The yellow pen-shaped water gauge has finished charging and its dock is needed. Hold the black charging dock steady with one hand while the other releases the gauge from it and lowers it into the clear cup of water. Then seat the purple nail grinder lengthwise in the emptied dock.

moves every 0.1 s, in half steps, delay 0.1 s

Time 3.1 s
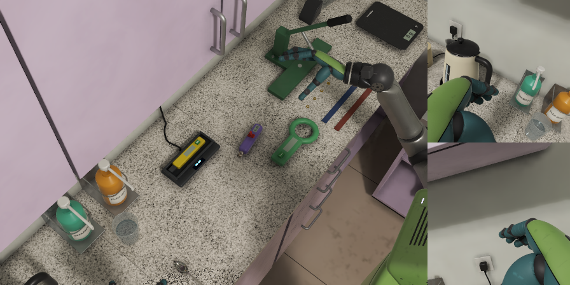C559 R555766469415546476456462581096t515488623i521606624m504606625r487607622l472604602e658819438 L459790336498565576600495506096t515512623i521394624m504394625r487393622l472396602e508806234

hold
Lm500502500
Li498500500m500519499r500511501l500502501
Li496500500m500544485r500542494l502524507
Li495500500m502556462r502564467l506554496
Lm502542456r503552448l507562468
Li498500500m502519468r502525456l504539454
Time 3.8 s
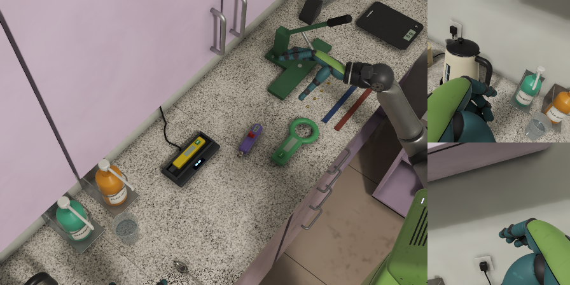C559 R555766469415546476456462581096t515488623i521606624m504606625r487607622l472604602e658819438 L459790336498565576600495506076t515512623i517395624m505447601r488449604l476436606e508806234

Ll502512462
Lm500501493
Lm500500495r500500495l501500494
Rt507504501i500503499m500501500 Lr500500498l500500498
Rt537527501i501509496m500509499r500504499 Lr500500498l500500499
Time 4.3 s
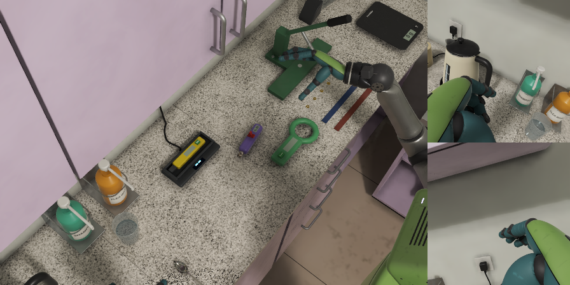C559 R555766469415546476456462581096t515488623i521606624m504606625r487607622l472604602e658819438 L459790336498565576600495506072t515512623i516395624m506456575r490461569l479461560e508806234

Rt558557487i503525486m500522495r499513495l497504497 Lr500500498
Rt551582467i505531479m500539482r497528485l494509493
Rt512589453i505530475m500536479r495531480l490516486
Rt487563463i503517483l491516485 Lr500499499
Rt479533481i501506493m501510491r498511489l493513486
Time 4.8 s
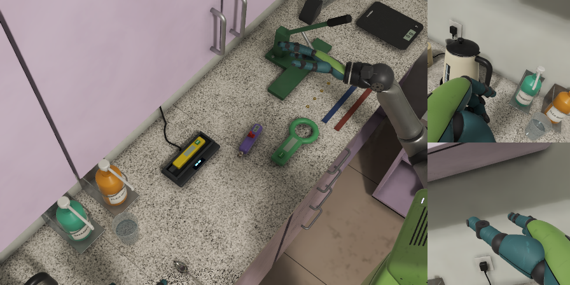C559 R555766469415546476456462581046t577582586i526639602m504648607r484637605l465614595e658819438 L459790336498565576600495506072t515512623i516395624m506456574r490461566l479461560e508806234

Rt487511495i500503496r499505495l497506493
Rt492505499r500503497l498504495
R494512496504498496500t495503499l499502497 L503504516498502500500t500494501i499505501
R485528491507496489500t497502499 L507512540496506502500t500489501i499511501
R473552484513492483500l499502497 L511520569492512505500t500488501i500512501
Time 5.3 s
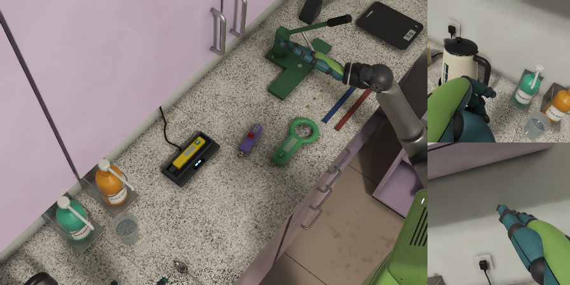C559 R554768469416549476454461580029t556603575i526641601m505654602r482645598l460621587e658819438 L459791338499566575600496505067t515509624i515398625m506456574r490460566l479461560e508805234

R462572477518488475500 L517528597490518505500t500489500i500513496e451504568
R456584475522486470500 L520532613488520505500t500490494i500513488e451530600
R458586475522486470500 L520534617488520507500t500488487i501513483
R460586475522486472500t501500500 L520534613488518507500t500489483i501510486
R460590477522486472500 L522536615488520507500t501491487i501503493
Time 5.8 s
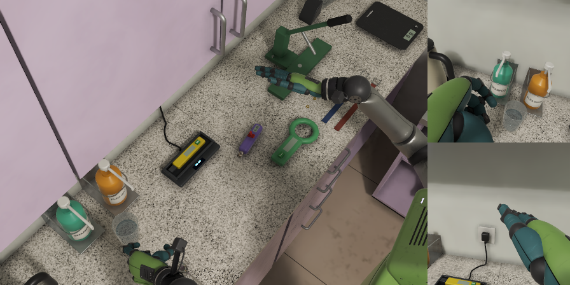C559 R544789462434572478436462567028t556604575i526641601m505654602r482645598l460621587e657818439 L465799366508574567599501488036t516489616i516421611m506456574r490460566l479461560e496808254

R462590479520488472500t501500500 L520538615488520507500i500502498
R464592479522488472500t499500500 L522540615488520507500t500498499
R467592480522486472500 L520542613488520507500t500495499i501507499m500500498r500500498l500500498
R467592480520486472500t499500500 L520544611490518505500t500498499i500501500m501500500r501500500l501500500
R467594482520488472500 L520546613490518505500t500500499r500500501
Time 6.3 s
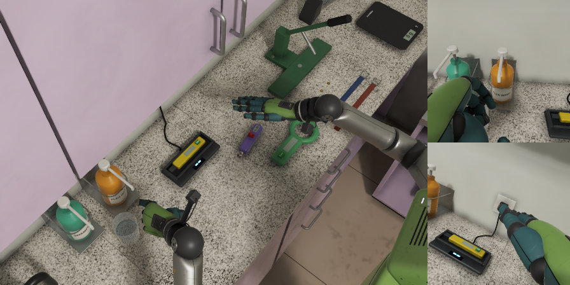C559 R535816457459590488419470550029t556604575i526641601m505654602r482645598l460621587e651819439 L471810397515582556595504469024t516481607i517427607m506456573r490460565l478461559e493814284

R467596484520488472500 L520548613488520507500m500500501r500500501l500500501e507494594
R467596486520488474500 L520548611488520507500e511488591
R467594490518490477500l500502497 L518548607490518507500e517488591
R468588498515492481500 L520552609490518507500
R470576506509494489500 L518554609488518505500
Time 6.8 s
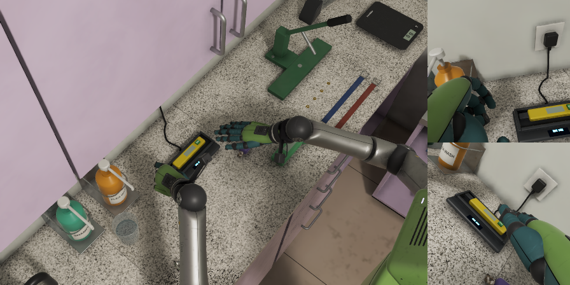C559 R527842455483599502408484536029t555604575i526641600m505654602r482645598l460621587e640822437 L477824427519588543587505451026t516482606i516425607m506456574r490460566l478461560e496812311

R475560510506496496500 L518556607488518505500
R481542511 L516558605490518505500
R489524509 L507564594492514505500
R496508504 L495566571496508504500
L485562547498504502500e532466556
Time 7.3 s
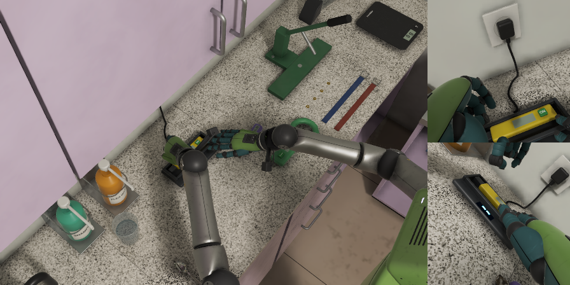C559 R522855457487599505407486533029t555604575i526641600m505654602r482645598l460621587e634825435 L481839454521593530578503437026t516482606i516425607m506456574r490460566l478461560e507805338

L480550528e519466539
L481530511e512480521
hold
hold
hold
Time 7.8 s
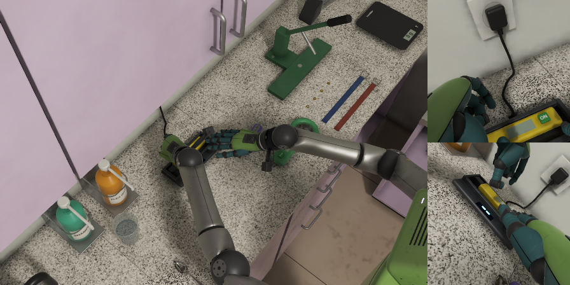C559 R522855457487599505407486533029t555604575i526641600m505654602r482645598l460621587e634825435 L478848459520593529577504436026t516482606i516425607m506456574r490460566l478461560e513798348

hold
R500502500 L500504500
R502514498 L508512503500500498500
R506526496 L517522509498500498500e509492513
R508536493 L519530511498500498500e513486519
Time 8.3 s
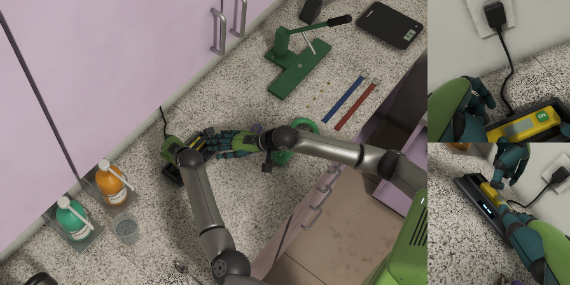C559 R522857457487599505407486533029t555604575i526641600m505654602r482645598l460621587e634825434 L479850460521593529577503436026t516482606i516425607m506456574r490460566l478461560e513798348

R506540496 L515534509498500498500e520490521
R502534498 L508530505e517496517
R502522500 L502520502
R500510500m499500500
R500506500500502498500
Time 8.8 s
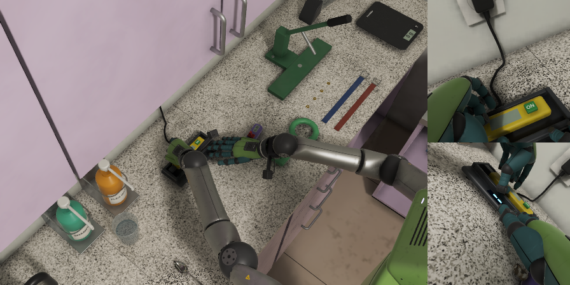C559 R523865456486599505407485533029t555604575i526641600m505655600r482645598l460622587e636828432 L482857461522593528577501436026t516482606i516425607m506456574r490460566l478461560e517796352

Lt501500500
hold
R500506500 Lt500500501
R500510500m499498502
R500514500
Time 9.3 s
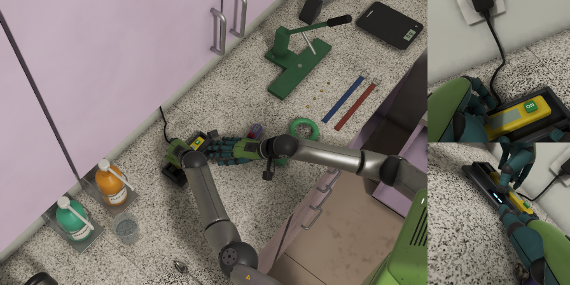C559 R523865456486599506407485534030t555604575i526641600m505656599r482645598l460622587e637829431 L482857461522593528577501436026t517482607i516425607m506456574r490460566l478461560e518796353

R498516502m499497504 Lt499500500
R498514502m499495506
Rm499494507
R500506500m499496504r499500500
Rm499494506r500499500
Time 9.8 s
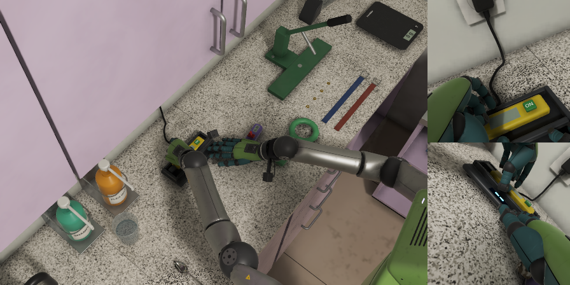C559 R523866456484599506407483533030t555604575i526641600m505656599r483645597l460622587e637829431 L482857461522593528577501436026t516482607i516425607m506456574r490460566l478461560e517796353

Rm499493507
Rm499494507
hold
Rm499494507 L500502500
L498504500
Rm499493508l500502497 L496508500500498498500
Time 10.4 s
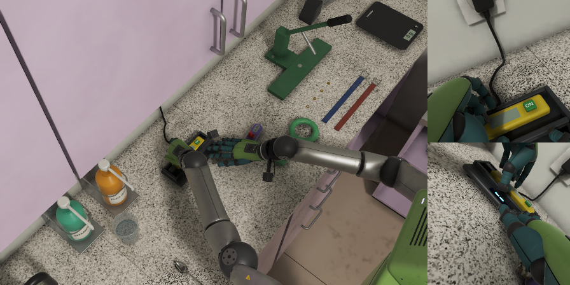C559 R523866456485599506407484534030t555604575i526641600m504656599r482644597l460622587e637829431 L482857461522593528577501436026t516482607i516425607m506456574r490460566l478461560e517796352

R500508502l500501498 L500500500500500500500
Rm499492509l499502497 L500500500t499500500
Rm498492509l499502497
Rm498491510l499502497
hold
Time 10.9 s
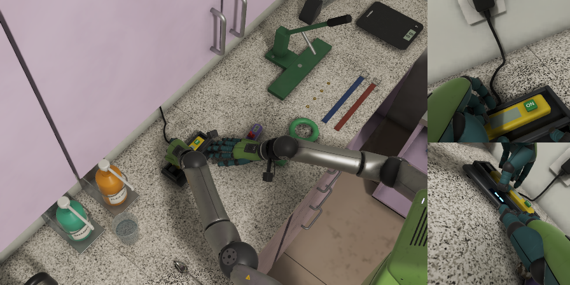C559 R523866456484599506407483533029t555604575i526641600m504655600r482644597l460621587e637829431 L482857461522593528577501436026t516482606i516425607m506456574r490460566l478461560e517796353

Rm498490510
Rm499490510
Rm499490511 L498502502500498500500
Rm499490511 L498504502
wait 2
Rm499489511 L500498500
L500494500
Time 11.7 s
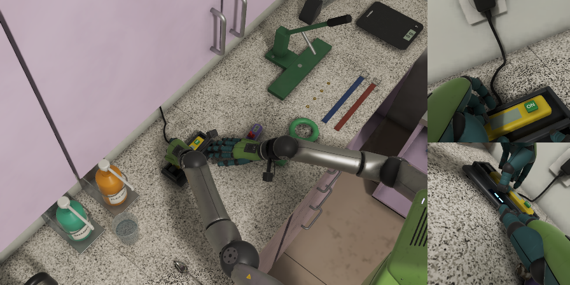C559 R523866456484599506407483533029t555604575i526641600m504654601r482644597l460621587e637829431 L482857461522593528577501437026t516482606i516425607m506456574r490460566l478461560e518796353

Le492492497
Rm499490510 L498498500
hold
hold
Rm498489510
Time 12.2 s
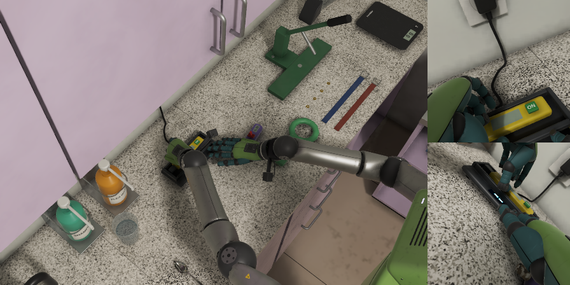C559 R523866456484598506407483533029t555604575i526641600m505654601r482644597l460621587e637829431 L482856461522593528578501437026t516482606i516425607m506456574r490460566l478461560e516795352

R502510500 L500504502
L502506502
L502508500
Rm499489511 L500508500
Rm499488511 L500510500
L500500500
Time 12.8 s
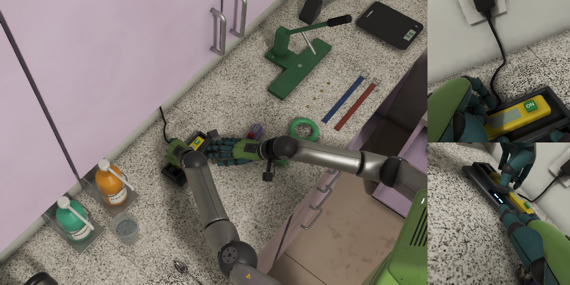C559 R523866456484598506407483533029t555604575i526641600m504654601r482644597l460621587e637829431 L482857461522593528578501437026t516482606i516425607m506456574r490460566l478461560e517795353

Rm499488512
Rm499489511
hold
Ri500501499m499489511
hold
L500502500
Ri501501498m499488512 L500504500
R504510500
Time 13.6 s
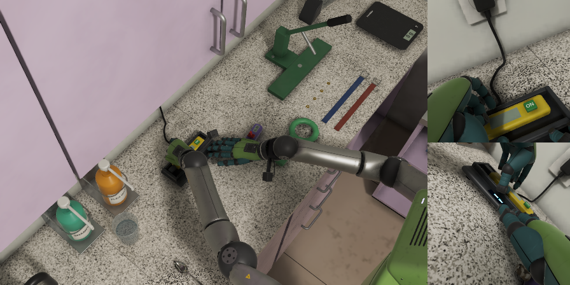C559 R523866456484598506407483533029t555604575i526642599m504654602r482644597l460622587e637829431 L482857461522593528578501437026t516482606i516425607m506456574r490460566l478461560e517796352

hold
Ri500501499
Ri500501499l500502497
Rm500488511
Ri500502497 Lt500497500i500503500
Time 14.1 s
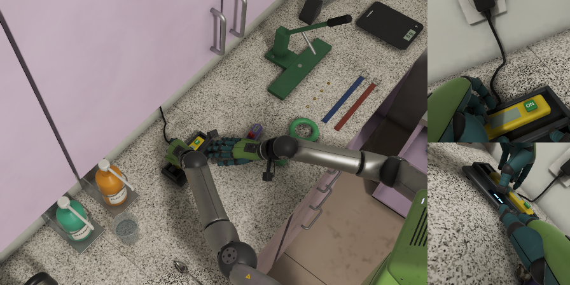C559 R523865456484599506407483533029t555604575i527641600m504653602r482644597l460622587e637829431 L482857461522593528578501437026t516482606i516425607m506456574r490460566l478461560e517796352

Ri500501498 Lt501495500i501505500
hold
Ri500503497 Li500504500
Li500504500
Li500504500
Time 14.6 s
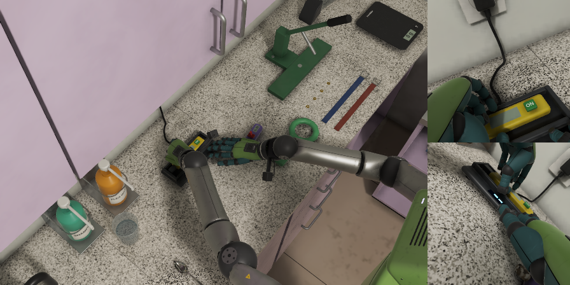C559 R523865456484599506407483533029t555604575i527641600m504653602r482644597l461622587e637829431 L482857461522593528578501437019t517477606i517430607m506456574r490460566l478461560e517796352

Ri500501498 Lt499501500i500502500
Lt500497499i501505499m500500498r500500498l501500499
L500504502t500495499i501506499m500500497r500500497l501500497
Ri500500499 Lt500494498i501506498m500500497r500500497
L500504500t500495499m500500497r500500497l500500497
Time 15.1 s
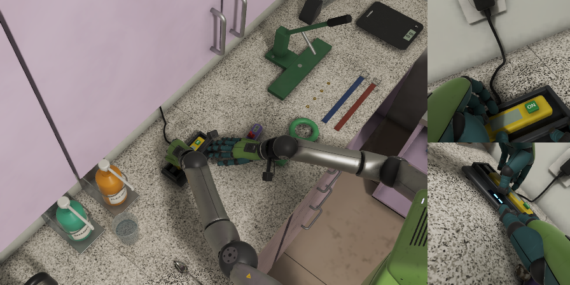C559 R523865456484599506407483533028t555604575i526640601m504653602r482644597l461622587e637829431 L482857461522593528578501437015t517476606i518435607m506456572r490460564l479461558e517796353

Ri500501499 L500506500t501494498i501506498m500500497r500500497l500500498
Ri501504495m500489511 Lt500494498i501507498m500500497l500499498
Lt500494498m500500497r500499498l500499498
Lt500493497i501509497m500500497r500499498
Ri500503496 Lr500499498l500499498
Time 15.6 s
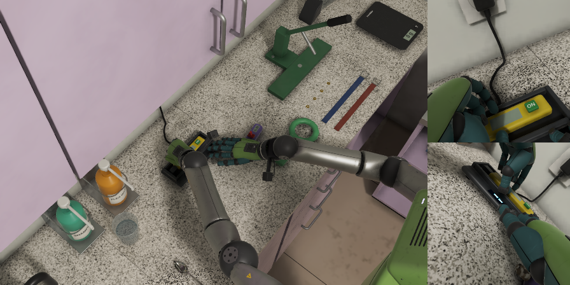C559 R523865456484599506407483533028t555604575i527640601m504653602r482644597l461622587e637829431 L482857461522593529577501437015t517475607i518434607m506456567r490460560l479460554e517796353

Lt500492497i501510496m500499498r500499498
Rm499489512
Lt501491497i502511496m500499498r500499498l500499498
Rm499489511
L500502498
L500494498t500491496m500500499r499499499
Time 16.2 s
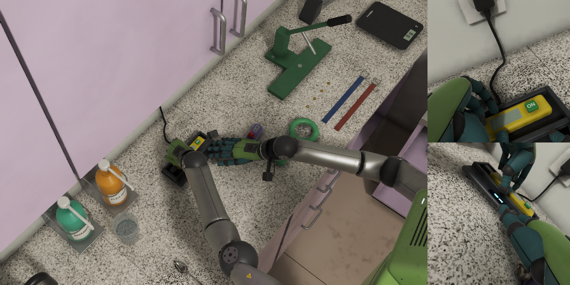C559 R523865456484599506407483533028t555604575i526640601m504653603r482644597l460622587e637829431 L482857461522593528577501437015t517475607i518434608m506455564r490458557l478458551e517796353

L500482500
Rm500490510 L502468498
L505458486e451490463
R502510500m499490509 L506456466
L503468436
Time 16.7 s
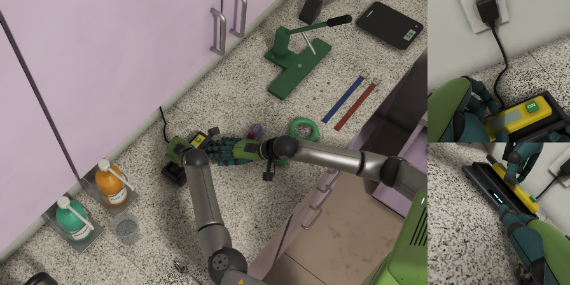C559 R523865456484599506407483533028t555604575i526640601m504653602r482644597l460622587e637829431 L483850459521594528578502437015t517474607i518434608m506455563r490457556l478458551e511795348

L498482410
Rm499490510 L493494400
L493498400
L493500400
L489498401e463500398
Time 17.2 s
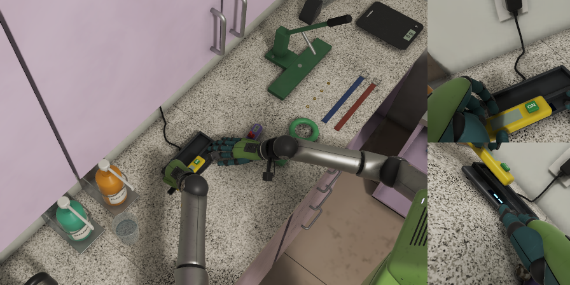C559 R523865456484599506407483533028t555604575i526641601m504653602r482644597l460622586e637829431 L482846434521593529578502437015t517474607i518434608m506455563r490457556l478458551e493798322

Rl500501498 L491498402e469494400
L493504402e477498401
L502524410e490508411
Rl499502497 L509542429e499516430
L511554459e505522460
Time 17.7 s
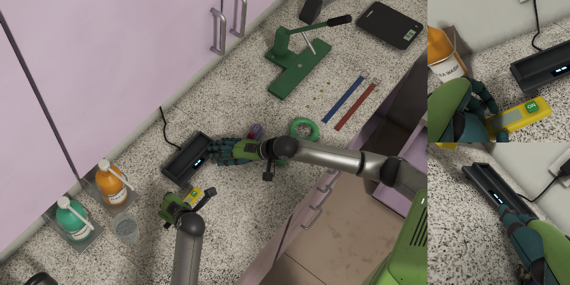C559 R523865456484599506407483533028t555604575i526641601m504653602r482644597l461621588e637829431 L480849409521593529578502437015t517474607i518434608m506455563r490457556l478458551e485799295

L507554483e509522487
Rm500490509 L504542498
L500526500
hold
Rm500490510 L500504500
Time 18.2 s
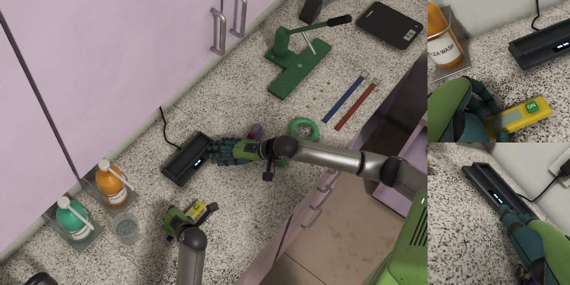C559 R523865456484599506407483533028t555604575i526641601m504653602r482644597l460621588e637829431 L482860405522593528578501437015t517474607i518434608m506455563r490457556l478458551e487804290

Rm500489511
hold
Rm500490510
L500504500
R504510500m499490510 L500510500
L498512502
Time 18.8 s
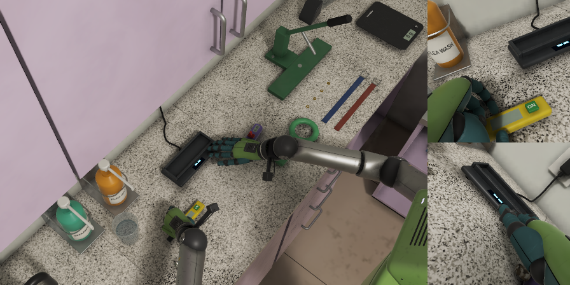C559 R523865456484599506407483533028t555604575i526641601m505653602r482644597l460621587e637829431 L482861405522593528578501437015t517474607i518434608m506455563r490457556l478458551e487804290

L498510502
L500512500
L500500500
hold
hold
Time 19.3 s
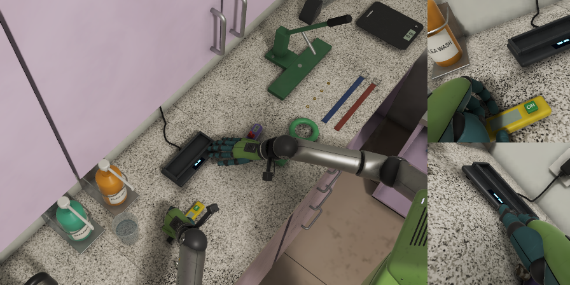C559 R523865456484599506407483533028t555604575i526641600m504653602r482644597l460621587e637829431 L482862405522593528578501437015t518474607i518434608m506455563r490457556l478458551e488805291

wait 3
Lt499495498i501507497
Lt500499500i500501500
Lt500501500i500499500
Lt500502500i500498500
Lt500503500i500497500
Lt500503500i500496500m500500501
L500500500t498508500i499491499m500501505r500502504l500500503
Lt498506499m500500506r500501504l501502505
Lt499504499m500500506r500500505l500501503
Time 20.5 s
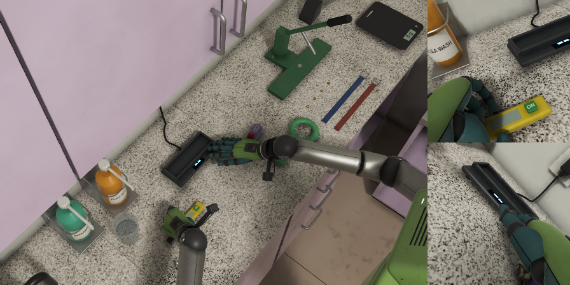C559 R523865456484599506407483533028t555604575i526641600m504653602r482644597l460622587e637829431 L482862405522593528578501437022t517479607i517429608m506455565r490458557l478458552e488805291

Lm500500506r500501505l501502504
Lm500501505r500501505l501501504
Lr500502503l501501503
L500496500r500500502l500500502
Rl500502497 L500484502498500502500l500500501
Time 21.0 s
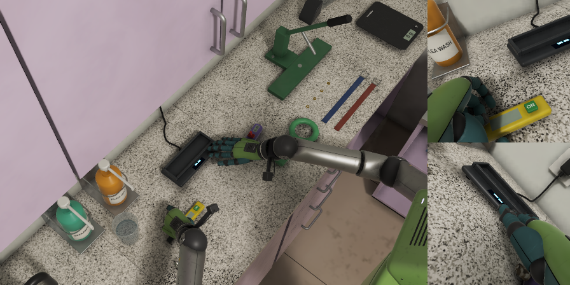C559 R523865456484599506407483533028t555604575i526641600m504653602r482644597l460622587e637829431 L482862405522593528578501437028t516483606i517423607m506456573r490460565l479461558e488805290

L500480504492500507500
L505488510485498511500
L509500511477498516500
L509506513471498520500
L509508515470498522500
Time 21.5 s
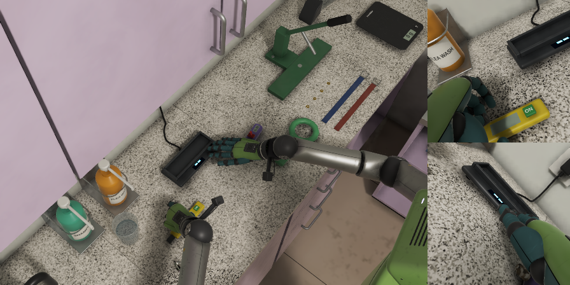C559 R523865456484599506407483533029t555604575i526641600m504653602r482644597l461622587e637829431 L483859406514597519578501438028t516483606i517423607m506457574r490460566l479461559e487803296

L509508515470496522500
L509508515471496520500e513486569
L509508515471498520500
L509508513471498520500
L509508513473498520500
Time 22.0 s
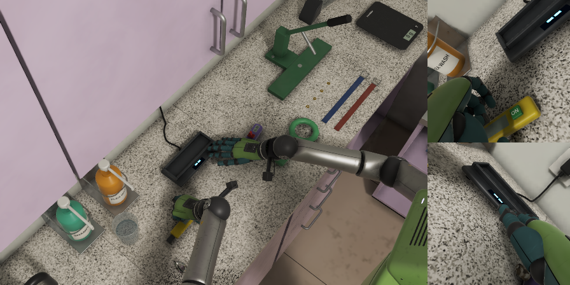C559 R523865456484599506407483533029t555604575i526641600m504653602r482644597l461622587e637829431 L484861409494599491580500440028t516483606i517423607m506457574r490460566l479461559e490800314

L507508512479498516500
L504512506487498509500
L502514502494500504500
L500510502498500502500
hold
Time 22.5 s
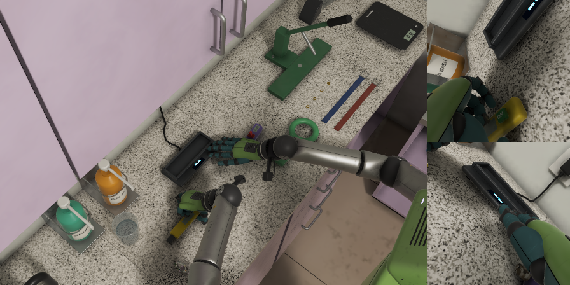C559 R523865456484599506407483533029t555604575i526641600m504653602r482644597l461622587e637829431 L485864411482595475581500441028t516483606i517423607m506457574r490460566l479461559e495800325

hold
hold
Rm499490511 L500502498500504500500
L500504494500508500500
L498508494500506500500
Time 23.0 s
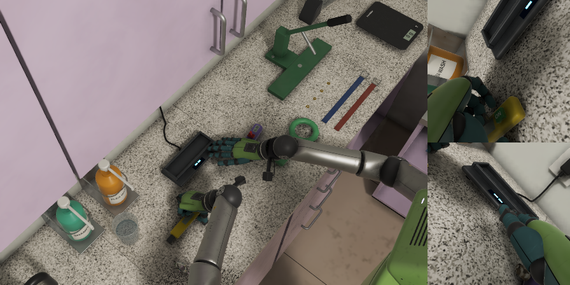C559 R523865456484599506407483533029t555604575i526641600m504653602r482644597l461622587e637829431 L485864410481595475580500439028t516483606i517423607m506457574r490460566l479461559e495800325

Rm499490510 L498510496
Rm499491509 L500500500i499500501
hold
hold
Ri500500499
Rm499491508
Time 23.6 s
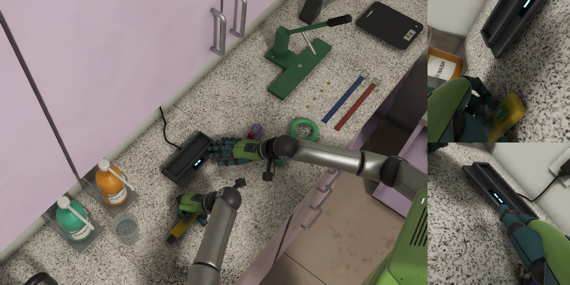C559 R523865456484599506407483533029t555604575i526641600m504653602r482644597l461622586e637829431 L485864410481595476578500438027t516482606i516424607m506457574r490460566l479461559e495800324

hold
Ri501504495
Rm499490510 L500502498
L500504498
Ri500503496
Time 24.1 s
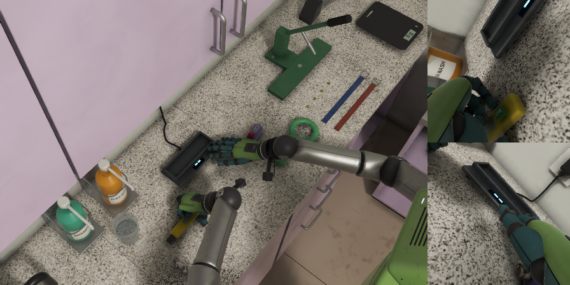C559 R523865456484599506407483533028t555604575i527640601m504654601r482644597l461622586e637829431 L485864410481595476578500438027t516482606i516424607m506457574r490460566l479461559e495800323

Ri500503496l500501498
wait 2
Rl499502497 Lt500496500i500504501
Lt501495500i501505500
hold
L500504500i501505500
Li500504501
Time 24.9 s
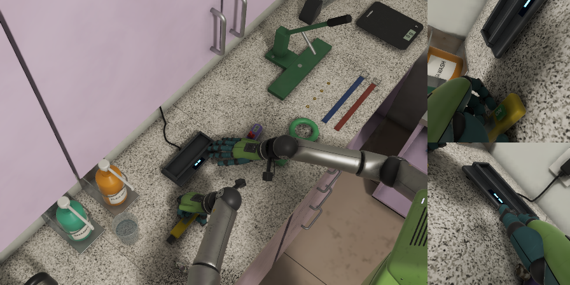C559 R523865456484599506407483533028t555604575i526641601m504653602r482644597l460621588e637829431 L485864410481595476578500438021t517478606i517428607m506457574r490460566l479461559e495801323

Lt500499500i500504501
Lt500498500i500504501
Lt500496500i500505500
Lt500496500
Lt500500499i500501500
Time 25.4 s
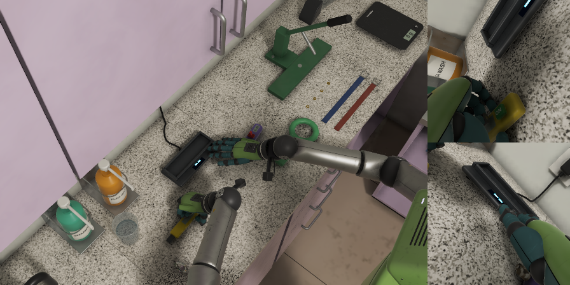C559 R523865456484599506407483533028t555604575i526641601m504653602r482644597l460621587e637829431 L485864410481595476578500438016t517476607i517433607m506457574r490460566l479461559e495801323

Rm499490511 Lt500496498i500504498m500500499r500500499l500500499
Lt500492497i501508497m500500497r500500497l501500497
L500504500t501490497i502509496
Rm499489511 Lt501490497i502510497m500500497r500500497
Rm499488512 Lm500500497r500500497l501500498
Lm500500497l501500498
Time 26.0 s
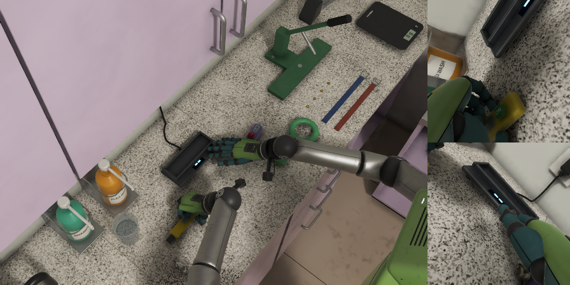C559 R523865456485599506407483533028t555604575i527641601m504653602r482644597l460621587e637829431 L485865410481595476579500438014t517474606i518433607m506456571r490460563l479461557e495801323

Rm499488511 Lm500500497r500500497l500500498
Rm499487511 L500502500m500500497r500499497l500500498
Rm499488511 L500498500
Rm499490509 L500488500m500500497r500499497l500499498
L500474500t501493497i501508497m500500497l500499498
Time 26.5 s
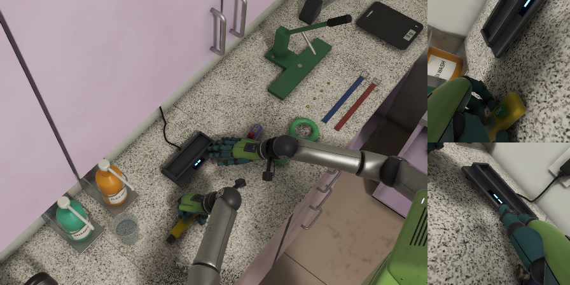C559 R523865456484599506407483533028t555604575i527641600m504653603r482644597l460622587e637829431 L485864410481595476578500438014t517474607i518433608m506456566r490459559l479461554e495800323

Rm499491508 L500458500502500500500t500497498i500505498r500499498
L502444494506496500500m500499498l500499499
L501430482514490497500t500496498r500499499
Rm499489510 L494424472530480494500t500495498i501507497r499498499l500499499e470482446
Rm499490510 L485426465544472493500t500494498i502508497e471488428
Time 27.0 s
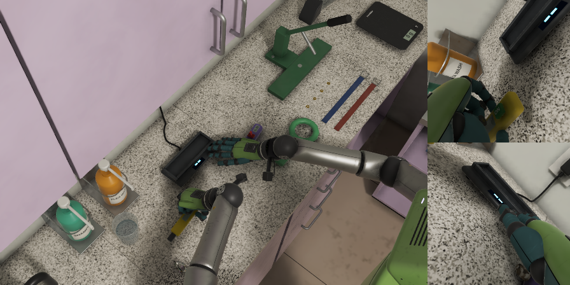C559 R523865456484599506407483533028t555604575i527641600m504653601r482644597l460622587e637829431 L486852408482597481580503441015t518474607i517433608m506456563r490458556l478459551e491797319

L477434464548468493500t500493497i502509496
L471442466545468491500t500492497i502510496
L462444469545468491500t500491496i501511495
Rm499489511 L454446471546468493500
L444446474546470493500
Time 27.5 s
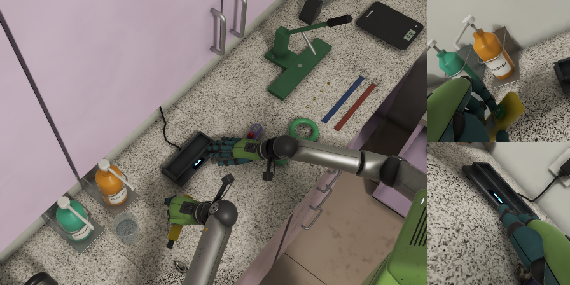C559 R523865456484599506407483533028t555604575i527641600m504653601r482644597l460622587e637829431 L479834400490598520594515471015t518474607i518434608m506455562r489457556l478458551e485796300

L434450479548470493500e496500442
L424452479548468493500e498500450
L418456482546468493500t500492497i502510496e501504458
Rm499490511 L410456480548468493500t499495498i501507498e503506464
L411462482546470493500t499497498i501505498e504508472
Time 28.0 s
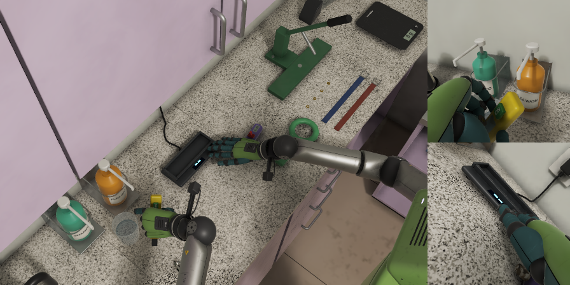C559 R523865456484599506407483533028t555604575i527641600m504653602r482644597l460622587e637829431 L460819395485581557599513507015t518474607i517434608m506455562r489457556l478458551e484797285

L419468486540474495500
Rm499491509 L431476487532478496500
Rm499490510 L447482490522484496500
L468490494514490499500
Rm499491509 L486496499
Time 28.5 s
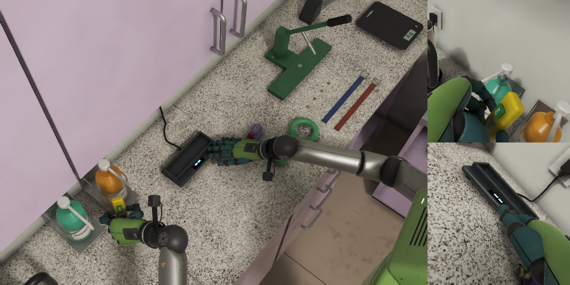C559 R523865456484599506407483533028t555604575i527641600m504653603r482644597l460622586e637829431 L439810392474559576595501531015t517474607i517433608m506455562r489457556l478458551e485799280

hold
hold
L499502514498498502500
L498508526498496502500
Rm499491508 L496520534496494502500
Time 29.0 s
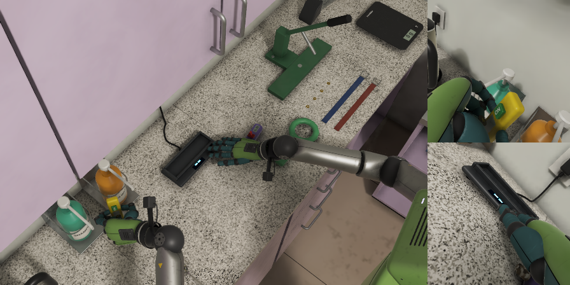C559 R523865456484599506407483533029t555604575i527641600m504653602r482644597l460622586e637829431 L437810393472557577594501534015t517474607i517433608m506455562r489457556l478458551e486800282

Rm499491508 L494534534494494502500t500496498i501506497
Rm499490509 L496546526t500495498i501507497e506512530
L499556514498498500500t500494498i501508497e507514512
R502508500m499489510 L498558506496500498500t500493497i501509496
L498558506492500497500t501492497i502510496
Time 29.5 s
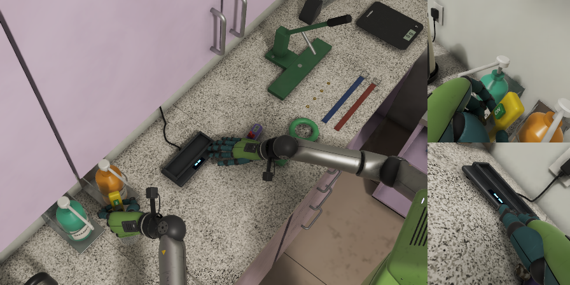C559 R523865456484599506407483533029t555604575i527641600m504653602r482644597l460623586e637829431 L436820400468559574593503537015t517474607i517433608m506455562r489457556l478458551e487804290

Rm499489510 L496554506488500497500t500491496i502511495
Rm499490510 L498546506488500495500
Rl500501498 L498536506488500495500
L498530504490500497500
L498522504492500499500
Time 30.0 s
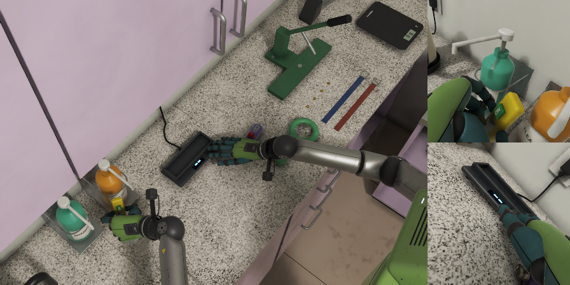C559 R523865456484599506407483533028t555604575i527641600m504653602r482644597l460623586e637829431 L436834401471567568593503537015t517474607i517433608m506455562r489457556l478458551e489807294

Rm499489511 L500514502494500498500e499494508
L498506502
hold
Rm499490510
R504512500
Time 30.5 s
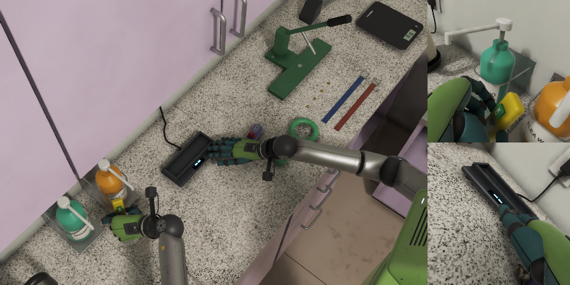C559 R523865456484599506407483533028t555604575i527641600m504653603r482644597l461622587e637829431 L435837402472571565593504536015t517474607i517433608m506455562r489457556l478458551e489807296

Lt501491497
Lt501493501i501507503m500500501
Rm500490510 Lt501504512i498492515m500500504r500501501l500500501
Ri500500499 Lt497521517i496472517m500501506r501502503l501501503
Lt497534514i497463510m500499507r500501505
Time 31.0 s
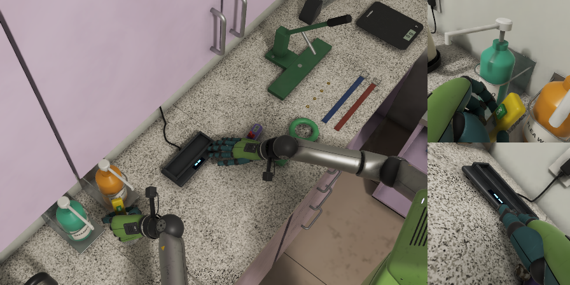C559 R523865456484599506407483533029t555604575i527641600m504653602r482644597l461622587e637829431 L435837402472571565593504536015t517474611i517433614m506455564r489457556l478458551e489807296

Lt498532505i500472501m500500506r500501505l501502507
Ri500504495 Lt500519499m500500506r500501504
Lt500508498i501497499m500501504r500500502
Lt500503499r500500502
Rm499490510 Lr500500502l500500501
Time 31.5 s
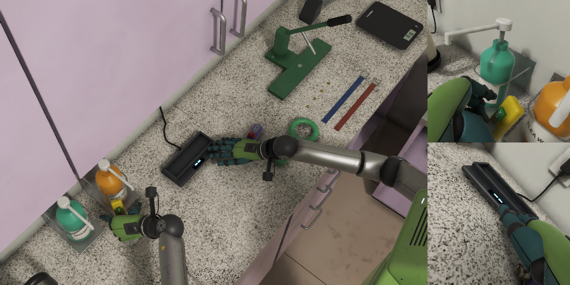C559 R523865456484599506407483533028t555604575i526640601m505653602r482644597l461622587e637829431 L435837402472571565593504536068t515511623i515399625m506456573r490459562l479461558e489807296

R502506500 L502500498r500500502
R502490500 L509492483r500500502
R502470502 L518482465
R510444501494500496500 L528468444r500501501
R517424509488502499500m500505495 L537458427r500501501e492482422
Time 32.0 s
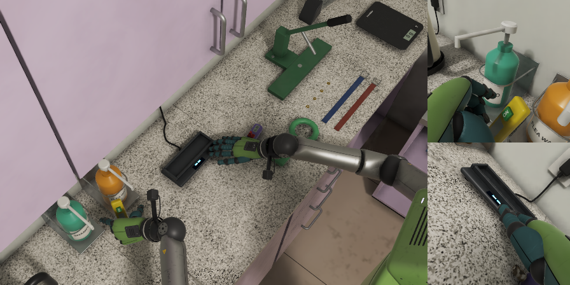C559 R523863456486599505407485534024t555604575i526641601m504645610r482644597l460622587e636828432 L437835398472571565593504536070t515512623i515397625m506456574r490459565l478461559e489806292

R525422534476508500500m501508492 L546452412e493474408
R528430560462512503500m501508491 L548450408e497470406
R530440578452514503500 L542450413
R528458582452514503500m500502498 L533454425
R521484573458512505500 L524464442
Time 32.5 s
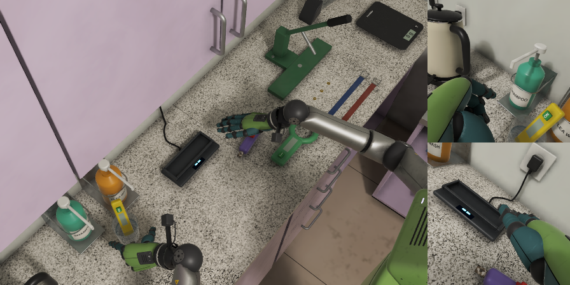C559 R530843467483597480411494544028t555604575i526641601m505652603r482644597l460622587e638819440 L449822375471570565593504537071t515512623i515397624m506456574r490460566l478461559e487800268

R516510557468510504500 L515474461
R510528531482506501500 L507488481
R503532512
R500524502
Rl500501498 L500500500
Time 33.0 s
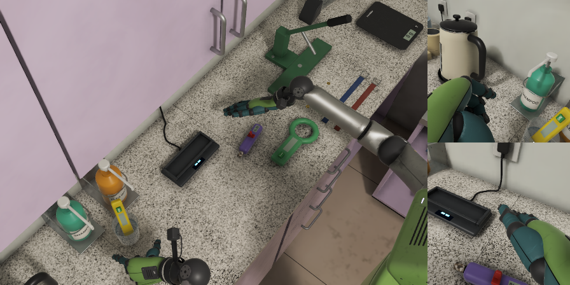C559 R534845478478588458414503551028t555604575i526641601m504653602r482644597l460622586e635817441 L452816366472571565593504537071t515512623i515397624m506456574r490460566l478461559e488796259

hold
hold
Rl499502497
hold
hold
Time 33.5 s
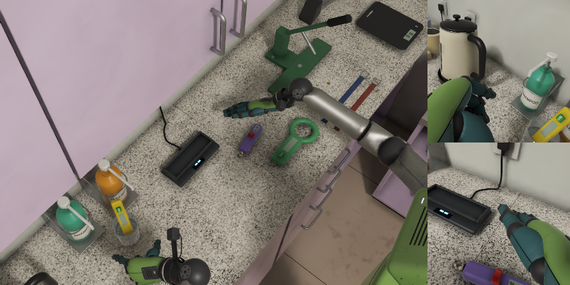C559 R534846479478588459414503551028t555604575i526641601m504653602r482644597l461621588e635818441 L452816366472571565593504536071t515512623i515396624m506456574r490460566l478461559e488796259

hold
Rt512491505i498497502m500490509r500498503
Rt523465522i494486513m499449524r501471520l500493506
Rt512435540i491473520m500406505r504421516l507456517
Rt476412545i491473516m502405465r507402478l516425497
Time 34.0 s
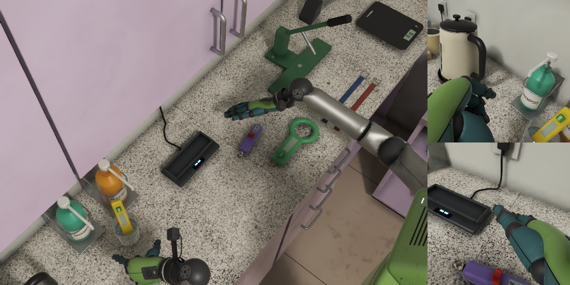C559 R534846479478588459414503551027t567594580i524635606m504638615r483638603l460620589e635818441 L452816366472571565593504536071t515512623i515396624m506456574r490460566l478461559e488796259

Rt445416530i495480510m503442453r506428450l517430467
Rt447445512r504472453l506460459
Rt471471499m500497491l506491472
Rt491488497m500499494l504500493
Rt494495498l502500495
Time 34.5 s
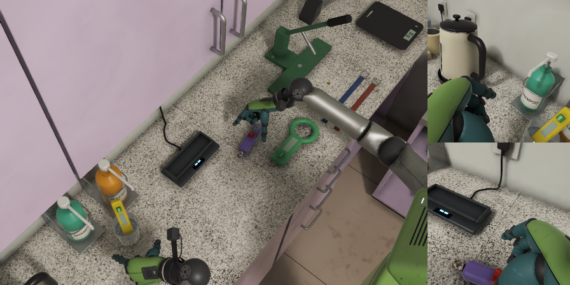C559 R534846479478588459414503551067t521493625i515605624m506544579r490540568l477538565e635818441 L452816366472571565593504536071t515512623i515396624m506456574r490460566l478461559e488796259

Rl501500497
hold
hold
hold
hold
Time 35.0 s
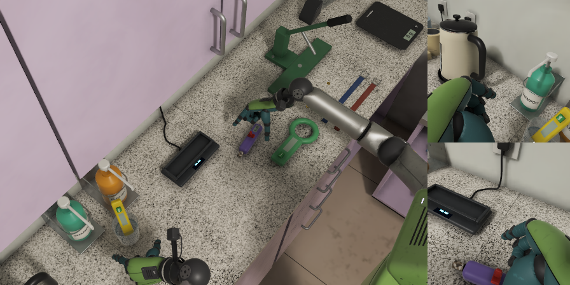C559 R534846479478588459414503551072t516488623i515605624m506543574r490540567l479539560e635818441 L452816366472571565593504536071t515512623i515396624m506456574r490460566l478461559e488796259

hold
hold
hold
hold
hold
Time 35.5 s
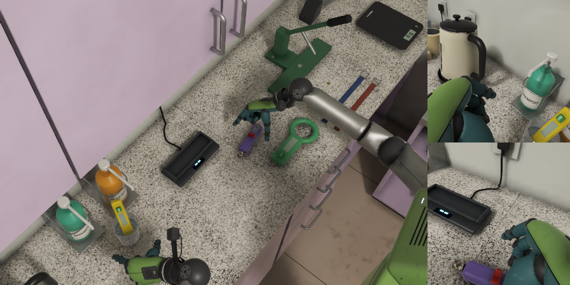C559 R534846479478588459414503551072t516488623i515605624m506543574r490540567l479539560e635818441 L452816366472571565593504536071t515512623i515396624m506456574r490460566l478461559e488796259

hold
hold
hold
hold
hold
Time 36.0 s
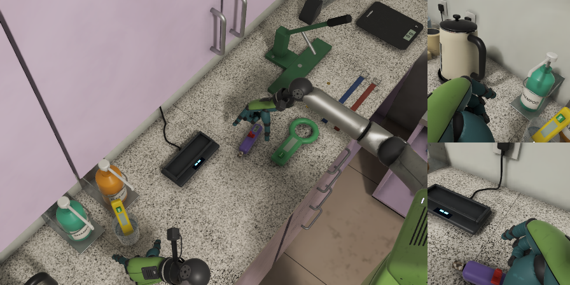C559 R534846479478588459414503551072t516488623i515605624m506543574r490540567l479539560e635818441 L452816366472571565593504536071t515512623i515396624m506456574r490460566l478461559e488796259

hold
hold
hold
hold
hold
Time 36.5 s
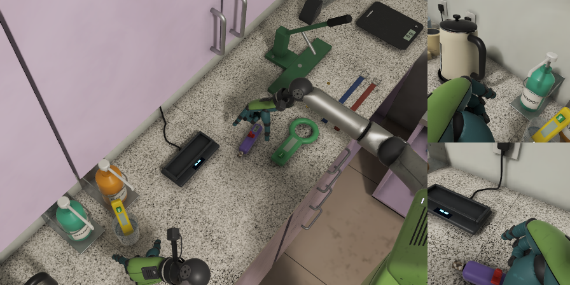C559 R534846479478588459414503551072t516488623i515605624m506543574r490540567l479539560e635818441 L452816366472571565593504536071t515512623i515396624m506456574r490460566l478461559e488796259

hold
hold
hold
hold
hold
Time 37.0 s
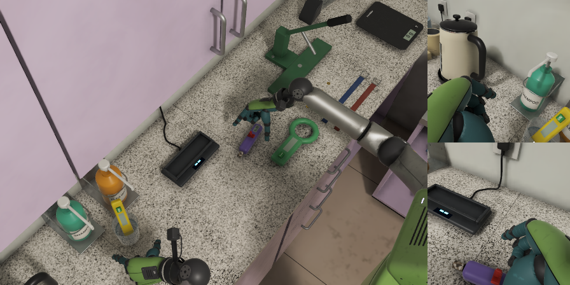C559 R534846479478588459414503551072t516488623i515605624m506543574r490540567l479539560e635818441 L452816366472571565593504536071t515512623i515396624m506456574r490460566l478461559e488796259

hold
hold
hold
hold
hold
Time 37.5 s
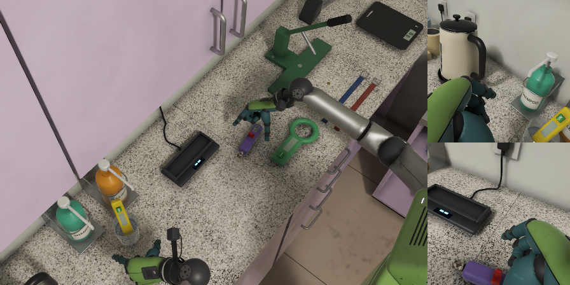C559 R534846479478588459414503551072t516488623i515605624m506543574r490540567l479539560e635818441 L452816366472571565593504536071t515512623i515396624m506456574r490460566l478461559e488796259

hold
hold
hold
hold
hold
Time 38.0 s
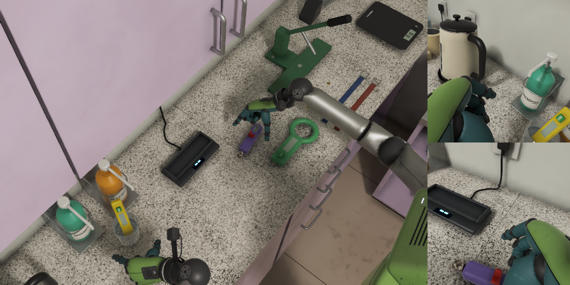C559 R534846479478588459414503551072t516488623i515605624m506543574r490540567l479539560e635818441 L452816366472571565593504536071t515512623i515396624m506456574r490460566l478461559e488796259

hold
hold
hold
hold
hold
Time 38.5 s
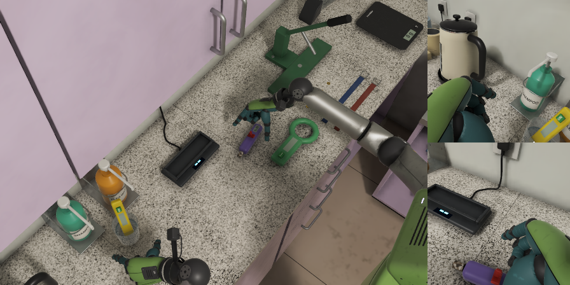C559 R534846479478588459414503551072t516488623i515605624m506543574r490540567l479539560e635818441 L452816366472571565593504536071t515512623i515396624m506456574r490460566l478461559e488796259

hold
hold
hold
hold
hold
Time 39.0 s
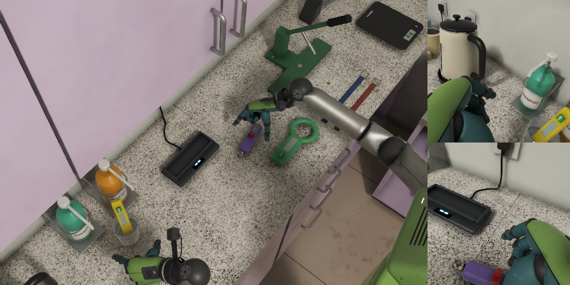C559 R534846479478588459414503551072t516488623i515605624m506543574r490540567l479539560e635818441 L452816366472571565593504536071t515512623i515396624m506456574r490460566l478461559e488796259

hold
hold
hold
hold
hold
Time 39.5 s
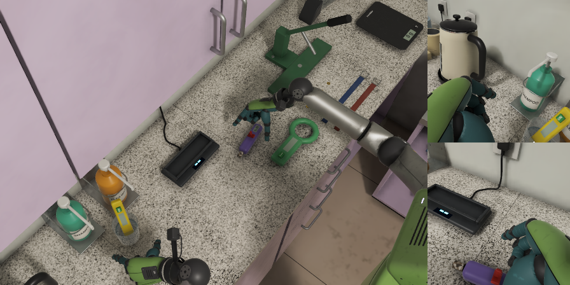C559 R534846479478588459414503551072t516488623i515605624m506543574r490540567l479539560e635818441 L452816366472571565593504536071t515512623i515396624m506456574r490460566l478461559e488796259

hold
hold
hold
hold
hold
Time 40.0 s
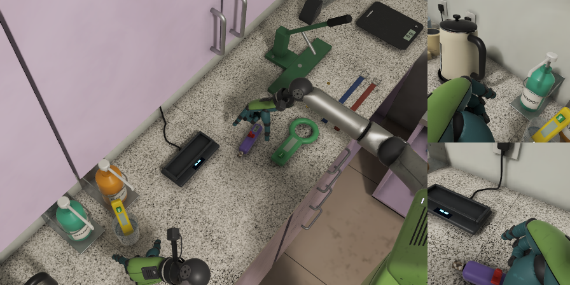C559 R534846479478588459414503551072t516488623i515605624m506543574r490540567l479539560e635818441 L452816366472571565593504536071t515512623i515396624m506456574r490460566l478461559e488796259

hold
hold
hold
hold
hold
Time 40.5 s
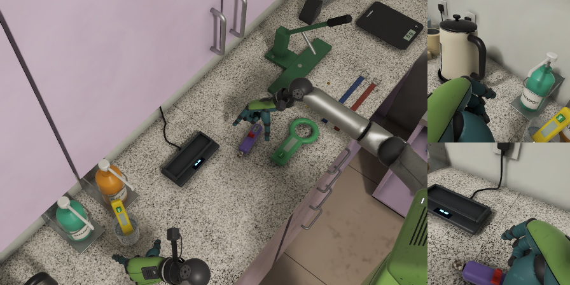C559 R534846479478588459414503551072t516488623i515605624m506543574r490540567l479539560e635818441 L452816366472571565593504536071t515512623i515396624m506456574r490460566l478461559e488796259

hold
hold
hold
hold
hold
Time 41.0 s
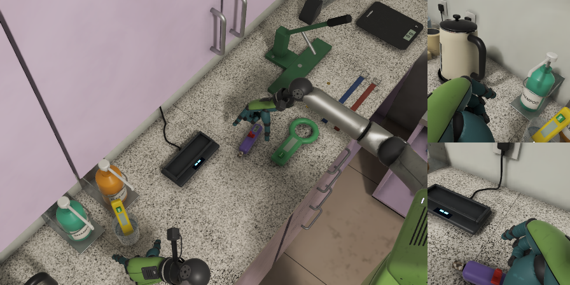C559 R534846479478588459414503551072t516488623i515605624m506543574r490540567l479539560e635818441 L452816366472571565593504536071t515512623i515396624m506456574r490460566l478461559e488796259

hold
hold
hold
hold
hold
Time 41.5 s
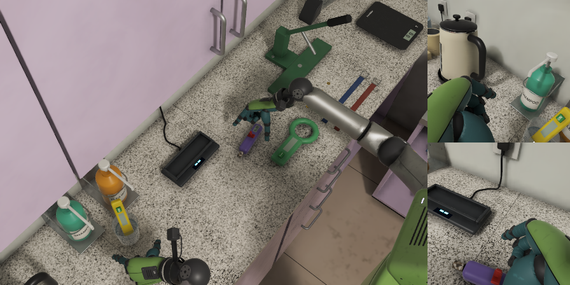C559 R534846479478588459414503551072t516488623i515605624m506543574r490540567l479539560e635818441 L452816366472571565593504536071t515512623i515396624m506456574r490460566l478461559e488796259

hold
hold
hold
hold
hold
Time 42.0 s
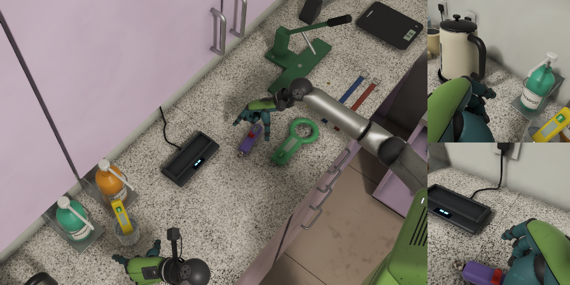C559 R534846479478588459414503551072t516488623i515605624m506543574r490540567l479539560e635818441 L452816366472571565593504536071t515512623i515396624m506456574r490460566l478461559e488796259

hold
hold
hold
hold
hold
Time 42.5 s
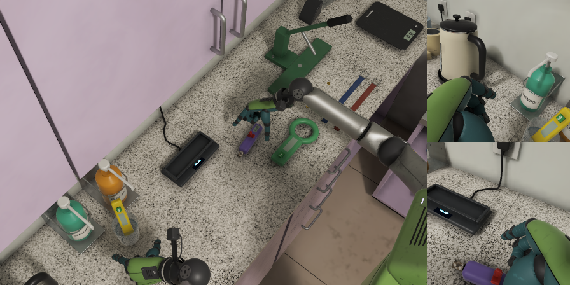C559 R534846479478588459414503551072t516488623i515605624m506543574r490540567l479539560e635818441 L452816366472571565593504536071t515512623i515396624m506456574r490460566l478461559e488796259

hold
hold
hold
hold
hold
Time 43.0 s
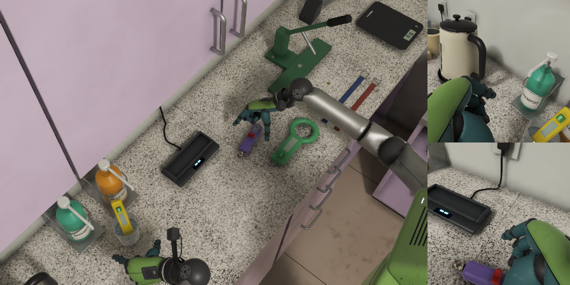C559 R534846479478588459414503551072t516488623i515605624m506543574r490540567l479539560e635818441 L452816366472571565593504536071t515512623i515396624m506456574r490460566l478461559e488796259

hold
hold
hold
hold
hold
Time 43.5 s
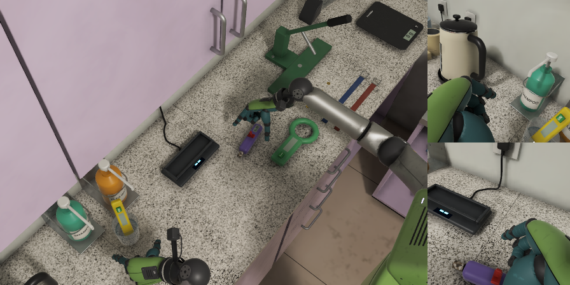C559 R534846479478588459414503551072t516488623i515605624m506543574r490540567l479539560e635818441 L452816366472571565593504536071t515512623i515396624m506456574r490460566l478461559e488796259

hold
hold
hold
hold
hold
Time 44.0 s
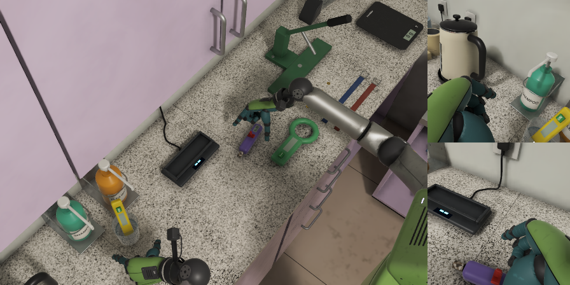C559 R534846479478588459414503551072t516488623i515605624m506543574r490540567l479539560e635818441 L452816366472571565593504536071t515512623i515396624m506456574r490460566l478461559e488796259

hold
hold
hold
hold
hold
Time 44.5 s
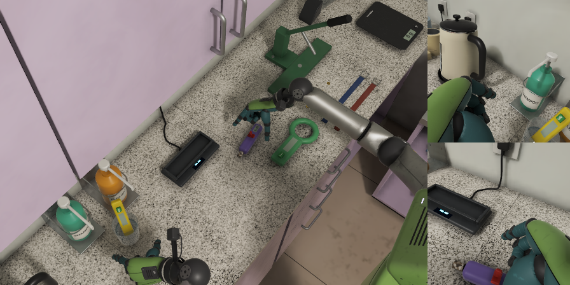C559 R534846479478588459414503551072t516488623i515605624m506543574r490540567l479539560e635818441 L452816366472571565593504536071t515512623i515396624m506456574r490460566l478461559e488796259

hold
hold
hold
hold
hold
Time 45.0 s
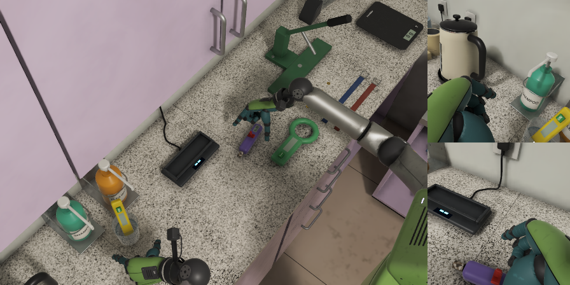C559 R534846479478588459414503551072t516488623i515605624m506543574r490540567l479539560e635818441 L452816366472571565593504536071t515512623i515396624m506456574r490460566l478461559e488796259

R502506498t500508502i500498501
R504514498500500502500t500514502i500493502
R506524500502498504500t500517501i500489501
R506530500t500513500i500488501
R502532498t499510500i499489500
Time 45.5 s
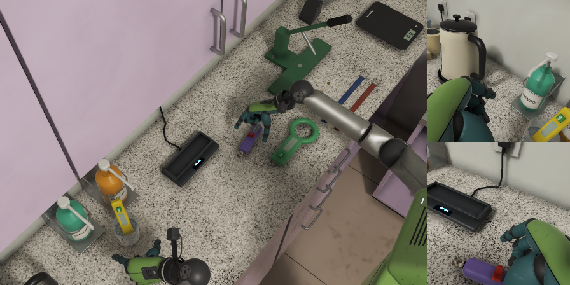C559 R535849478477588459414502551056t516500625i515598626m506543574r490540567l479539560e636819440 L452816366472571565593504536071t515512623i515396624m506456574r490460566l478461559e488796259

R502530498500500502500t499507500i499489500
R500526500t500508500i500489500
R500522500t500505500i500499500
R500516498t501515499i501491500m500500498r500500498l500500498
R500510500t500502500i500496500m500501500r500500499l500500499
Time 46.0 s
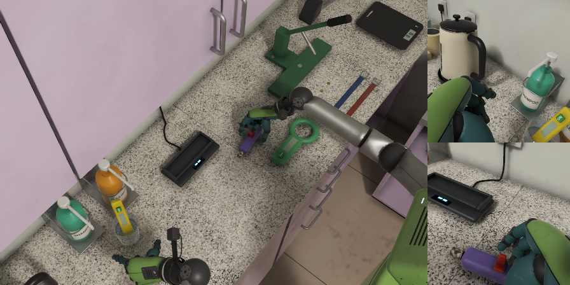C559 R535857478477588459414500551035t515513624i515582626m506543574r490540567l479539560e637822438 L452816366472571565593504536071t515512623i515396624m506456574r490460566l478461559e488796259

Rt500507499i501488499m500500499r500500499
Rt500494500i500500499m500500501r500500501l500500501
R500500500t500496500i500502500
hold
hold
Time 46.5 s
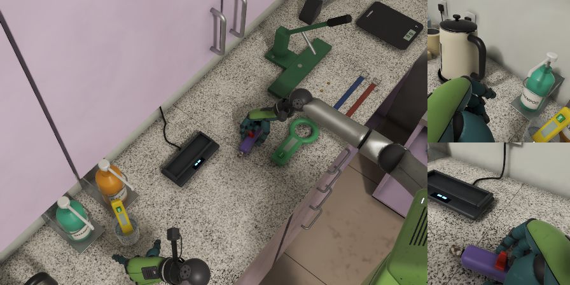C559 R535858478476588459414500551028t515517624i515577625m506543574r490540566l478539560e636822437 L452816366472571565593504536071t515512623i515396624m506456574r490460566l478461559e488796259

hold
hold
hold
hold
hold
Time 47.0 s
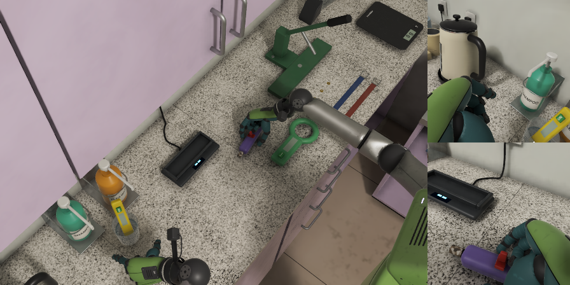C559 R535858478477588459414500551031t515515624i515579626m506543574r490540566l478539560e636822437 L452816366472571565593504536071t515512623i515396624m506456574r490460566l478461559e488796259

hold
Rt500502500i500498500
Rt500505500i500495500
Rt500505500
Rt500505500i500495500
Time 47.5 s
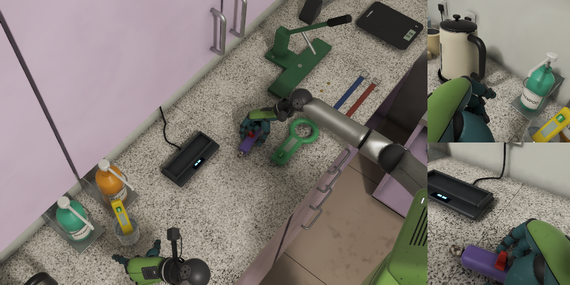C559 R535858478477588459414500551028t515517624i515577626m506543574r490540566l478539560e636822437 L452816366472571565593504536071t515512623i515396624m506456574r490460566l478461559e488796259

Rt500504500i500495500
Ri500495500
Rt500503500i500499500
Rt500504500
hold
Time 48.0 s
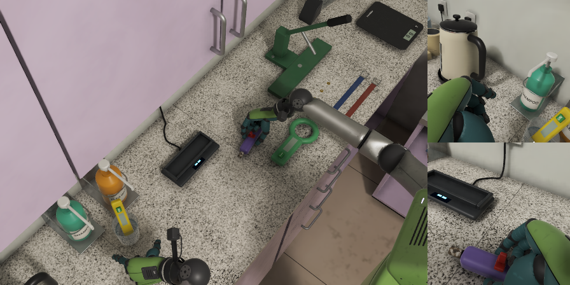C559 R535858478477588459414500551019t515523624i515571626m506543574r490540566l478539560e636822437 L452816366472571565593504536071t515512623i515396624m506456574r490460566l478461559e488796259

Rt500504500
Rt500504500
Rt500501500i500497500
Rt500506498i501491498m500500499r500500499l501500499
Rt501512496i502485496m500500497r500500497l501500497
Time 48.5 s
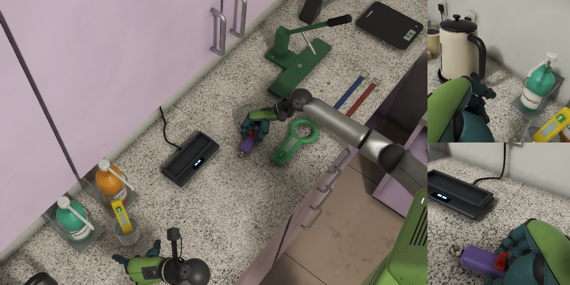C559 R535858478477588459414500551016t515527624i515572626m506543574r490540566l478539560e636822437 L452816366472571565593504536071t515512623i515396624m506456574r490460566l478461559e488796259

Rt501516495i502483495
Rm500500497r500500497
Rt501516496m500500497r500500497l501500497
Rm500500497
Rm500500497r500500497
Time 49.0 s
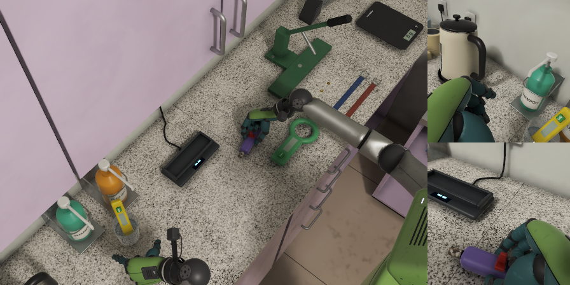C559 R535858478477588459414500551014t515527624i516569625m506543570r491540562l479539556e636822437 L452816366472571565593504536071t515512623i515396624m506456574r490460566l478461559e488796259

Rm500500497r500500497l500500498
hold
Rm500500497r499501497l500501498
hold
hold
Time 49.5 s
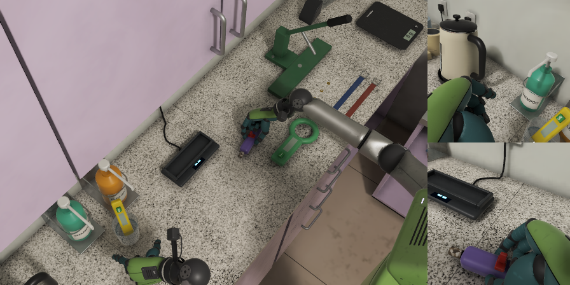C559 R535858478477588459414500551014t515527624i515569625m506544566r491540558l479539553e636822437 L452816366472571565593504536071t515512623i515396624m506456574r490460566l478461559e488796259

Rm500501498r500501499l500501499
hold
hold
Rr500502499l500501499
hold
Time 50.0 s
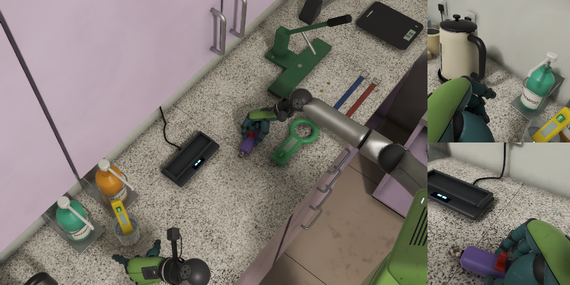C559 R535858478477588459414500551014t515527624i515569625m506545563r490541557l479541551e636822437 L452816366472571565593504536071t515512623i515396624m506456574r490460566l478461559e488796259

hold
hold
hold
hold
hold
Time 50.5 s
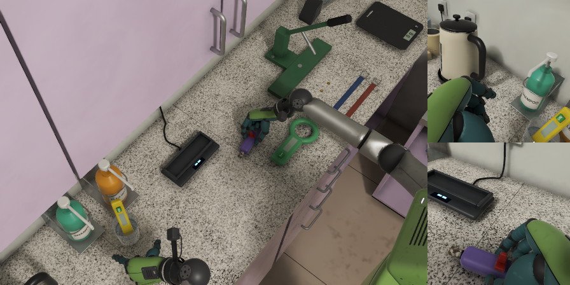C559 R535858478477588459414500551014t515527624i515569625m506545563r490543556l478542551e636822437 L452816366472571565593504536071t515512623i515396624m506456574r490460566l478461559e488796259

hold
hold
hold
hold
hold
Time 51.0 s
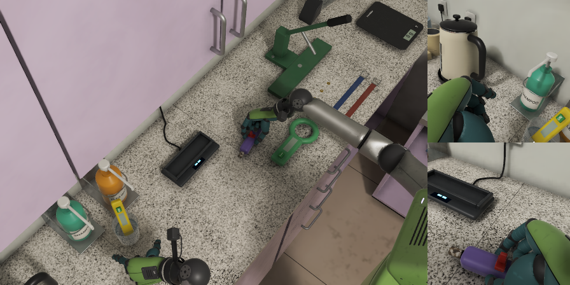C559 R535858478477588459414500551014t515527624i515569625m506545563r490543556l478542551e636822437 L452816366472571565593504536071t515512623i515396624m506456574r490460566l478461559e488796259

hold
hold
hold
Rt503516495
hold
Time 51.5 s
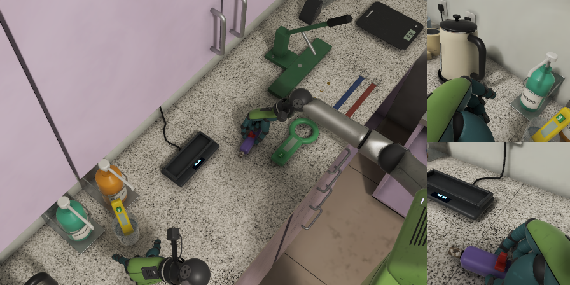C559 R535858478477588459414500551014t515527624i515569625m506545563r490543556l478542551e636822437 L452816366472571565593504536071t515512623i515396624m506456574r490460566l478461559e488796259

hold
hold
hold
hold
hold
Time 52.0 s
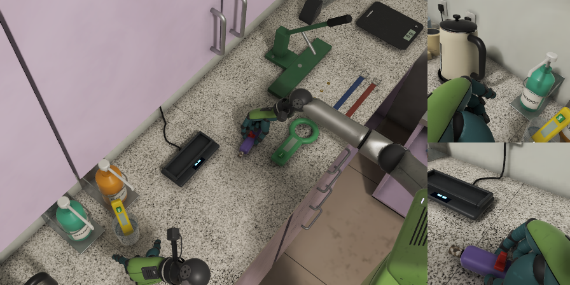C559 R535858478477588459414500551014t516528624i515569625m506545563r490543556l478542551e636822437 L452816366472571565593504536071t515512623i515396624m506456574r490460566l478461559e488796259

hold
hold
hold
hold
Rt501516496
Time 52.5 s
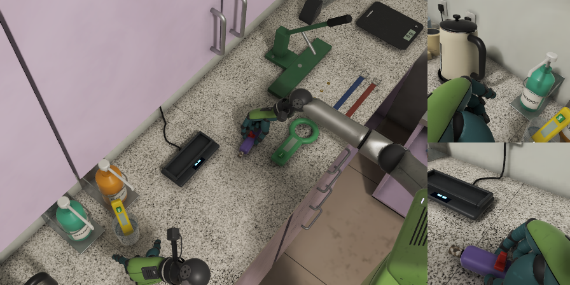C559 R535858478477588459414500551014t516528624i515569625m506545563r490543556l478542551e636822437 L452816366472571565593504536071t515512623i515396624m506456574r490460566l478461559e488796259

hold
hold
hold
hold
hold
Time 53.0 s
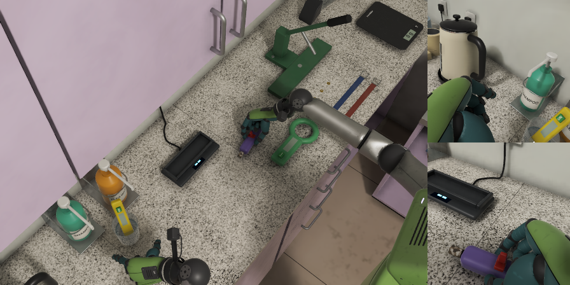C559 R535858478477588459414500551014t516527624i515569625m506545563r490543556l478542551e636822437 L452816366472571565593504536071t515512623i515396624m506456574r490460566l478461559e488796259

hold
hold
hold
hold
hold
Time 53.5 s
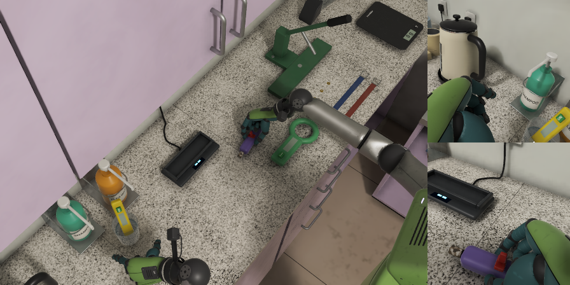C559 R535858478477588459414500551014t516527624i515569625m506545563r490543556l478542551e636822437 L452816366472571565593504536071t515512623i515396624m506456574r490460566l478461559e488796259

hold
hold
hold
hold
hold
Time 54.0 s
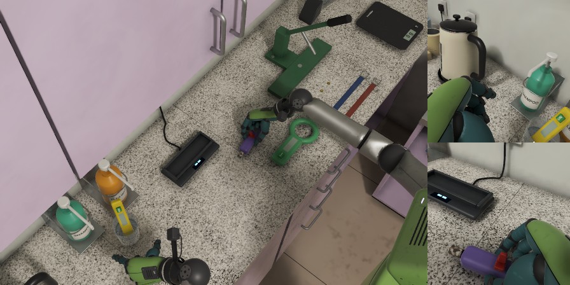C559 R535858478477588459414500551014t516527624i515569625m506545563r490543556l478542551e636822437 L452816366472571565593504536071t515512623i515396624m506456574r490460566l478461559e488796259

hold
hold
hold
hold
hold
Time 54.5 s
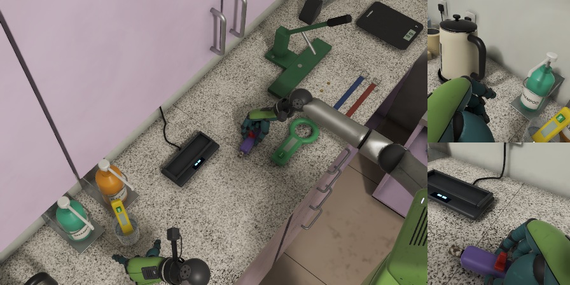C559 R535858478477588459414500551014t516527624i515569625m506545563r490543556l478542551e636822437 L452816366472571565593504536071t515512623i515396624m506456574r490460566l478461559e488796259

hold
hold
hold
hold
hold
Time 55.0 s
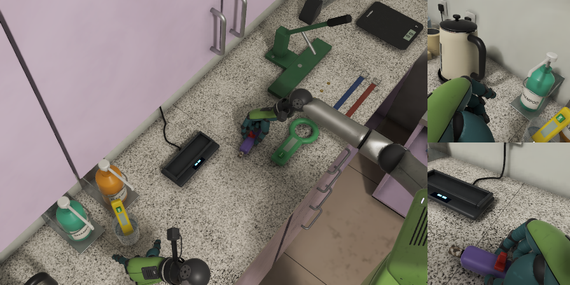C559 R535858478477588459414500551014t516527624i515569625m506545563r490543556l478542551e636822437 L452816366472571565593504536071t515512623i515396624m506456574r490460566l478461559e488796259

hold
hold
hold
hold
hold
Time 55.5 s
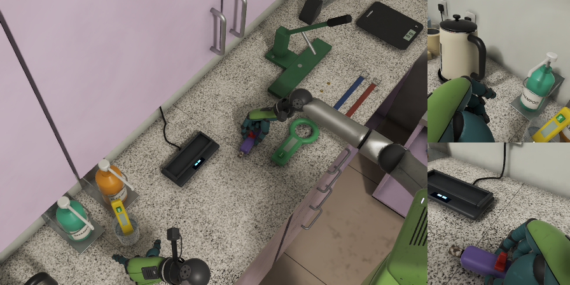C559 R535858478477588459414500551014t516527624i515569625m506545563r490543556l478542551e636822437 L452816366472571565593504536071t515512623i515396624m506456574r490460566l478461559e488796259

hold
hold
hold
hold
hold
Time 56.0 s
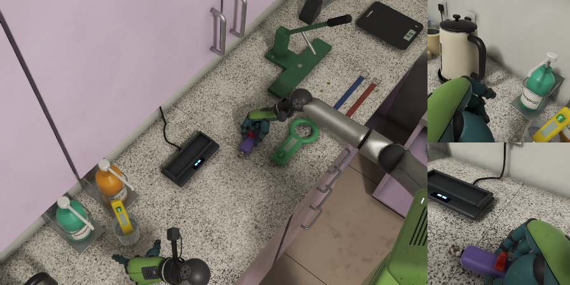C559 R535858478477588459414500551014t516527624i515569625m506545563r490543556l478542551e636822437 L452817366472571565593504536071t515512623i515396624m506456574r490460566l478461559e488796259

hold
hold
hold
hold
R500488500
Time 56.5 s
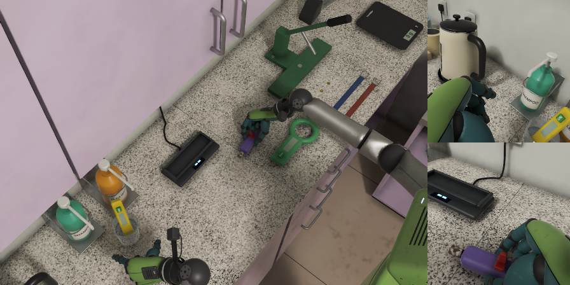C559 R535858478477588459414500551014t516527624i515569625m506545563r490543556l478542551e636822437 L452817366472571565593504536071t515512623i515396624m506456574r490460566l478461559e488796259

R500476500
R500460500
R492450497
R465446488500502500500
R434452481500504500500
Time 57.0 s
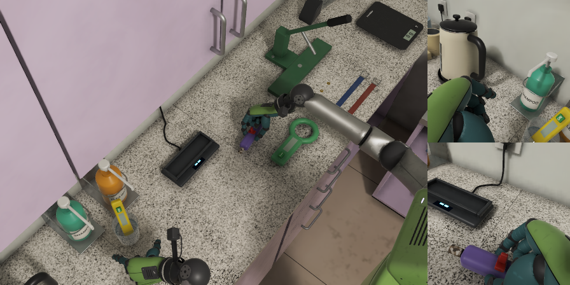C559 R534851478476588459414500551014t516527624i515569625m506545563r490543556l478542551e637820439 L452816366472571565593504536071t515512623i515396624m506456574r490460566l478461559e488796259

R412464470500506500500
R399474467500510500500
R393484466500510500500
R393490464500510500500
R391496462500510500500
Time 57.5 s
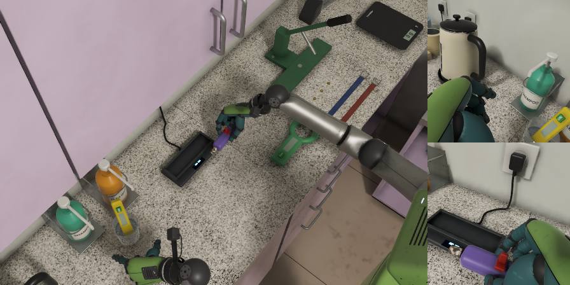C559 R510842471474588461417500556014t516527624i515569625m506545563r490543556l478542551e617816438 L452816366472571565593504537071t515512623i515396624m506456574r490460566l478461559e488796259

R395504465500508500500t500516495i502485496
R410512470502508500500
R430520477502506500500
R461524487
R486526495500502500500
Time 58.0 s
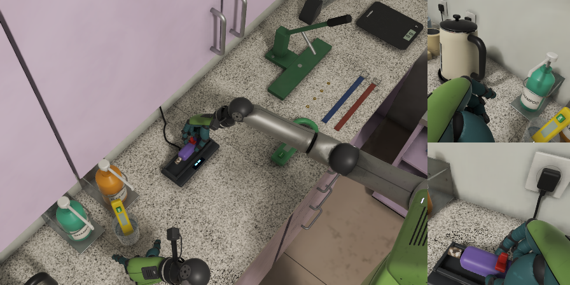C559 R485844462472588463421501562014t514528624i516569625m506545563r490543556l478542551e595810430 L452816366472571565593504537071t515512623i515396624m506456574r490460566l478461559e488796259

R500516502
hold
hold
R500500500
Rt503516495
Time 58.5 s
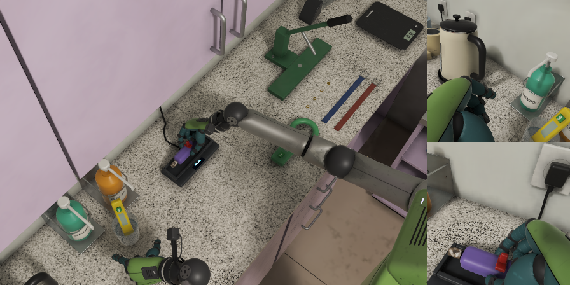C559 R483847462471588463422501562014t514528624i516569625m506545563r490543556l478542551e593810429 L452816366472571565593504536071t515512623i515396624m506456574r490460566l478461559e488796259

hold
hold
hold
hold
hold
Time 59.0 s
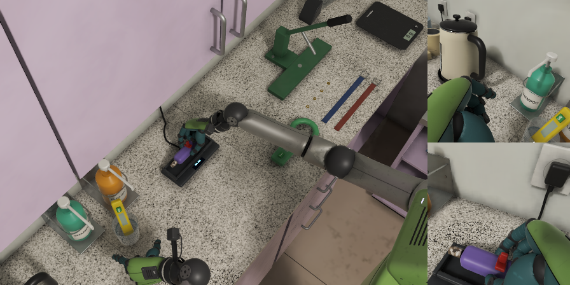C559 R483847462471588463422501563014t515528624i516569625m506545563r490543556l478542551e593810429 L452817366472571565593504536071t515512623i515396624m506456574r490460566l478461559e488796259

hold
hold
hold
hold
hold
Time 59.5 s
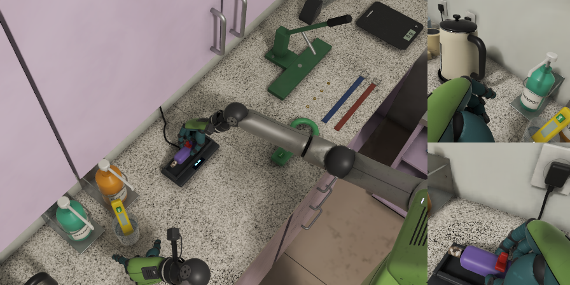C559 R483847462471588463422501563014t515528624i516569625m506545563r490543556l478542551e593810429 L452817366472571565593504536071t515512623i515396624m506456574r490460566l478461559e488796259

hold
hold
hold
hold
R502500500
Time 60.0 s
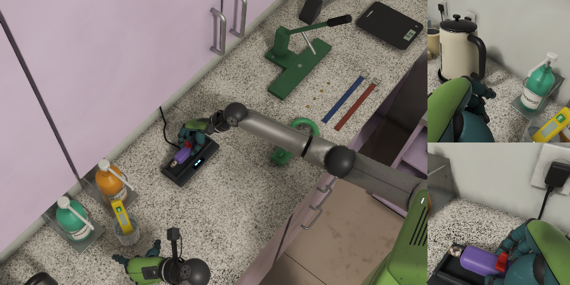C559 R483847462471588463422501563014t515528624i516569625m506545563r490543556l478542551e593810429 L452817366472571565593504536071t515512623i515396624m506456574r490460566l478461559e488796259

R502504500500502500500
R504508500
R504510500
R502512500
R502512500
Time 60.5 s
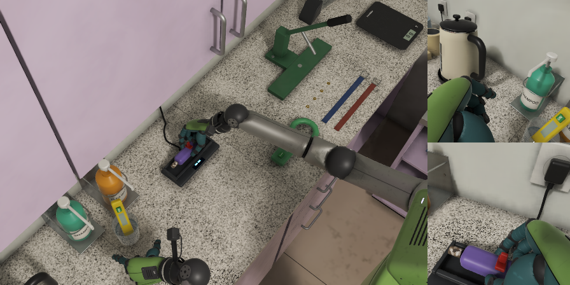C559 R484849462471588463422501563014t515528624i516569625m506545563r490543556l478542551e594811428 L452816366472571565593504536071t515512623i515396624m506456574r490460566l478461559e488796259

R500510500
R500510500
R500510500
R500512500
R500510500
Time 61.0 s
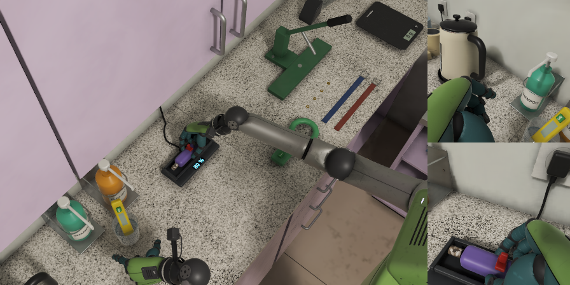C559 R484852462471588463422501563014t515528624i516569625m506545563r490543556l478542551e594812428 L452817366472571565593504536071t515512623i515396624m506456574r490460566l478461559e488796259

R500510498
R500512498
R500500500
hold
hold
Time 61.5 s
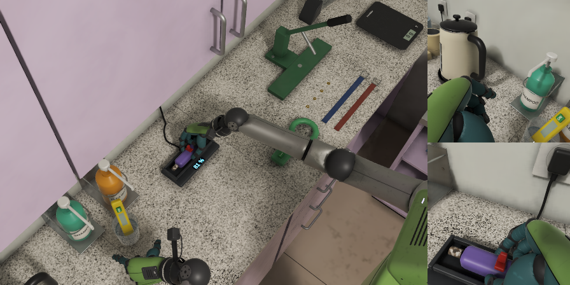C559 R484853462471588463422501563014t516528624i516569625m506545563r490543556l478542551e593812427 L452816366472571565593504536071t515512623i515396624m506456574r490460566l478461559e488796259

hold
hold
hold
hold
hold
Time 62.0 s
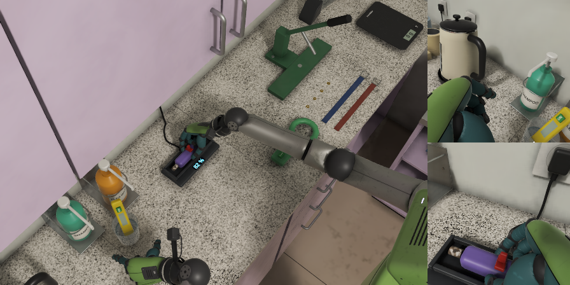C559 R484853462471588463422501563014t516528624i516569625m506545563r490543556l478542551e593812427 L452816366472571565593504536071t515512623i515396624m506456574r490460566l478461559e488796259

hold
hold
hold
hold
hold
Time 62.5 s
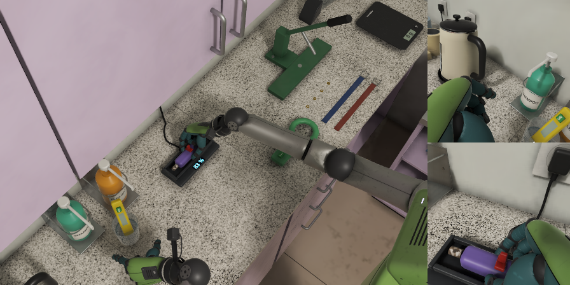C559 R484853462471588463422501563014t516528624i516569625m506545563r490543556l478542551e593812427 L452816366472571565593504536071t515512623i515396624m506456574r490460566l478461559e488796259

hold
hold
hold
hold
R500498500t502510498i501490498
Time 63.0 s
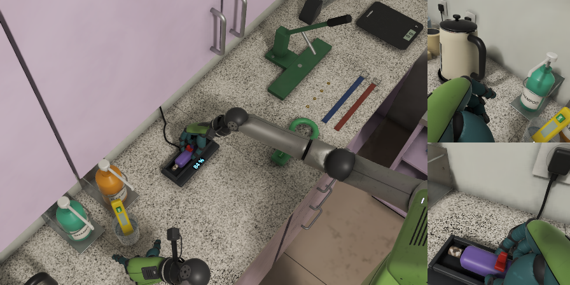C559 R484853462471588463422501563014t516528624i516569625m506545563r490543556l478542551e593812427 L452816366472571565593504536071t515512623i515396624m506456574r490460566l478461559e488796259

Rt500502500i500498500
R500498500t500499500i500501500
R500496500t500499500i500501500
R500488500t500498500i500502500
R500474500t500498500i500502500
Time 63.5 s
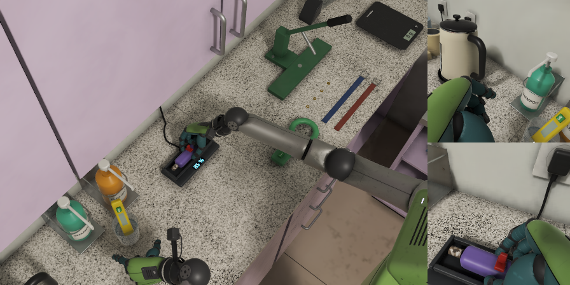C559 R484853462471588463422501563017t516526624i515571625m506545563r490543556l478542551e593812427 L452816366472571565593504536071t515512623i515396624m506456574r490460566l478461559e488796259

R502456498t500491500i500507500m500499503r500499502l500499501
R508444493t500485500i500513500m500499506r500497503l500498505
R529434480t500482500i500517500r500498506l500499504
R552430464500502500500t500486500m500500506r500499504l501498504
R567436449m500500506r500500503l501499504
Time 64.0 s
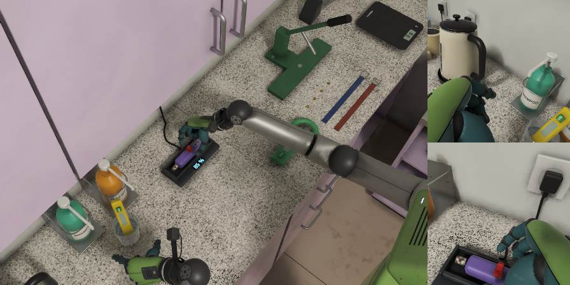C559 R486840459471588464423501563036t515512624i515584625m506543568r490540559l478540554e598812430 L452817366472571565593504536071t515512623i515396624m506456574r490460566l478461559e488796259

R574442443t500496500r500500502l501499504
R572452445r500500502
R565462449r500500502
R547474461r500500502l500500501
R534480471r500500502e527502510
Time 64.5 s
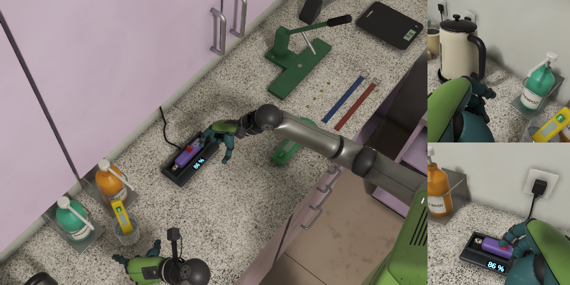C559 R504825445470588464423500564048t515503624i515590625m506543574r490540564l479539559e614820434 L452816366472571565593504536071t515512623i515396624m506456574r490460566l478461559e488796259

R517490487500498500500
hold
hold
hold
hold
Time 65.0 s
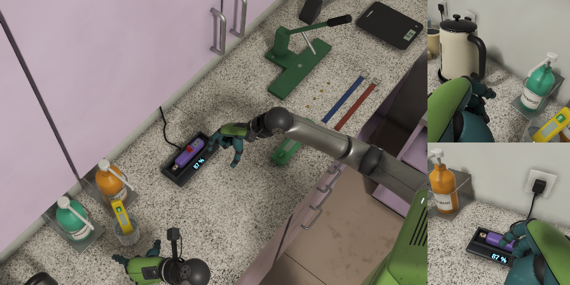C559 R509823441470588464423500563048t515503624i515590625m506543574r490540565l479539559e618820435 L452817366472571565593504536071t515512623i515396624m506456574r490460566l478461559e488796259

hold
hold
hold
hold
hold
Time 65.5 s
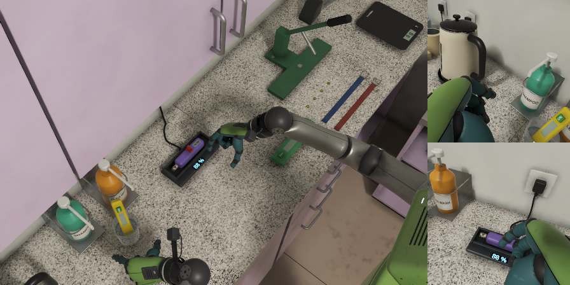C559 R509823441470588464423500563048t515503624i515590625m506543574r490540565l479539559e618820435 L452816366472571565593504536071t515512623i515396624m506456574r490460566l478461559e488796259

hold
hold
hold
hold
hold
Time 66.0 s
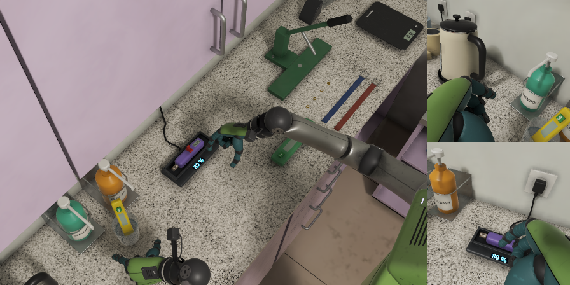C559 R509823441470588464423500563048t515503624i515590625m506543574r490540565l479539559e618820435 L452816366472571565593504536071t515512623i515396624m506456574r490460566l478461559e488796259

hold
hold
hold
hold
hold
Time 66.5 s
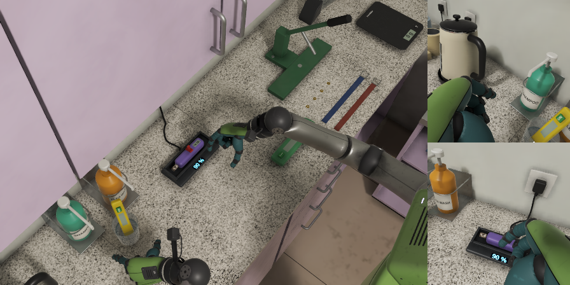C559 R509823441470588464423500563048t515503624i515590625m506543574r490540565l479539559e618820435 L452816366472571565593504536071t515512623i515396624m506456574r490460566l478461559e488796259

hold
hold
hold
hold
hold
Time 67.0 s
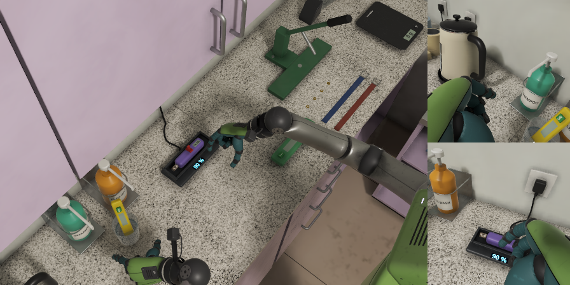C559 R509823441470588464423500563048t515503624i515590625m506543574r490540565l479539559e618820435 L452816366472571565593504536071t515512623i515396624m506456574r490460566l478461559e488796259

hold
hold
hold
hold
hold
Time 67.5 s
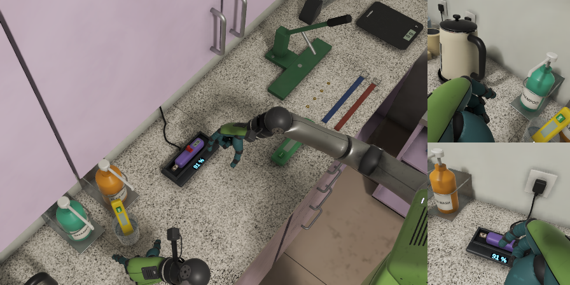C559 R509823441470588464423500563048t515503624i515590625m506543574r490540565l479539559e618820435 L452816366472571565593504536071t515512623i515396624m506456574r490460566l478461559e488796259

hold
hold
hold
hold
hold
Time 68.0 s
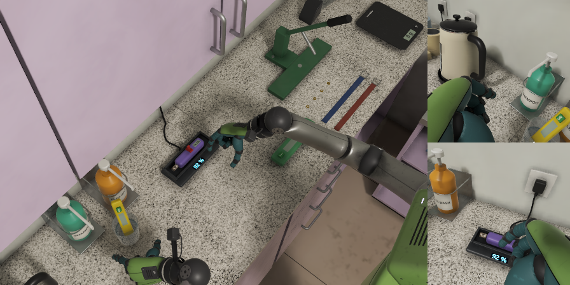C559 R509823441470588464423500563048t515503624i515590625m506543574r490540565l479539559e618820435 L452816366472571565593504536071t515512623i515396624m506456574r490460566l478461559e488796259

done
